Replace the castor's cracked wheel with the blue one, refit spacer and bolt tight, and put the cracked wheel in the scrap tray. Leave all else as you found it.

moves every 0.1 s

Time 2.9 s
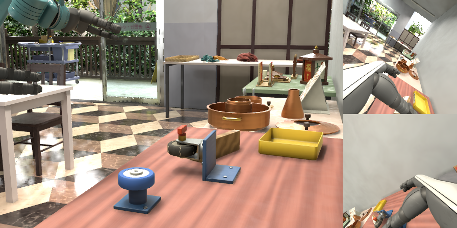C512 R436517403538515591592500462096t515488623i521606624m504606625e358562332 L464499513595529513516489402096t515512623i521394624m504394625e394458539

hold
B500502500
B501508500
B503517500
B505526500
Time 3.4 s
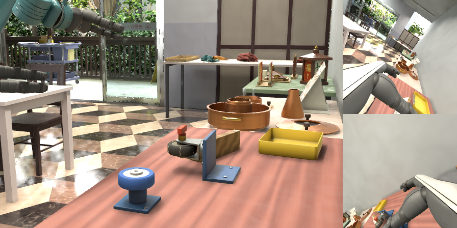C512 R438517408538514591592500462096t515488623i521606624m504606625e360562335 L467499517595529513516489402096t515512623i521394624m504394625e396458542

B506534501
B507540501
B508547501
B509553500
B510558500
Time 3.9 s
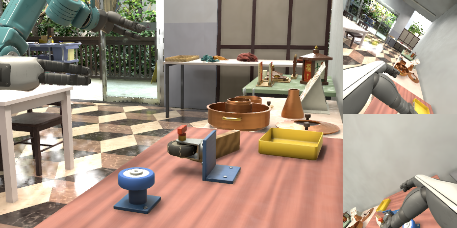C512 R451517430538514591592500462096t515488623i521606624m504606625e372562356 L479499540595529513517489402096t515512623i521394624m504394625e408458563

B511561501
B511564501
B511567501
B511568501
B512568501
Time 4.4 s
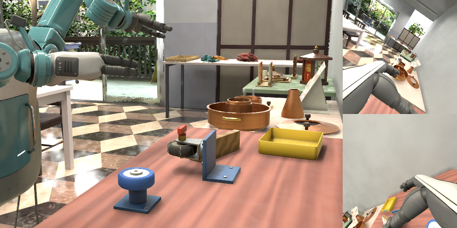C512 R469517463538515592593500462096t515488623i521606624m504606625e390562388 L497499573595530513517489402096t515512623i521394624m504394625e425458595

B512567501
B511565501
B510562501
B510558501
B509553501
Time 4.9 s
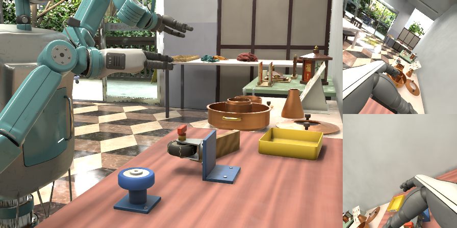C512 R486517494537515592593500462096t515488623i521606624m504606625e408562419 L514499604595530514517489402096t515512623i521394624m504394625e442458627

B508548500
B507541500
B506534500
B505526501
B503518501
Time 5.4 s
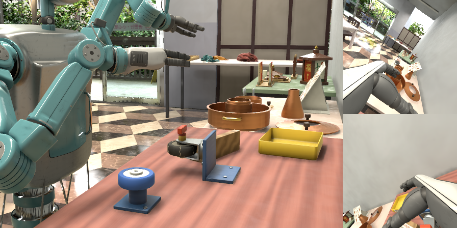C512 R496517512537515592593500463096t515488623i521606624m504606625e418562438 L523499622595530514518489402096t515512623i521394624m504394625e452458646

B502510500
hold
hold
hold
hold
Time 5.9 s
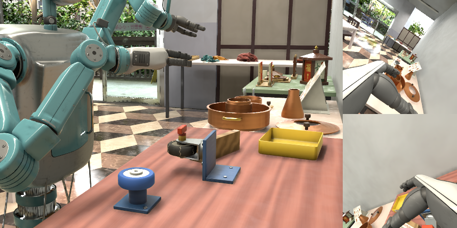C512 R496517513537515592593500463096t515488623i521606624m504606625e420562440 L524499622595529514517489402096t515512623i521394624m504394625e454458648

hold
hold
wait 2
L500503501499500501500
L499508501497500504500
L498513502495500507500e499503505
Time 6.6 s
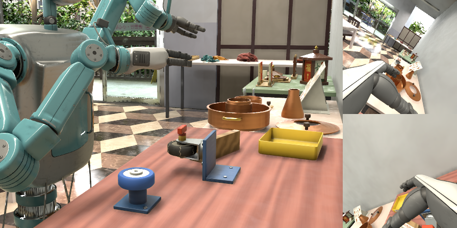C512 R496517513537515592593500463096t515488623i521606624m504606625e420562440 L524501623594532513518488402096t515512623i521394624m504394625e454459649

L498519502493500510500e498504506
L496525501490500513500e499506509
L494530499487501515500e499508512
L491533496484502517500e498509514
L488536491481502519500e499511515
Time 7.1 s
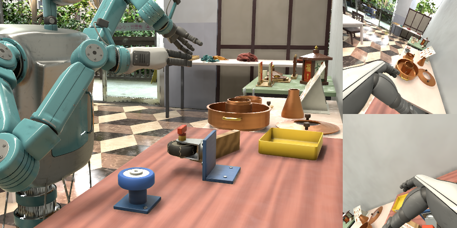C512 R496517513537515592593500463096t515488623i521606624m504606625e420562440 L521516622583555503521473406096t515512623i521394624m504394625e453462654

L485538485477503520500e499514516
L483537478473504521500e499517518
L480533470470504521500e499518519
L477527463467505521500e500520519
L477518455463505520500e500523520
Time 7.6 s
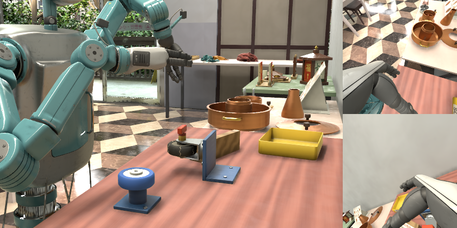C512 R496517513537515592593500463096t515488623i521606624m504606625e420562440 L510535607556574463532439427096t515512623i521394624m504394625e453470663

L478506450459504518500e500525520
L481493446456503517500e502528519
L486479446453501515500e502530519
L493466450452498514500e503532518
L501454458451495513500e504534516
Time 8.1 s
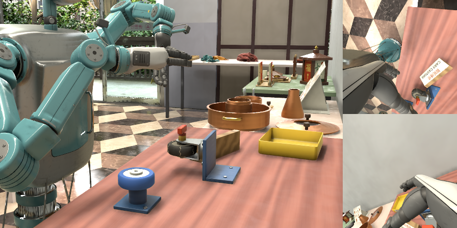C512 R496517513537515592593500463096t515488623i521606624m504606625e420562440 L500527577538535414553416489096t515512623i521394624m504394625e454484673

L511446468451491513500e505536514
L522441480452487513500e507538512
L532443493454484514500e508539510
L540450506457481516500e508539508
L548463517461479519500e509539505
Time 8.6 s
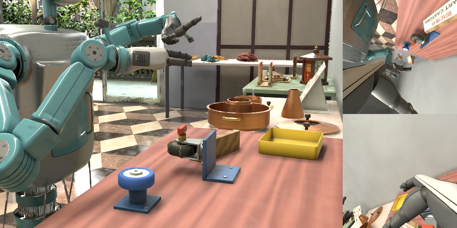C512 R496517513537515592593500463096t515488623i521606624m504606625e420562440 L514495570560473424562456565096t515512623i521394624m504394625e457503678

Re500499500 L552478523466478523500e511539502
L553495525472478527500e513539499
L550512523477480529500e514537496
L544527518482484532500e514534493
L536541510488488534500e514534491
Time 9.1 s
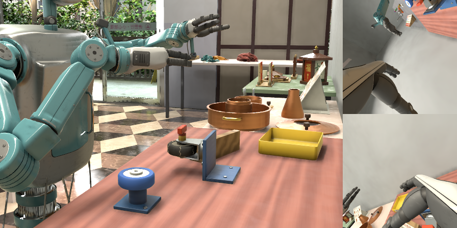C512 R496517513537515592593500463096t515488623i521606624m504606625e420562440 L542496583593486466536521591096t515512623i521394624m504394625e463522677

L526548501491493534500e515533488
L514555492495498535500e514530487
L503556485499502534500e514526486
L493555479502506532500e513523486
L484552477505510529500e512520486
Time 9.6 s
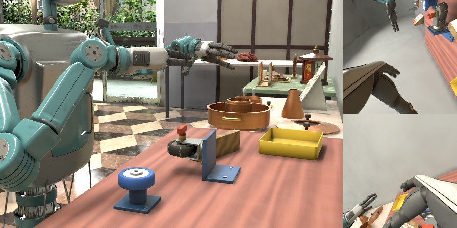C512 R496517513537515592593500463096t515488623i521606624m504606625e420562440 L548527578585542468513542590096t515512623i521394624m504394625e471537670

L476548477506514526500e510518487
L471542478506516523500e509517487
L468535480506518520500e509515487
L465529482505519517500e508513487
L465522484504519515500
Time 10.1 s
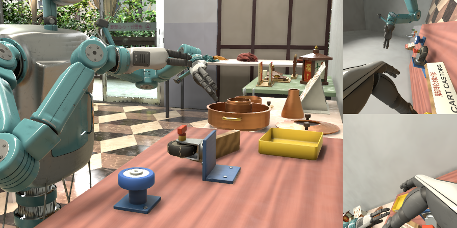C512 R496517513537515592593500463096t515488623i521606624m504606625e420562440 L530549566550574455524539589096t515512623i521394624m504394625e475546663

L467516487503518512500
L471511490501517510500
L475507493500515508500
L479504495500513506500
L483503496500510505500
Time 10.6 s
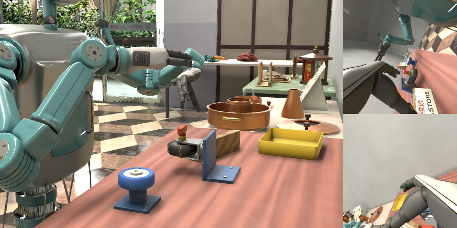C512 R496517513537515592593500463096t515488623i521606624m504606625e420562440 L514555561521581446543542580096t515512623i521394624m504394625e478551658

L489502497500507503500
L494501499
L498500500500501501500
hold
hold
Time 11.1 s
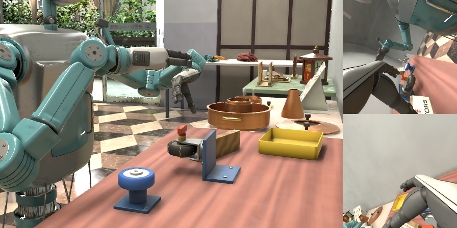C512 R496517513537515592593500463096t515488623i521606624m504606625e420562440 L511556560515582445546544577096t515512623i521394624m504394625e478552657

hold
R499499501501499500500
R498498504502498501500
R497497508504496502500
R496495512507493502500
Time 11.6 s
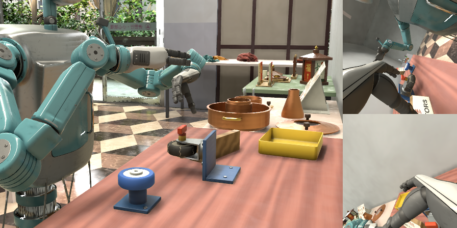C512 R495516515533511594594503467096t515488623i521606624m504606625e420562441 L511556560515582445546544577096t515512623i521394624m504394625e479552657

R494493514510491503500e503499501
R492491517512489504500e504498501
R490488519514487505500e506498502
R488484521517485507500e508499504
R487481520519484509500e509499504
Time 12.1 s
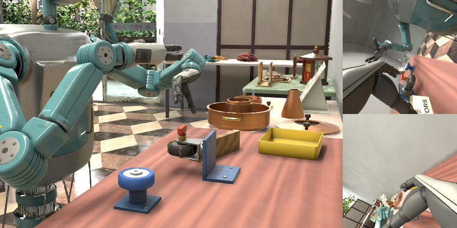C512 R489508525510487599598518492096t515488623i521606624m504606625e423562442 L511556560515582445546544577096t515512623i521394624m504394625e478552657

R486477518522483510500e509499505
R485474516524481511500e510498505
R486471513525480513500e511498506 Le500497502
R488468510527480516500e512497507
R492466505529480519500e513497507
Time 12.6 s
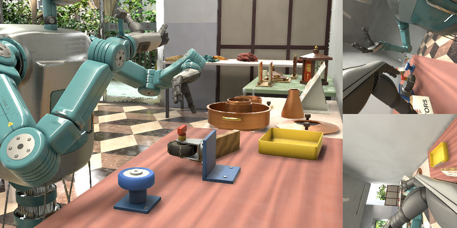C512 R481491532486443581586534539096t515488623i521606624m504606625e429561445 L511556560515582445546544577096t515512623i521394624m504394625e479551658

R497466501530479521500e513497508
R504466496531479524500e513496508
R510468492531480526500e513495508
R517472489531480529500e513494507
R526477487531480532500e514493507
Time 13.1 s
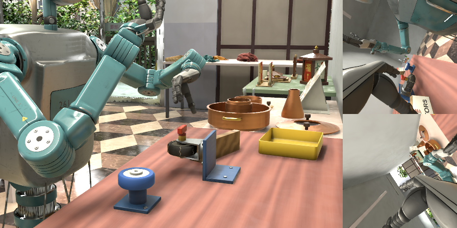C512 R487473526502405532545529585096t515488623i521606624m504606625e436558449 L511556560515582445546544577096t515512623i521394624m504394625e479551658

R534483487530481535500
R539491488528482537500
R544500490527483539500e511489504
R546510494526484540500
R546520499524485542500
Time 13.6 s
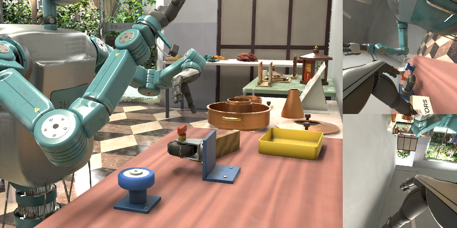C512 R512473520563423495504496600096t515488623i521606624m504606625e443553453 L511556560515582445546544577096t515512623i521394624m504394625e479551658

R544529504522486543500e510487503
R539535509520487544500e511487504
R532541515518488544500e511487505
R525547519516489544500e510487504
R516550521513490543500e509487504
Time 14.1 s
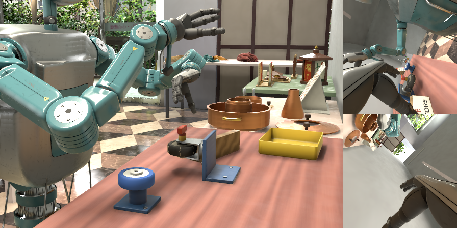C512 R531497527600495498500462592096t515488623i521606624m504606625e449547455 L511556560515582445546544577096t515512623i521394624m504394625e479551658

R507551521511491543500e508486503
R499550519508493542500e507486502
R493548514506495540500e506486500
R489546505504497539500
R486542494503499537500
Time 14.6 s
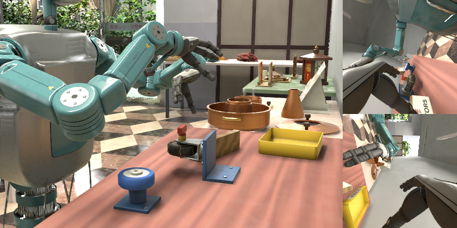C512 R528526534577564510523458588096t515488623i521606624m504606625e452540456 L511556560515582445546544577096t515512623i521394624m504394625e479551658

R483537485501501535500e497487489
R482532478500503532500e495485487
R482527475500505529500e493487486
R481522475500505527500e493489487
R481516477500504524500e494490489
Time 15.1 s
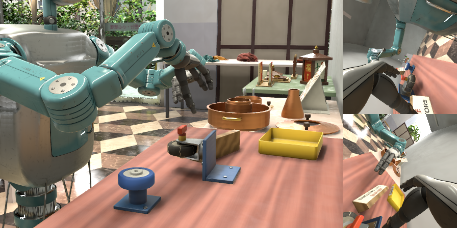C512 R516542522533594507548477585096t515488623i521606624m504606625e449534449 L511556560515582445546544577096t515512623i521394624m504394625e479551658

R482511480500504520500e494491490
R484508483500503517500e495492492
R486505486500502514500e496493494
R489503489500502511500e497495495
R492502492500502508500e498496496
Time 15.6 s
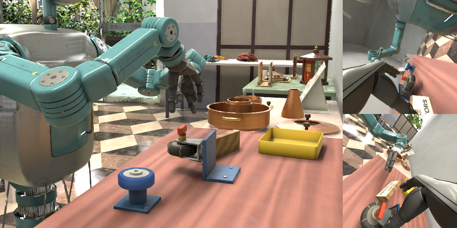C512 R508546514507600506556491582096t515488623i521606624m504606625e446530445 L511556560515582445546544577096t515512623i521394624m504394625e479551658

R495501495
R498500498500500502500
hold
hold
hold
R502502501t500501501i500499501m500498500
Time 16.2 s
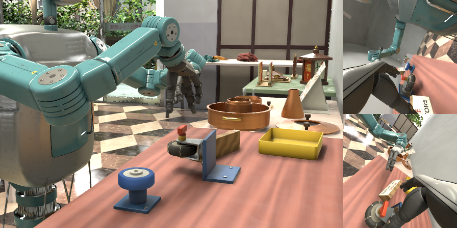C512 R507546513504600506557493582096t515488623i521606624m504606625e446530444 L511556560515582445546544577096t515512623i521394624m504394625e479551658

R503503502t500507501i500493501m500493500
R504505502t500511501i500488501m500488500
R504505502t500515501i500486501m500488500
R505506503t500513500i500488500m500488500
R505505503t500512500i500489500m500488500
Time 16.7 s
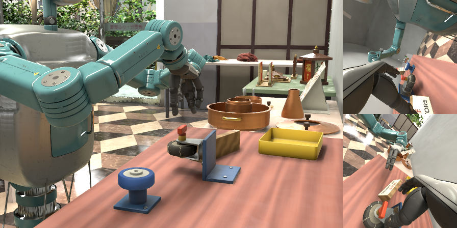C512 R509548514504600506557493582073t515503624i521590626m504592625e447531446 L511556560515582445546544577096t515512623i521394624m504394625e479551658

R505505503t500513500i500489500m500488500
R505505503t500507500i500490500m500488500
R504505503t500505500i500495500m500495500
R504505502t500503500i500497500m500496500
R505506502t500499500m500499500
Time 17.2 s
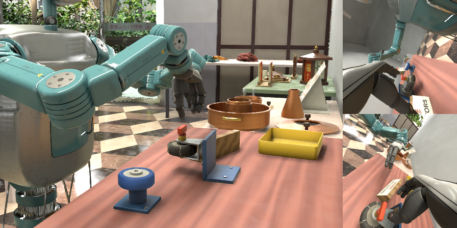C512 R511551516504600506557493582049t515515624i521578626m504579625e448532447 L511556560515582445546544577096t515512623i521394624m504394625e479551658

R505506503t500508499i500493499m500496499
R505505503t500501500i500499500m500499500
R505505502t500508499i500496499m500497499
R505505502t500498500i500503500m500501500
R504505503
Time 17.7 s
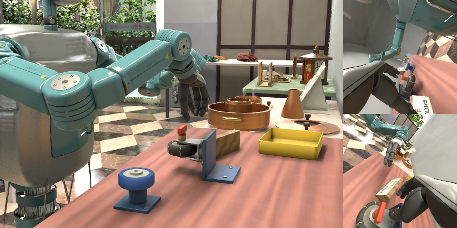C512 R514554517504600506557493582040t515520624i521574625m504575625e450533449 L511556560515582445546544577096t515512623i521394624m504394625e479551658

R504505503
R504506503499500499500
R504508502
R503511501
R501513501
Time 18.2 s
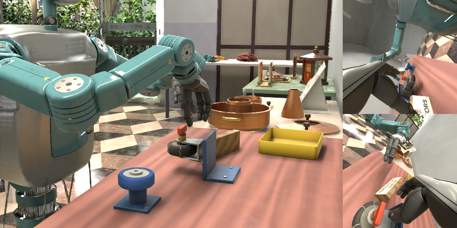C512 R516558518505600505557493582045t515517624i521577625m504577625e451535451 L511556560515582445546544577096t515512623i521394624m504394625e479551658

R500512502
R500507508
R499503514
R495501515
R492500512
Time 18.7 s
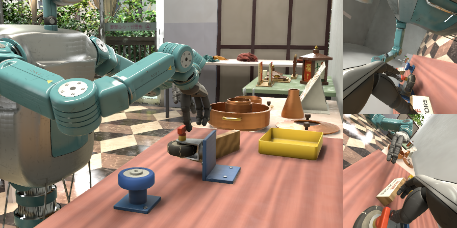C512 R515562523505600505557493582046t514516624i521577625m504577625e451537453 L511556560515582445546544577096t515512623i521394624m504394625e479551658

R490500508
R487500506
R486500501t503500501
R487500498
Rt503498501
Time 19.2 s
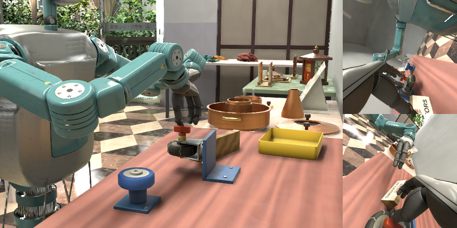C512 R509561525505600505556493582043t515519624i521577625m504577625e450538451 L511556560515582445546544577096t515512623i521394624m504394625e479551658

R498501499
hold
Rt501497500
R499500498
R494500494t500496500
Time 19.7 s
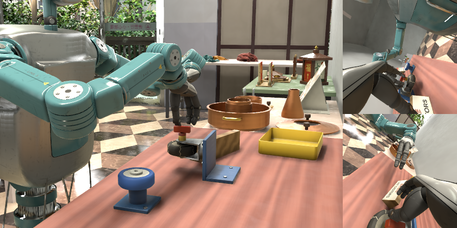C512 R509561525505600505557493582044t516518625i521577625m504577625e449538451 L511556560515582445546544577096t515512623i521394624m504394625e479551658

R489500488
R492500483
R499500480t499496500
R508500481
R514500485t498497500
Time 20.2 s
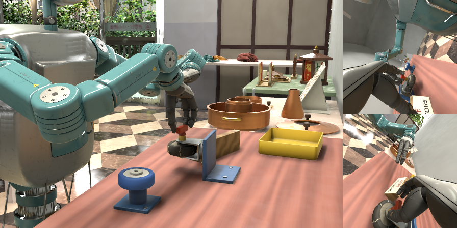C512 R507561517505600505557493582046t517516625i521577625m504577625e445538445 L511556560515582445546544577096t515512623i521394624m504394625e479551658

R519499493
R520499501t497499500
R518500509500500500500t497501499
R514500514e512494513
R507499519t497504499
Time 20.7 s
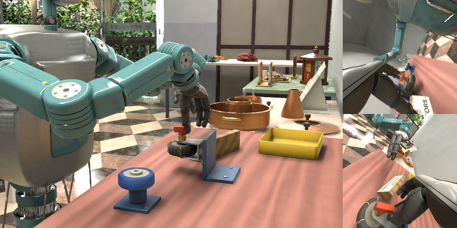C512 R516561518504600505557493582050t515512624i521577625m504577625e450537451 L511556560515582445546544577096t515512623i521394624m504394625e479551658

R499499521t498505500
R491500518t500506500
R485500514t502506500
R481500506
R479500499t504503500
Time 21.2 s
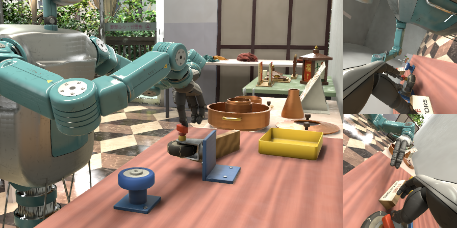C512 R511561526505600505556493582042t512519624i521577625m504577625e451537452 L511556560515582445546544577096t515512623i521394624m504394625e479551658

R482501490t505500501
R487501484t504498501
R495500480t503496501
R502500480t501495501
R510500483t500495501
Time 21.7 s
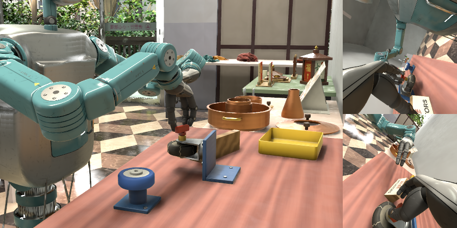C512 R506561518505600506557493582042t518520624i521577625m504577625e445538445 L511556560515582445546544577096t515512623i521394624m504394625e479551658

R516500487t498495500
R520500495t497496500
R521500502t496497500
R517499511t496499500
R512499516t496501499
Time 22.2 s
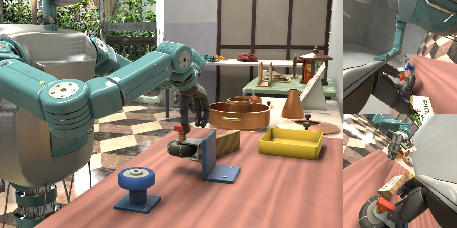C512 R515561517504600506557493582049t516512625i521577625m504577625e449537450 L511556560515582445546544577096t515512623i521394624m504394625e479551658

R504500519t497503499
R497500520t498505499
R489500518t500506500
R484500512t502506500
R480500504t504505500e493500491
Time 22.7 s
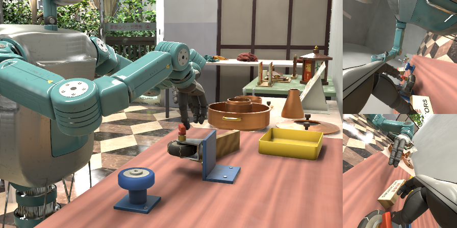C512 R513561525505600505557493582045t511517624i521577625m504577625e451537453 L511556560515582445546544577096t515512623i521394624m504394625e479551658

R479500496t504502500e490500487
R483500488t505499500e488501485
R489501483t504497501e487502485
R497501480t502496501
R505500480t500495501
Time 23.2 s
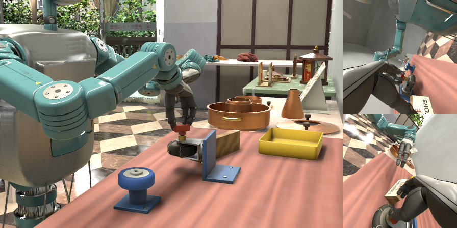C512 R506561520505600506557493582042t518520624i521577625m504577625e445537446 L511556560515582445546544577096t515512623i521394624m504394625e479551658

R512500484
R517500489t498496500
R520499497t497496500
R520499505t496498500
R516500513
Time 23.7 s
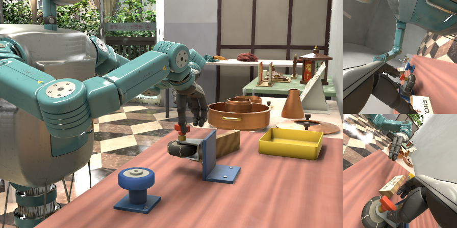C512 R514561516504600506557493582049t517513625i521577625m504577625e448536448 L511556560515582445546544577096t515512623i521394624m504394625e479551658

R510500518t496502499
R502500520t498503499
R495500519t499505499
R487500515t501505500
R482499510t502505500
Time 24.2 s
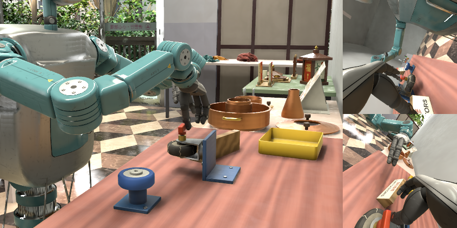C512 R514561525505600505557493582047t511515624i521577625m504577625e452536453 L511556560515582445546544577096t515512623i521394624m504394625e479551658

R480500502t504504500
R480501494t504501500
R485501486t504499501
R491500481t503497501
R499500480t502496501
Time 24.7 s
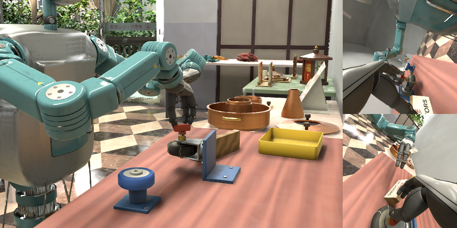C512 R506560521505600505557493582041t516521624i521577625m504577625e446538447 L511556560515582445546544577096t515512623i521394624m504394625e479551658

R507500481t501495501
R514500485t499495500
R519500491t498495500e505494503
R520500500t496497500
R519499507
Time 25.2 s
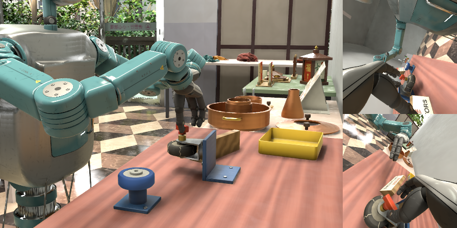C512 R513560515504600506557493582048t518514625i521577625m504577625e447536447 L511556560515582445546544577096t515512623i521394624m504394625e479551658

R514500514t496501500
R508500519t497502500
R499500520t499502499
R492499518
R486499513t501502499
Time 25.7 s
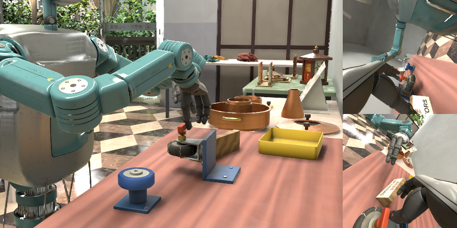C512 R515560524504600505557493582046t514516624i521577625m504577625e452535453 L511556560515582445546544577096t515512623i521394624m504394625e479551658

R482500507t501501500
R480501499
R482500492
R487500485
R493500481
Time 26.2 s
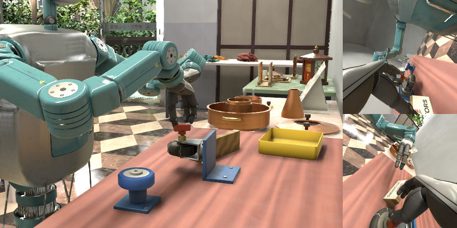C512 R506560522505600505557493582045t515517624i521577625m504577625e447537448 L511556560515582445546544577096t515512623i521394624m504394625e479551658

R502500481
R509500483
R515500488
R517500494
R512500499
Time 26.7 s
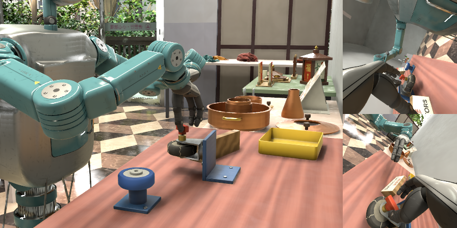C512 R511560515504600506557493582045t515517624i521577625m504577625e446537446 L511556560515582445546544577096t515512623i521394624m504394625e479551658

hold
hold
hold
R490502498501498500500t500505500i500495500m500495500
R481503497501496500500i500496500m500496500
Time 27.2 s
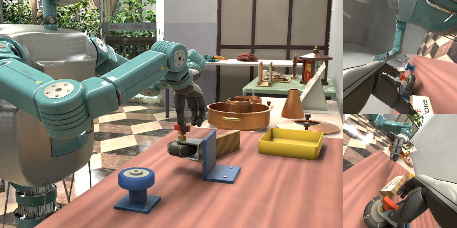C512 R511561515504600506556493583044t515518624i521576625m504576625e446537446 L511556560515582445546544577096t515512623i521394624m504394625e479551658

R484502498i500496500m500496500
Rt500504500i500496500m500496500
Ri500496500m500496500
Rt500503500i500496500m500496500
Rt500503500i500496500m500496500
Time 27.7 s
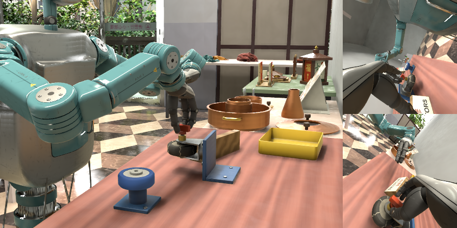C512 R507561514504600507554492584031t515524624i521569625m504569625e443538444 L511556560515582445546544577096t515512623i521394624m504394625e479551658

Rt500504500i500496500m500496500
Ri500496500m500496500
Rt500504500i500496500m500496500
Rt500504500i500496500m500496500
Rt500504500i500496500m500496500
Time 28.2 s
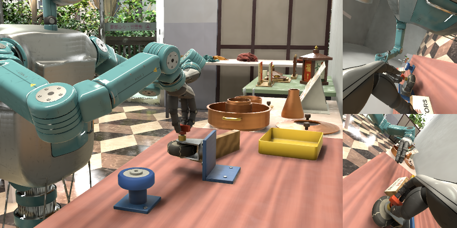C512 R507561514504600507554492584020t516529624i521563625m504563625e444538444 L511556560515582445546544577096t515512623i521394624m504394625e479551658

Rt500504500i500496500m500496500
Rt499504500i500496500m500496500
Rt499504500i500496500m500496500
Rt500504500i500495500m500496500
Rt500501500i500499500m500501500
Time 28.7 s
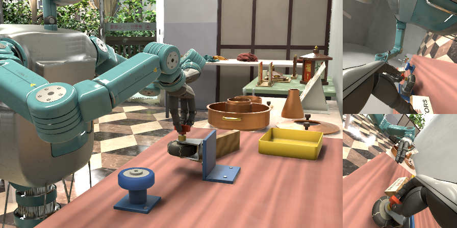C512 R507561514504600507554492584011t515533625i521558626m504558625e444538444 L511556560515582445546544577096t515512623i521394624m504394625e479551658

Rt501508498i500495498m500499499
Rt502516495i499491496m500496498
Rt502521492i499487495m500493497
R500498500
R500496499t502520492i499486495m500493497
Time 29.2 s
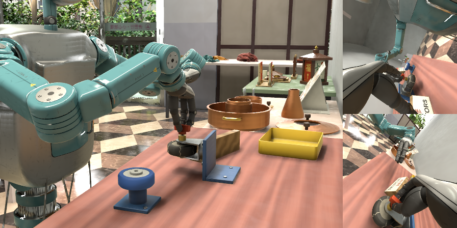C512 R506561514504600507554492584008t515535624i521558625m504558625e444538444 L511556560515582445546544577096t515512623i521394624m504394625e479551658

Rt502519493
hold
hold
R500497500
R500493500
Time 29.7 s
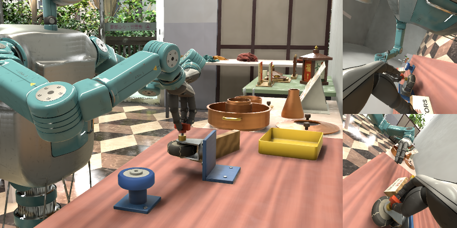C512 R506560514504600507554492584008t515535624i520557625m504558625e444537444 L511556560515582445546544577096t515512623i521394624m504394625e479551658

R500487500
R500483500
R500480500e504486500
R500478500 L500500499
R500474500 L498501494502499499500
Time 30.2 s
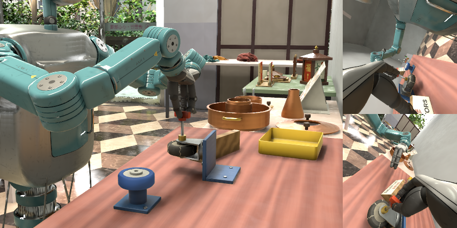C512 R506551514504600507554492584008t515535624i520557625m504558625e445532444 L511556560515582445546544577096t515512623i521394624m504394625e479551658

R501471500500499500500 L495502487503498497500
R501467499 L490503477506497495500
R502464496500499500500 L486504467509495494500
R507465488500497500500 L483504459510494492500
R513471479500495500500t501520492i500486494 L481505456511494491500
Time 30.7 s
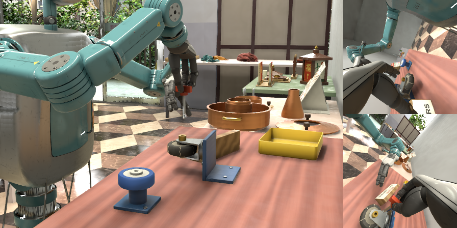C512 R508533512504600507551492585008t515535624i520557625m504558625e449522446 L506558547527586457544529585096t515512623i521394624m504394625e486551649

R518478470500494500500 L481506455511493491500
R520483466500493500500 L482505455511493491500
R516489473500494500500 L483505457510493492500
R511493482500496500500 L485504462509494493500
R505497492 L489503473507496494500
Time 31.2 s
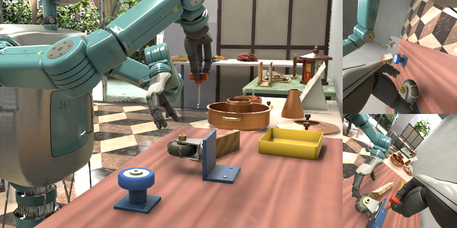C512 R516525498503600508542492590008t515535624i521557625m504558625e451516450 L497561525544587479536505593096t515512623i521394624m504394625e498551619

L493502483504497496500
R500500500499500499500 L497501492
L499500498
hold
hold
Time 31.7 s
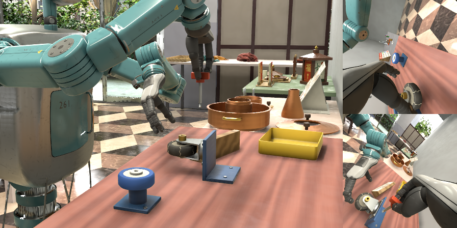C512 R517525497504600507542492591008t515535624i521557625m504558625e451516450 L495561520547586483533500594096t515512623i521394624m504394625e499550612

L505506497
L510514494
L516522490
L519525488500501500500
L517523490
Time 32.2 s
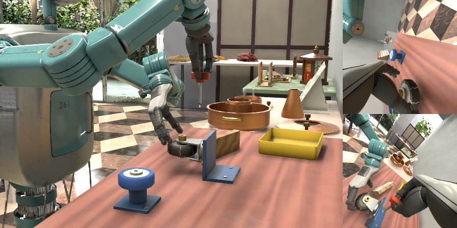C512 R517525497504600507542492591008t515535624i521557625m504558625e451516450 L501569516547587483534500594096t515512623i521394624m504394625e498553612

L513519493
L509513496500500500500
R500500500 L506508498
hold
hold
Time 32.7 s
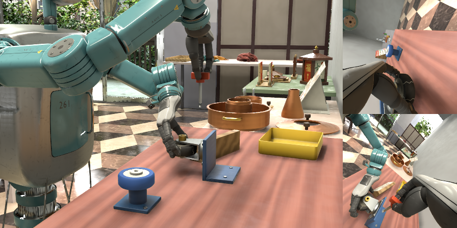C512 R517525497504600507542492591008t515535624i521557625m504558625e451516450 L506576514547587483534500594096t515512623i521394624m504394625e496555612

hold
Lt500496501i500505501m500505500
hold
Li500505501m500505500
Lt500493500i500506500m500505500
Lt500494500m500505500
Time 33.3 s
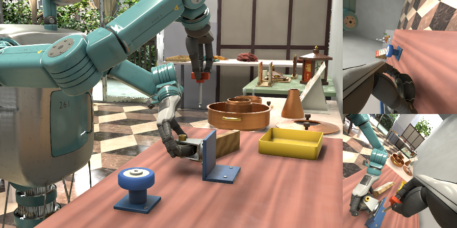C512 R517525497504600507542492591008t515535624i521557625m504558625e451516450 L506576514547587483534500594091t515507624i521401626m504400625e496555612

Lt500495500i500504500m500505500
Lt500495500i500504500m500505500
Lt500494500i500505500m500505500
Lt500494500m500505500
Lt500494500i500505500m500505500
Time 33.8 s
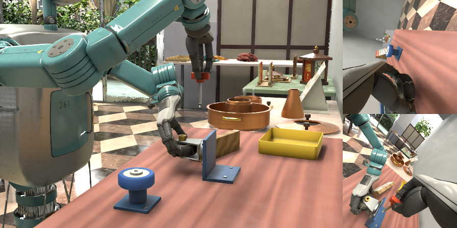C512 R517525497504600507542492591008t515535624i521557625m504558625e451516450 L506576514547587483534500594076t516499624i521408625m504408625e496555612

Lt499500500i500499500m500505500
Lt500496500i500502500m500501500
Lt500489501i500506501m500502500
Lt500482501i500510501m500503500
Lt500481500i500511501m500505500
Lm500506500
Lt501484499
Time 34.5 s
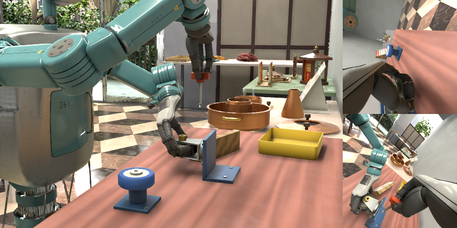C512 R517525497504600507542492591008t515535624i521557625m504558625e451516450 L506576514547587483534500594072t515496625i521409626m504409625e496555612

hold
hold
L497500501
L493500502
L488500504
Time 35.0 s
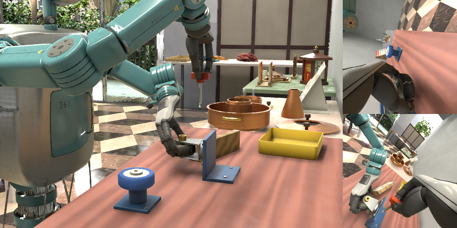C512 R517525497504600507542492591008t515535624i521557625m504558625e451516450 L504576515547587483534500594072t515496624i521409626m504409626e496556612

L483500506
L479500507
L477499509
L478497512
L480493515
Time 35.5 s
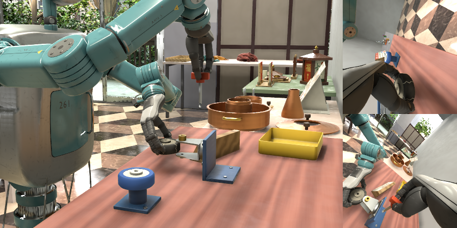C512 R517525497504600507542492591008t515535624i521557625m504558625e451516450 L494575519547587483534500594072t515496624i522409626m504409626e495558614

L490485522
L501477529
L514475534
L524477535
L534484534
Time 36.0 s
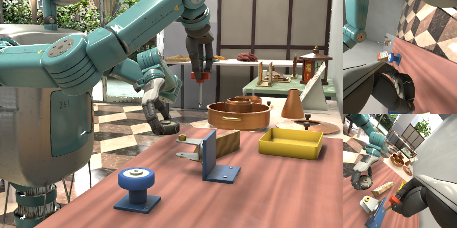C512 R517525497504600507542492591008t515535624i521557625m504558625e451516450 L496565534547587483534500594072t515496624i522409626m504409626e496551628

L540491532
L543496531
L545497529500498500500
L547498524500495500500t502483500i499511500
L549500518500491500500
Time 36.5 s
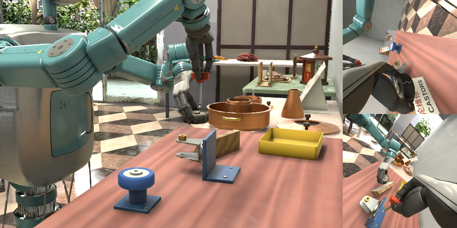C512 R517525497504600507542492591008t515535624i521557625m504558625e451516450 L519562550547587484531500595072t516496624i521409626m504409626e492545644

L551500512501487499500
L553501508501485499500
L553501505500484499500
L553502505500483500500
L553501505500483500500
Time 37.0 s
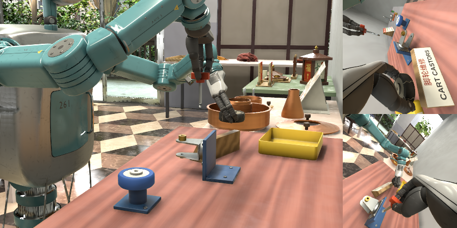C512 R517525497504600507542492591008t515535624i521557625m504558625e451516450 L548563556549587498505500600072t517496624i521409626m504409626e495544639

L554501505500484499500t499483500
L554501504500484499500
L554501504500483499500
L554501504500483499500
L553501505501484499500
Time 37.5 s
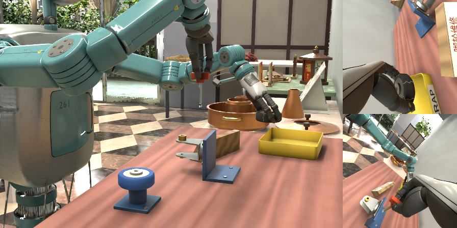C512 R517525497504600507542492591008t515535624i521557625m504558625e451516450 L577564559548587512475500597072t516496625i521409626m504409626e501540625

L548504504501486499500
L539507503500488499500
L525509501500492499500
L513508500500496498500
hold
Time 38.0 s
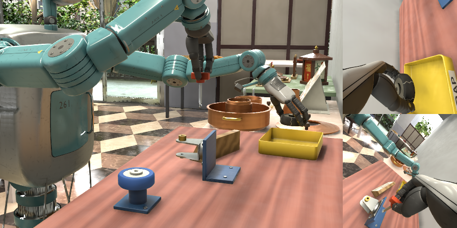C512 R517525497504600507542492591008t515535624i521557625m504558625e451516450 L594567561545587521458500591072t516496625i521409626m504409626e504535610

L501501499
L500500499
hold
hold
hold
L499507499
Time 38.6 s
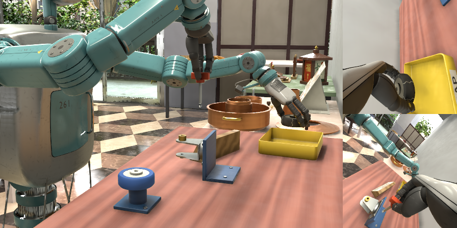C512 R517525497504600507542492591008t515535624i521557625m504558625e451516450 L595568561546586521458500591072t516496625i521409626m504409626e504535610

L499516499500499501500
L499527499
L499534499
L499533499
L500524500
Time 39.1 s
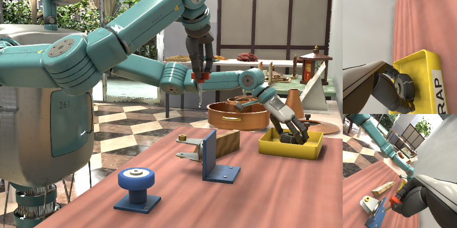C512 R517525497504600507542492591008t515535624i521557625m504558625e451516450 L594583561545587521457500590072t516496625i521409626m504409626e503541608

L500514500
L500509500t500487500i499508500m501504499
Lt500496500i500503500m500501500
Lt500501500i500499500m500499500
Lt500501500i500499500m500499500
Lt500502500i500498500m500498500
Lt500502500i500498500m500497500
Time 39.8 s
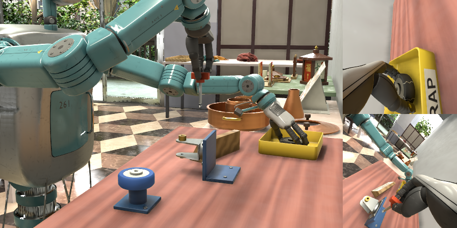C512 R517525497504600507542492591008t515535624i521557625m504558625e451516450 L594586561545587521457500590077t516499624i521407625m504407625e502543607

Lt500506500i500494500m500494500
Lt500509500i500491500m500491500
Li500494500
Li500497500
hold
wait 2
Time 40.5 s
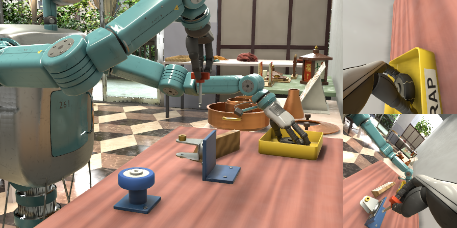C512 R517525497504600507542492591008t515535624i521557625m504558625e451516450 L594586561545587521457500590096t516508624i521398625m504398626e502543607

L499495500
L499488500
Rt502520493m501493497 L500478500
L500470500
L496464499500501500500e504485509
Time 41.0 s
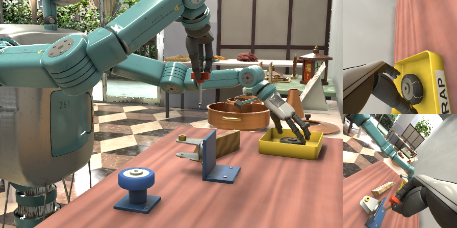C512 R517525497504600507542492591008t515534624i521557625m504558625e451516450 L594578561545587521457500590095t516508624i521398625m504398626e503540609

L490463498500502500500t500503499i500497499m500497500
L480469496500504500500t500504499i500496499m500496500
L470479494500507500500
L460489493500510501500
L453495491500511501500
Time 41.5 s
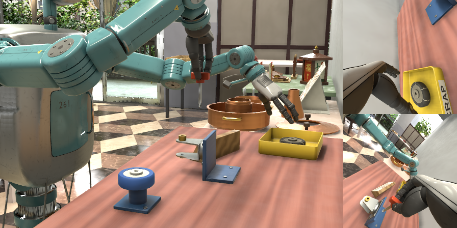C512 R517525497504600507542492591008t515534624i521556625m504558625e451516450 L581563558547587517467500594096t515512623i521394624m504394626e502539620

L449498490500512500500
L447499490500513500500
L447500490500513501500
L448500490500512501500
L448499489500512501500e494502516
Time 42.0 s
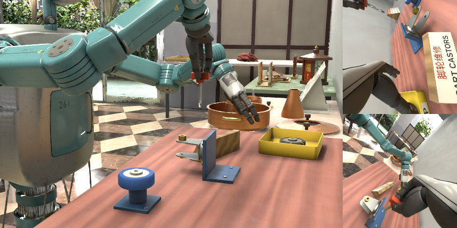C512 R517525497504600507542492591008t515534624i521556625m504558625e451516450 L554562552550586506488500599096t516512623i521394624m504394626e498544632

L448499489500513501500
L447499490500513501500
L447499490500513501500
L448499489500513501500
L448500489500512501500
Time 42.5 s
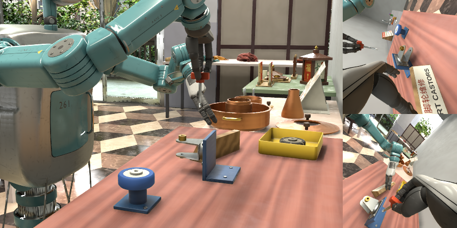C512 R517525497504600507542492591008t515534624i521556625m504558625e451516450 L526562547550586495512499599096t516512623i521394624m504394626e495545638

L449499489500512501500
L450499487500512501500
L454499482500511501500
L460499475500508501500
L468500467500505500500
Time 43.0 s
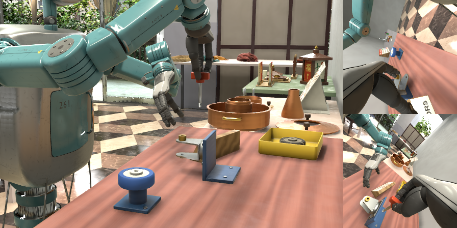C512 R517525497504600507542492591008t515534624i521556625m504558625e451516450 L500561538548587485531500595096t516512623i521394624m504394626e497548631

L475501459500503500500
L479501454
L481501451
Rt503520493 L482501450
L482501450
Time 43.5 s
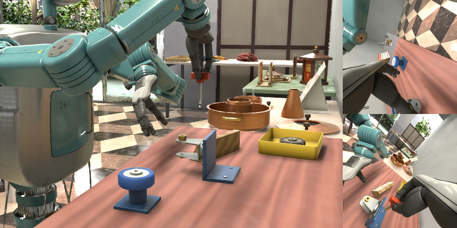C512 R517525497504600507542492591008t515534624i521556625m504558625e451516450 L489562513547587484533499594096t516512623i521394624m504394626e499550602

L482502450
L482503450
L481503451
L479504451e490482459
L479504451e493469462
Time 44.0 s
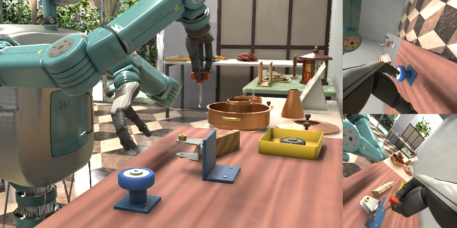C512 R517525497504600507542492591008t515534624i521556625m504557625e452516450 L478563486547587485533499594096t516512623i521394624m504394626e493545577

L480504453e491464464
L483504458e489467468
L486503465e487472473
L490502475e489481481
L494501484e493489489
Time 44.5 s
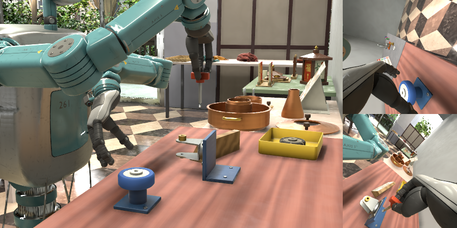C512 R517525497504600507542492591008t515534624i521556625m504557625e451515450 L469565466547587485533499594096t516512623i521394624m504394626e487529560

L497501492e497495495
hold
hold
hold
L506504497e501497501
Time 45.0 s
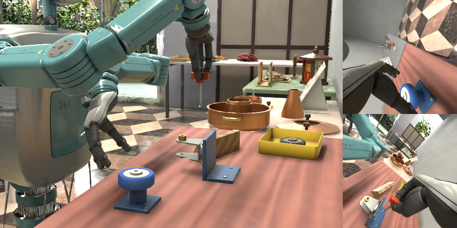C512 R517525497504600507542492591008t515534624i521556625m504557625e452516450 L469566464547587484533500594096t516512623i521394624m504394626e486528559

L512509494e500498501
L518514490499501500500
L520518488
L518518490
L513514494
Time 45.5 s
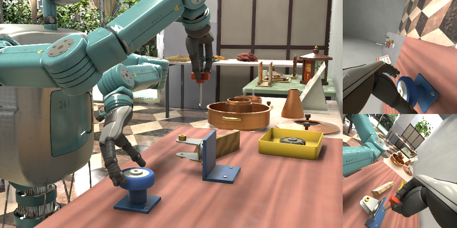C512 R517525497504600507542492591008t515534624i521556625m504557625e451516450 L478574459547587483534500594096t516512623i521394624m504394626e485530558

L508510497
L505507498
hold
hold
hold
Lt500494501i500509501m500505499
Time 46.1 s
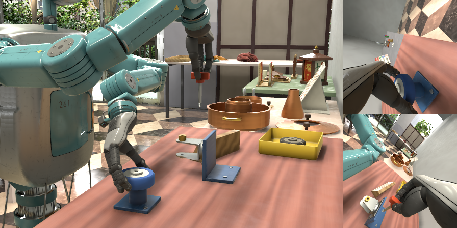C512 R517525497504600507542492591008t515534624i521556625m504557625e451515450 L479576458547587483534500594096t516512623i521394624m504394626e485532558

Lm500505499
Li500508501m500505500
Lt500495501i500505500m500506501
Li500505500m500506500
Li500505500m500505500
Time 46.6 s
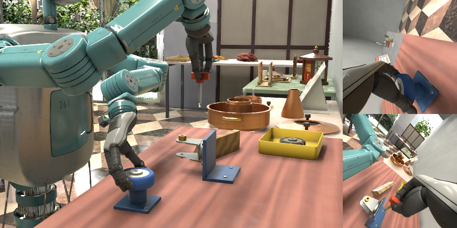C512 R517525497504600507542492591008t515534624i521556625m504557625e451515450 L479576458547587483534500594083t516504626i521407625m504404625e485532558

Li500505500m500505500
Lt499499499i500505500m500505500
Lt499497499i500505500m500505500
Li500505500m500505500
Lt500501500i500501500m500505500
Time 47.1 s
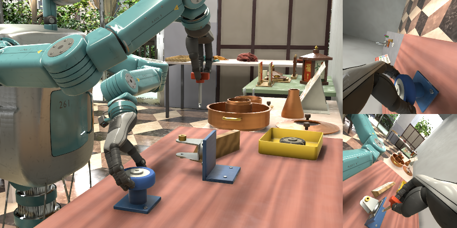C512 R517525497504600507542492591008t515534624i521556625m504557625e451516450 L480576458547587483534500594076t515502624i521412625m504411625e485532558

Lm500505500
Lm500505500
Lm500505500
Lt500496501i500502500m500501500
Lt500488501i500506500m500501500
Lt500482502i499510500m500503500
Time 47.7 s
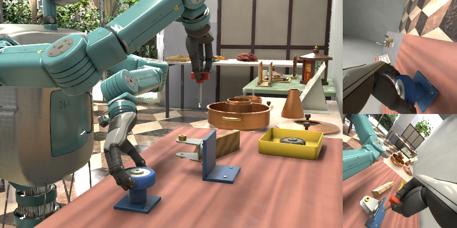C512 R517525497504600507542492591008t515534624i521556625m504557625e451515450 L479576458547587483534500594073t515502625i521414625m504414625e485532558

Lt500482501i499510500m500505499
Li499511500m500507499
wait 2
L500496500
Rt504521492 L500492502
L501489511
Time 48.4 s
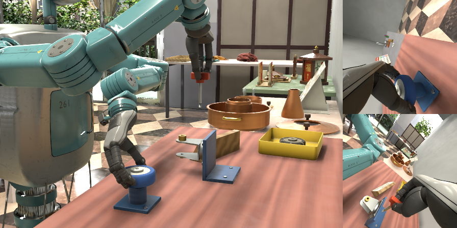C512 R517525497504600507542492591008t515534624i521556625m504557625e451516450 L480575458547587483534500594072t515501625i521414626m504414625e485531558

L501490522
L502493536
L502498547e527500539
L503501554e526501544
L503503556e523503546
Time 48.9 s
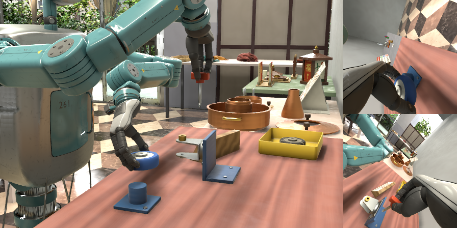C512 R517525497504600507542492591008t516534624i521557625m504557625e451516450 L481572478547586482534501594072t515501625i521415626m504414625e497531575

L502503556e519504547
L503504555e515503548
L507504552
L511504549
L516505544
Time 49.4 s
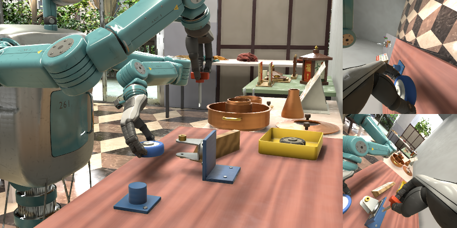C512 R517525497504600507542492591008t516534624i521557625m504557625e451516450 L484573507547586482534501594072t515501625i521415626m504414625e504533601

Rt502521493 L518505538
L515504528
L510502517
L505501508
hold
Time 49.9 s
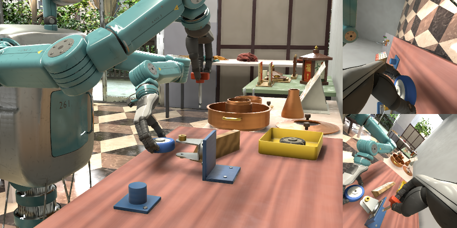C512 R517525497504600507542492591008t516534625i521557625m504557625e451516450 L490575520547587482534501594072t515501625i521415626m504414625e504533617

hold
hold
L503500497501500502500
L507500495502500503500
L511499493502500503500
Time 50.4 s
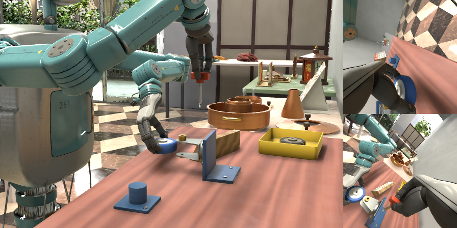C512 R517525497504600507542492591008t516534625i521557625m504557625e451516450 L492575519544588484534500594072t515501625i521415626m504414625e504532616

L513499492502500503500
L513499493
L513499495e501494498
L514500496e501495499
L514500495e500497498
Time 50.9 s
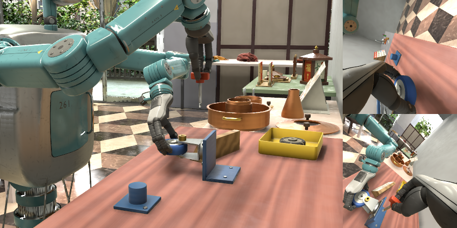C512 R517525497504600507542492591008t516534625i521557625m504557625e451516450 L499575515542589485534499594072t515501625i521415626m504414625e505529614

L513500495e500498498
L512499495
L510500497
L508499498t499485500i500510499
hold
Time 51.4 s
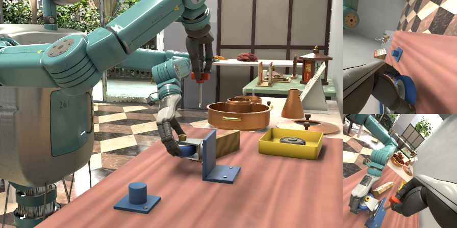C512 R517525497504600507542492591008t516534625i521557625m504557625e451516450 L505575514542589485534499594072t515501624i521415625m504414625e505529613

hold
L500500499
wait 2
L499500500
L499501500t500488501i500507500m500504499
Lt500496501i500502500m500501500
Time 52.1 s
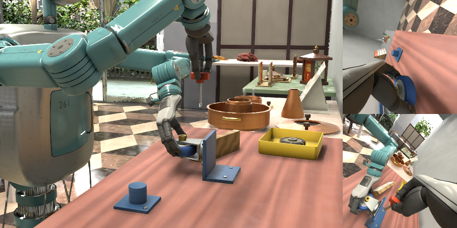C512 R517525497504600507542492591008t516534625i521557625m504557625e451515450 L505575513543589485534499594072t514502624i521415625m504414625e505529613

Lt500501500i500499500m500499500
Rt501521492i499487495m500494498 Lt500501500i500499500m500499500
Lt500501500i500498500m500498500
Lt500502500i500497500m500497500
Lt500505500i500493500m500493500
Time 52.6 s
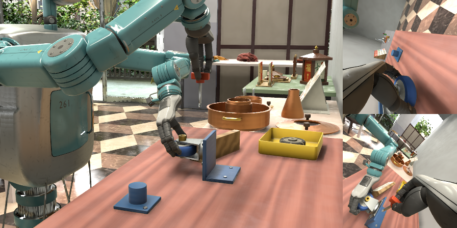C512 R517525497504600507542492591008t515535624i521557625m504558625e451516450 L505575513543589485534499594078t514505624i522412625m504412625e505529613

Lt501509499i500485500m500485500
Lt501506499i500486500m500483500
hold
Li500495499
hold
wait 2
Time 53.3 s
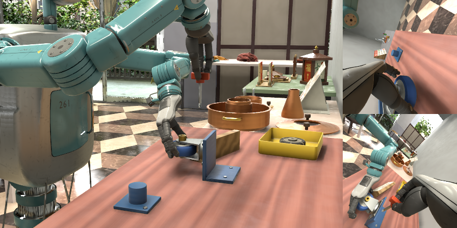C512 R517525497504600507542492591008t515535624i521557625m504558625e451516450 L505575513543589485534499594096t515512623i522396625m504394625e505529613

L499497501
L498494503
L494488507
L488483510
L483477515
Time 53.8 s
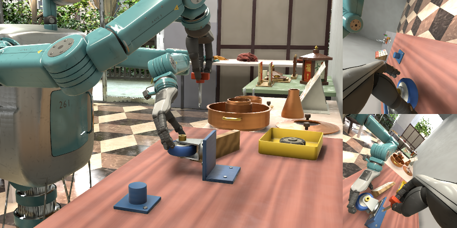C512 R517525497504600507542492591008t515535624i521557625m504558625e451516450 L501569517543589485534499594096t515512623i522396625m504394625e505526615

R500501501 L481475520499500501500
R497504504 L486477529497501502500
R494508510 L495481537494503504500
R489515518 L506487542490506506500
R485522525500500501500 L515492545488507508500
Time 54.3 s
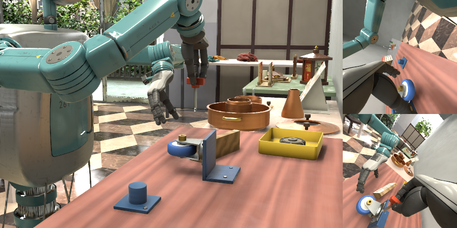C512 R513530503504600507542492591008t515535624i521557625m504558625e451519448 L498559534535589473540512591096t515512623i522396625m504394625e501523636

R483526528e496515495 L521495547486507509500
R484526527 L523495547486507509500
R487525521 L522495544486506508500
R492523513 L520496540487506507500
R496517506 L515497530490505505500
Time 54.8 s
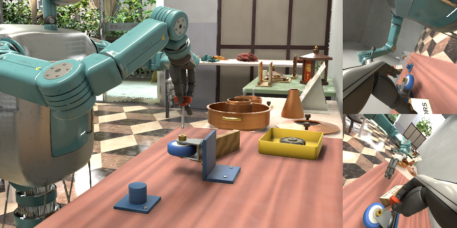C512 R507543514503600507542493591008t515535624i521557625m504558625e449527447 L508557557518583448545540580096t515512623i522396625m504394625e483528662

R499510501 L509497518494504503500
R500504499 L504498508497502502500
L501500502
R500500500
hold
hold
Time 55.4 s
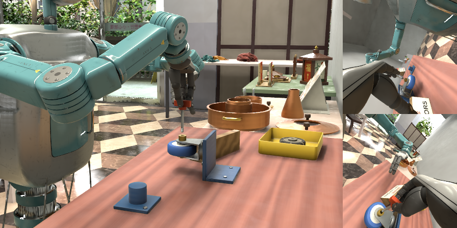C512 R507544514503600507542493591008t515535624i521557625m504558625e448529446 L510556560515582444546544577096t515512623i522396625m504394625e480529665

hold
R500502501499500500500
R500504501498500499500
R500504501498500499500
R500505500
R500506500m500493496
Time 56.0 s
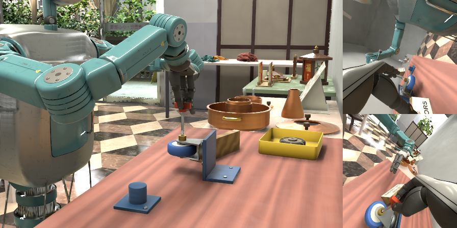C512 R507546514504600505542494591008t515535624i521557625m504558625e448529447 L510556560515582444546544577096t515512623i522396625m504394625e480529665

R500507500
hold
hold
R500500500
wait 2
R499502501
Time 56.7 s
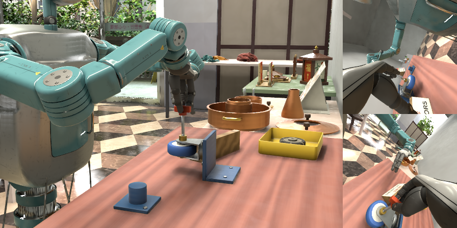C512 R507548514504600505542494591008t515535624i521557625m504557625e448530446 L510556560515582444546544577096t515512623i522396625m504394625e480529665

R498503501501500501500
R499503501
hold
hold
hold
R500499500
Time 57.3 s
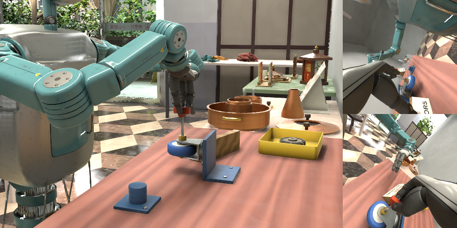C512 R506549514503600506542494591008t515535624i521557625m504557625e448531446 L510556560515582444546544577096t515512623i522396625m504394625e480529665

R500500500500500501500
R500503500
R500506500
R499508500
R499510500
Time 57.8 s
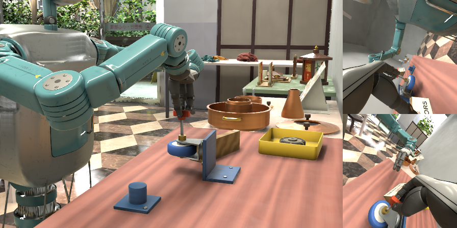C512 R506552514502600506542494591008t515535624i521557625m504557625e447532446 L510556560515582444546544577096t515512623i522396625m504394625e480529665

R500513500
R501515500
R500515500
R500513500
R500510500
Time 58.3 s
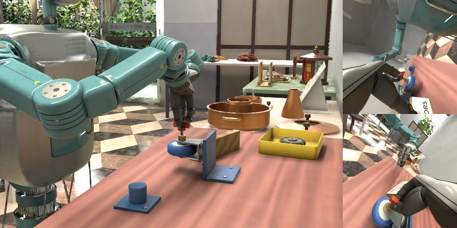C512 R506559514502600505542494591008t515535624i521557625m504557625e446536446 L510556560515582444546544577096t515512623i522396625m504394625e480529665

R500508500
R500506500
R500504500500503500500
R500502500500520501500
R499501500500534502500
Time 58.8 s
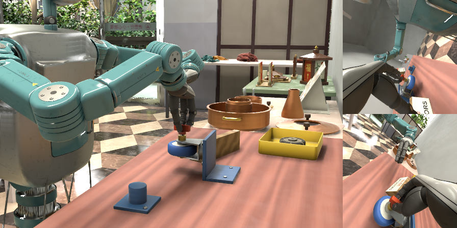C512 R506561514502600505558495581008t514535624i521557625m504558625e444538445 L510556560515582444546544577096t515512623i522396625m504394625e480529665

R499501500501526501500
hold
hold
R499501500500501501500
hold
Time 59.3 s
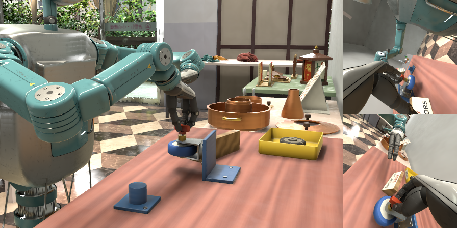C512 R506561515502600506571494571008t513535624i521557625m504559625e443538443 L510556560515582444546544577096t515512623i522396625m504394625e480529665

hold
Rt503515495i500491497m501494498
Rt501505498i500497499m500498499
Rt500499500i500501500m500501500
Rt500499500
Rt500498500i500502500m500502500
Rt500498500i500502500m500502500
Rt500494500i500506500m500506500
Rt501490500i500512500m500511500
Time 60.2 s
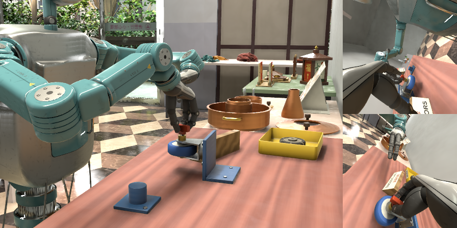C512 R506561514502600506571495571019t513530624i521563626m504564625e443538443 L510556560515582444546544577096t515512623i522396625m504394625e480529665

Rt502486500i500516500m500515500
Rm500511500
Rt501493500
hold
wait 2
R501500500
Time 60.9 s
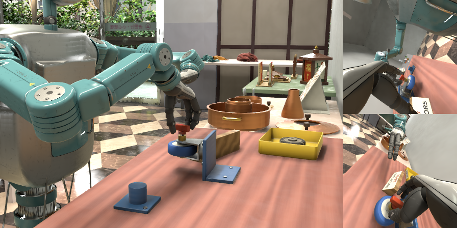C512 R506561514502600506571495571045t515517624i521577626m504577625e443538443 L510556560515582444546544577096t515512623i522396625m504394625e480529665

R505498501500500498500
R507496504500500497500
R502496509
R495499514500500499500
R496500518e507497507
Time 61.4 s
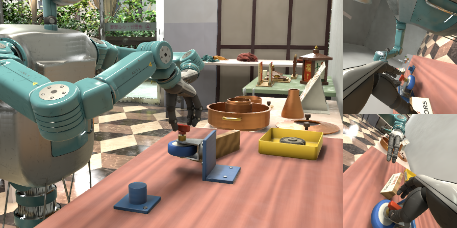C512 R507560518505600506570493571045t515517624i521577626m504577625e445537445 L510556560515582444546544577096t515512623i522396625m504394625e480529665

R503500519
R512500516
R517501512
R519500503t501503500
R519500495t501504500
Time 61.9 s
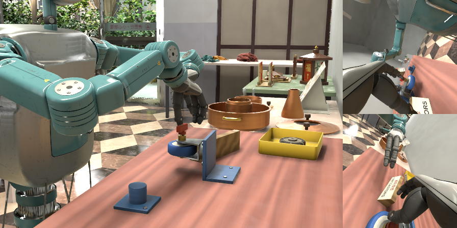C512 R513560525504600505570493571048t516514624i521577626m504577625e450536452 L510556560515582444546544577096t515512623i522396625m504394625e480529665

R516500488t500504500
R511500483t498503500
R503500479t497501500 L500500500
R495501480t496499500
R488501484t497497500
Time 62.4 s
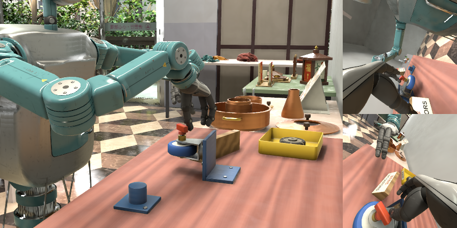C512 R516560516505600506571493571042t516521624i521577626m504577625e448536449 L510556560515582444546544577096t515512623i522396625m504394625e480529665

R483501489t498496500
R480501498t499495500
R480500506
R485500513t501496500
R490500517t502497500
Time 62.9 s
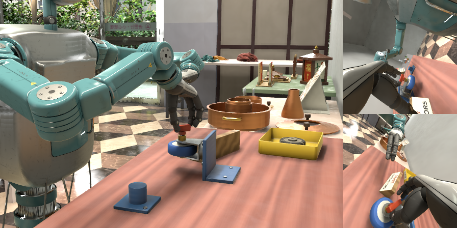C512 R508560516505600506571492570046t512517624i521577626m504577625e444537444 L510556560515582444546544577096t515512623i522396625m504394625e480529665

R497501520t503498500
R505500520t504500500
R513500516t504501500
R518500510t504503500
R520500501t502504500
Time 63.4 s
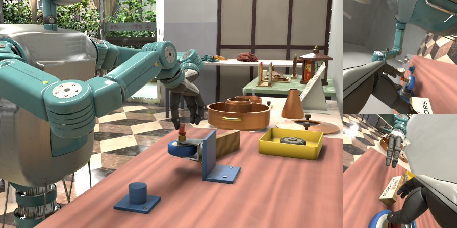C512 R511561525505600505570493571050t516512624i521577626m504577625e450537451 L509556560515582444546544577096t515512623i522396625m504394625e480529665

R519500494t501505500
R515500487t499505500
R510500482t497504500
R502501479t496502500e492497488
R494501479t495500500
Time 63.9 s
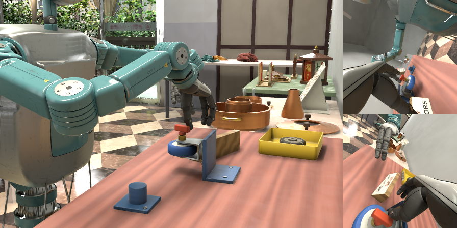C512 R517561518505600506571493571042t518521624i521577626m504577625e449536450 L510556560515582444546544577096t515512623i522396625m504394625e480529665

R486501484t496498500
R481501491t497496501
R480501499t499495501
R481500506t500495501
R486500514t501496500
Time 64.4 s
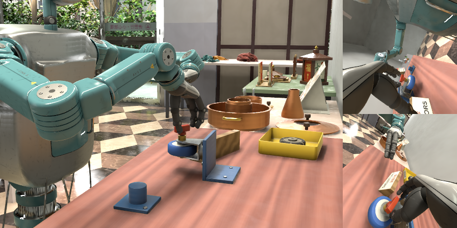C512 R509561515505600506570492571044t512518625i521577626m504577625e444537444 L510556560515582444546544577096t515512623i522396625m504394625e480529665

R491500519t502497500
R499500520t503498500
R507500519t504500500
R514500514t504502500
R518500508t504503500
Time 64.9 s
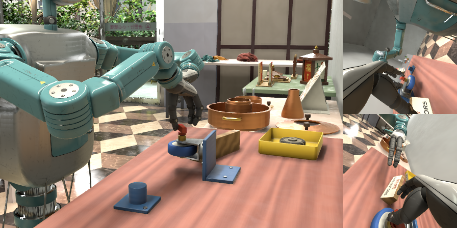C512 R509561524505600506570493571050t515512625i521577626m504577625e449537450 L509556560515582444546544577096t515512623i522396625m504394625e480529665

R520500500t502505499
R519500493t501506499
R514500486t498506499
R508501481
R500501479t496501500
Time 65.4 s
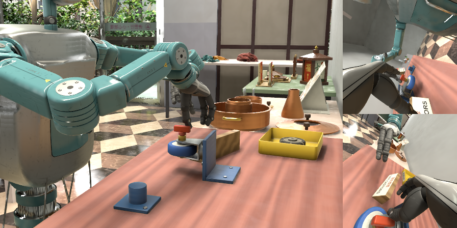C512 R517561520505600506571493571042t519520624i521577626m504577625e450536451 L510556560515582444546544577096t515512623i522396625m504394625e480529665

R492501480t496499500
R485501486t496497501
R481501492t497496501
R481500501t499495501
R482500508t500495500
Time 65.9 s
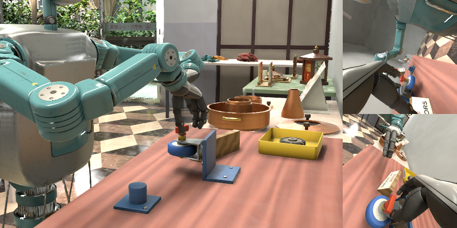C512 R510561514505600506570492571043t512519624i521577626m504577625e444538445 L510556560515582444546544577096t515512623i522396625m504394625e480529665

R487500515t502496500
R492500519t503497500e506497506
R501500521
R508500519t504500500
R515501513t504502500
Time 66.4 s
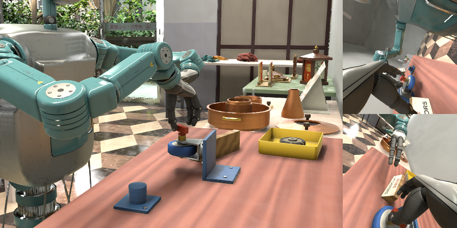C512 R508561523505600506570493571050t514513624i521577626m504577625e447537448 L509556560515582444546544577096t515512623i522396625m504394625e480529665

R519501506t503503500
R520501498t501505500
R518501491
R512501485t498505500
R505502481t497503500
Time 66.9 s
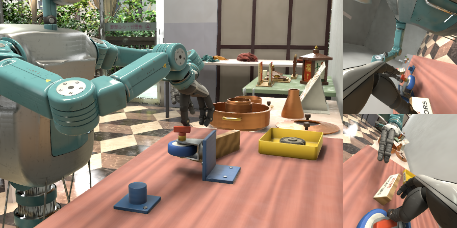C512 R517561522505600506570493571044t519518624i521577626m504577625e450536452 L510556560515582444546544577096t515512623i522396625m504394625e480529665

R498502480t496501500
R491502482t495498500
R485502489
R482502495t498495500
R483501502t500495500
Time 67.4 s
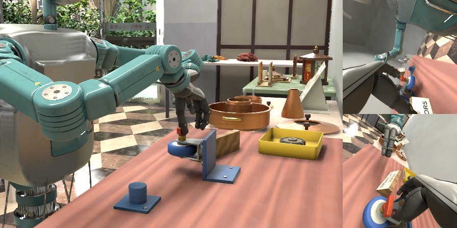C512 R512562515505600506570492571041t512522624i521577626m504577625e445538446 L510556560515582444546544577096t515512623i522396625m504394625e480529665

R484501507t502493501
R489500506t503493501
R495500504t506493501
Rt509494501
Rt510495501
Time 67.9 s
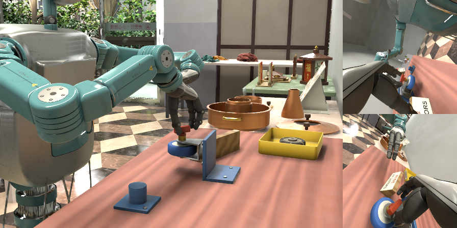C512 R508562516505600505570492571045t508517624i521577626m504577625e444538445 L510556560515582444546544577096t515512623i522396625m504394625e480529665

Rt511496501
Rt512496501
Rt513496501
Rt513497500
Rt513497500
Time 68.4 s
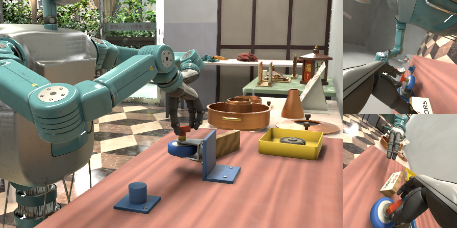C512 R509562516505600505570492571047t512515625i521577626m504577625e444538445 L510556560515582444546544577096t515512623i522396625m504394625e480529665

Rt513498500
R496500504t513498500
R495500509
R495500514t513499500
R496500518
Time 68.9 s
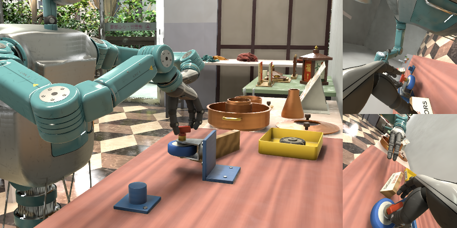C512 R508562517506600505570493571050t512512624i521577626m504577625e445538446 L510556559515582444546544577096t515512623i522396625m504394625e480529665

R498500518t515503500
R498500515t518507500
Rt520511500
Rt521515500
Rt522518500
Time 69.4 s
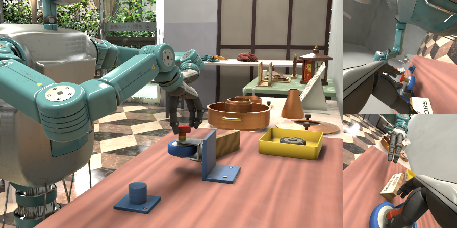C512 R509562520505600504570493571057t509505624i521577626m504577625e446538447 L510556559515582444546544577096t515512623i522396625m504394625e480529665

Rt523520499
Rt524522499
Rt525524498
Rt525526497
Rt525527496
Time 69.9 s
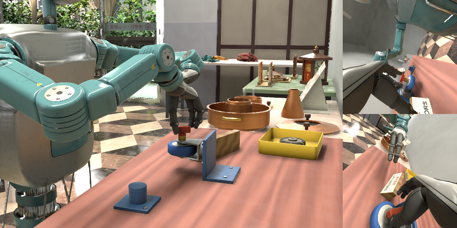C512 R509562519505600504570493571055t511507624i521577626m504577625e446538447 L510556559515582444546544577096t515512623i522396625m504394625e480529665

Rt525529495
Rt525530495
R497500513t525531494
R498500514t525532493
Rt525533493
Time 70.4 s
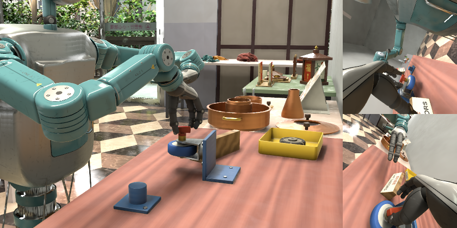C512 R509562519505600504570494571053t513509624i521577626m504577625e446538447 L510556559515582444546544577096t515512623i522396625m504394625e480529665

Rt525534492
Rt524535491
Rt524536491
Rt524536490
R497500515t523536490
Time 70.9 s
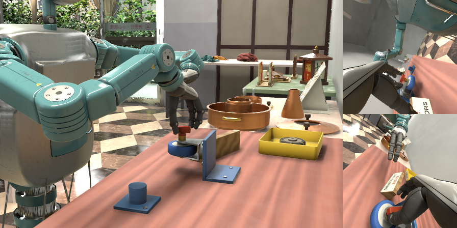C512 R509562518505600503570494571052t515511624i521577626m504577625e446538447 L509556559515582444546544577096t515512623i522396625m504394625e480529665

R495498510
R493496504t522536490
R495496499t521533490
R498495497
R500491501t515524491
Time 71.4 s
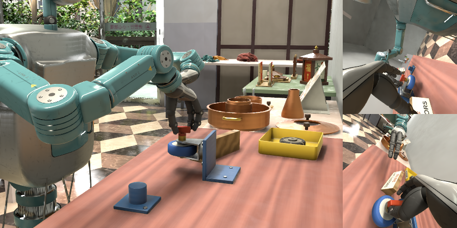C512 R508563514505600504570494571037t523525623i521577626m504577625e443538444 L510556559515582444546544577096t515512623i522396625m504394625e480529665

R499485505t513519492
R496475506502501498500t511511495i500505500m500505500e502487497
R492468503503500497500t509502498i500511500m500511500
R484466496504500495500t507490501i500516500m501516500
R478467485506501492500t488466506i500518500m501518500
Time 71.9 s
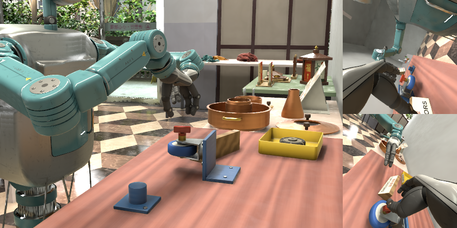C512 R504551514509599508569488571043t535529621i521587626m504587625e441534441 L510556560515582444546544577096t515512623i522396625m504394625e480529665

R472466480508501489500t484464504i500517499m500518500
R469467479508500489500t483471500i500512498m500513500
R470469481507500489500t490483497
R474472482506500490500m500503500
R480479487505500493500i500503499
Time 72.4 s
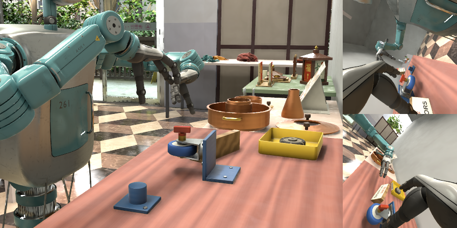C512 R490534504530593521565464567096t516489624i521601626m504606625e421532427 L510556560515582444546544577096t515512623i522396625m504394625e480529665

R487487492504500496500
R494494496
hold
hold
hold
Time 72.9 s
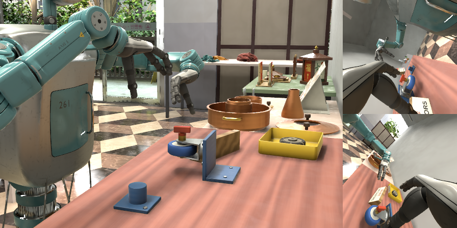C512 R486530502533591524564460566096t516488623i521604625m504606626e416531425 L510556560515582444546544577096t515512623i522396625m504394625e480529665

hold
hold
hold
hold
hold
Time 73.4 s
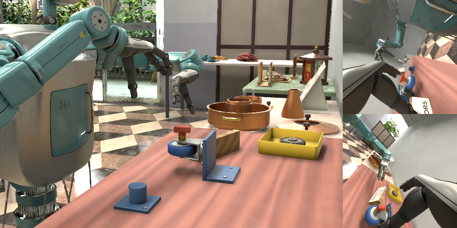C512 R486530502533591524564460566096t516488623i521604625m504606626e416531425 L510556560515582444546544577096t515512623i522396625m504394625e480529665

done
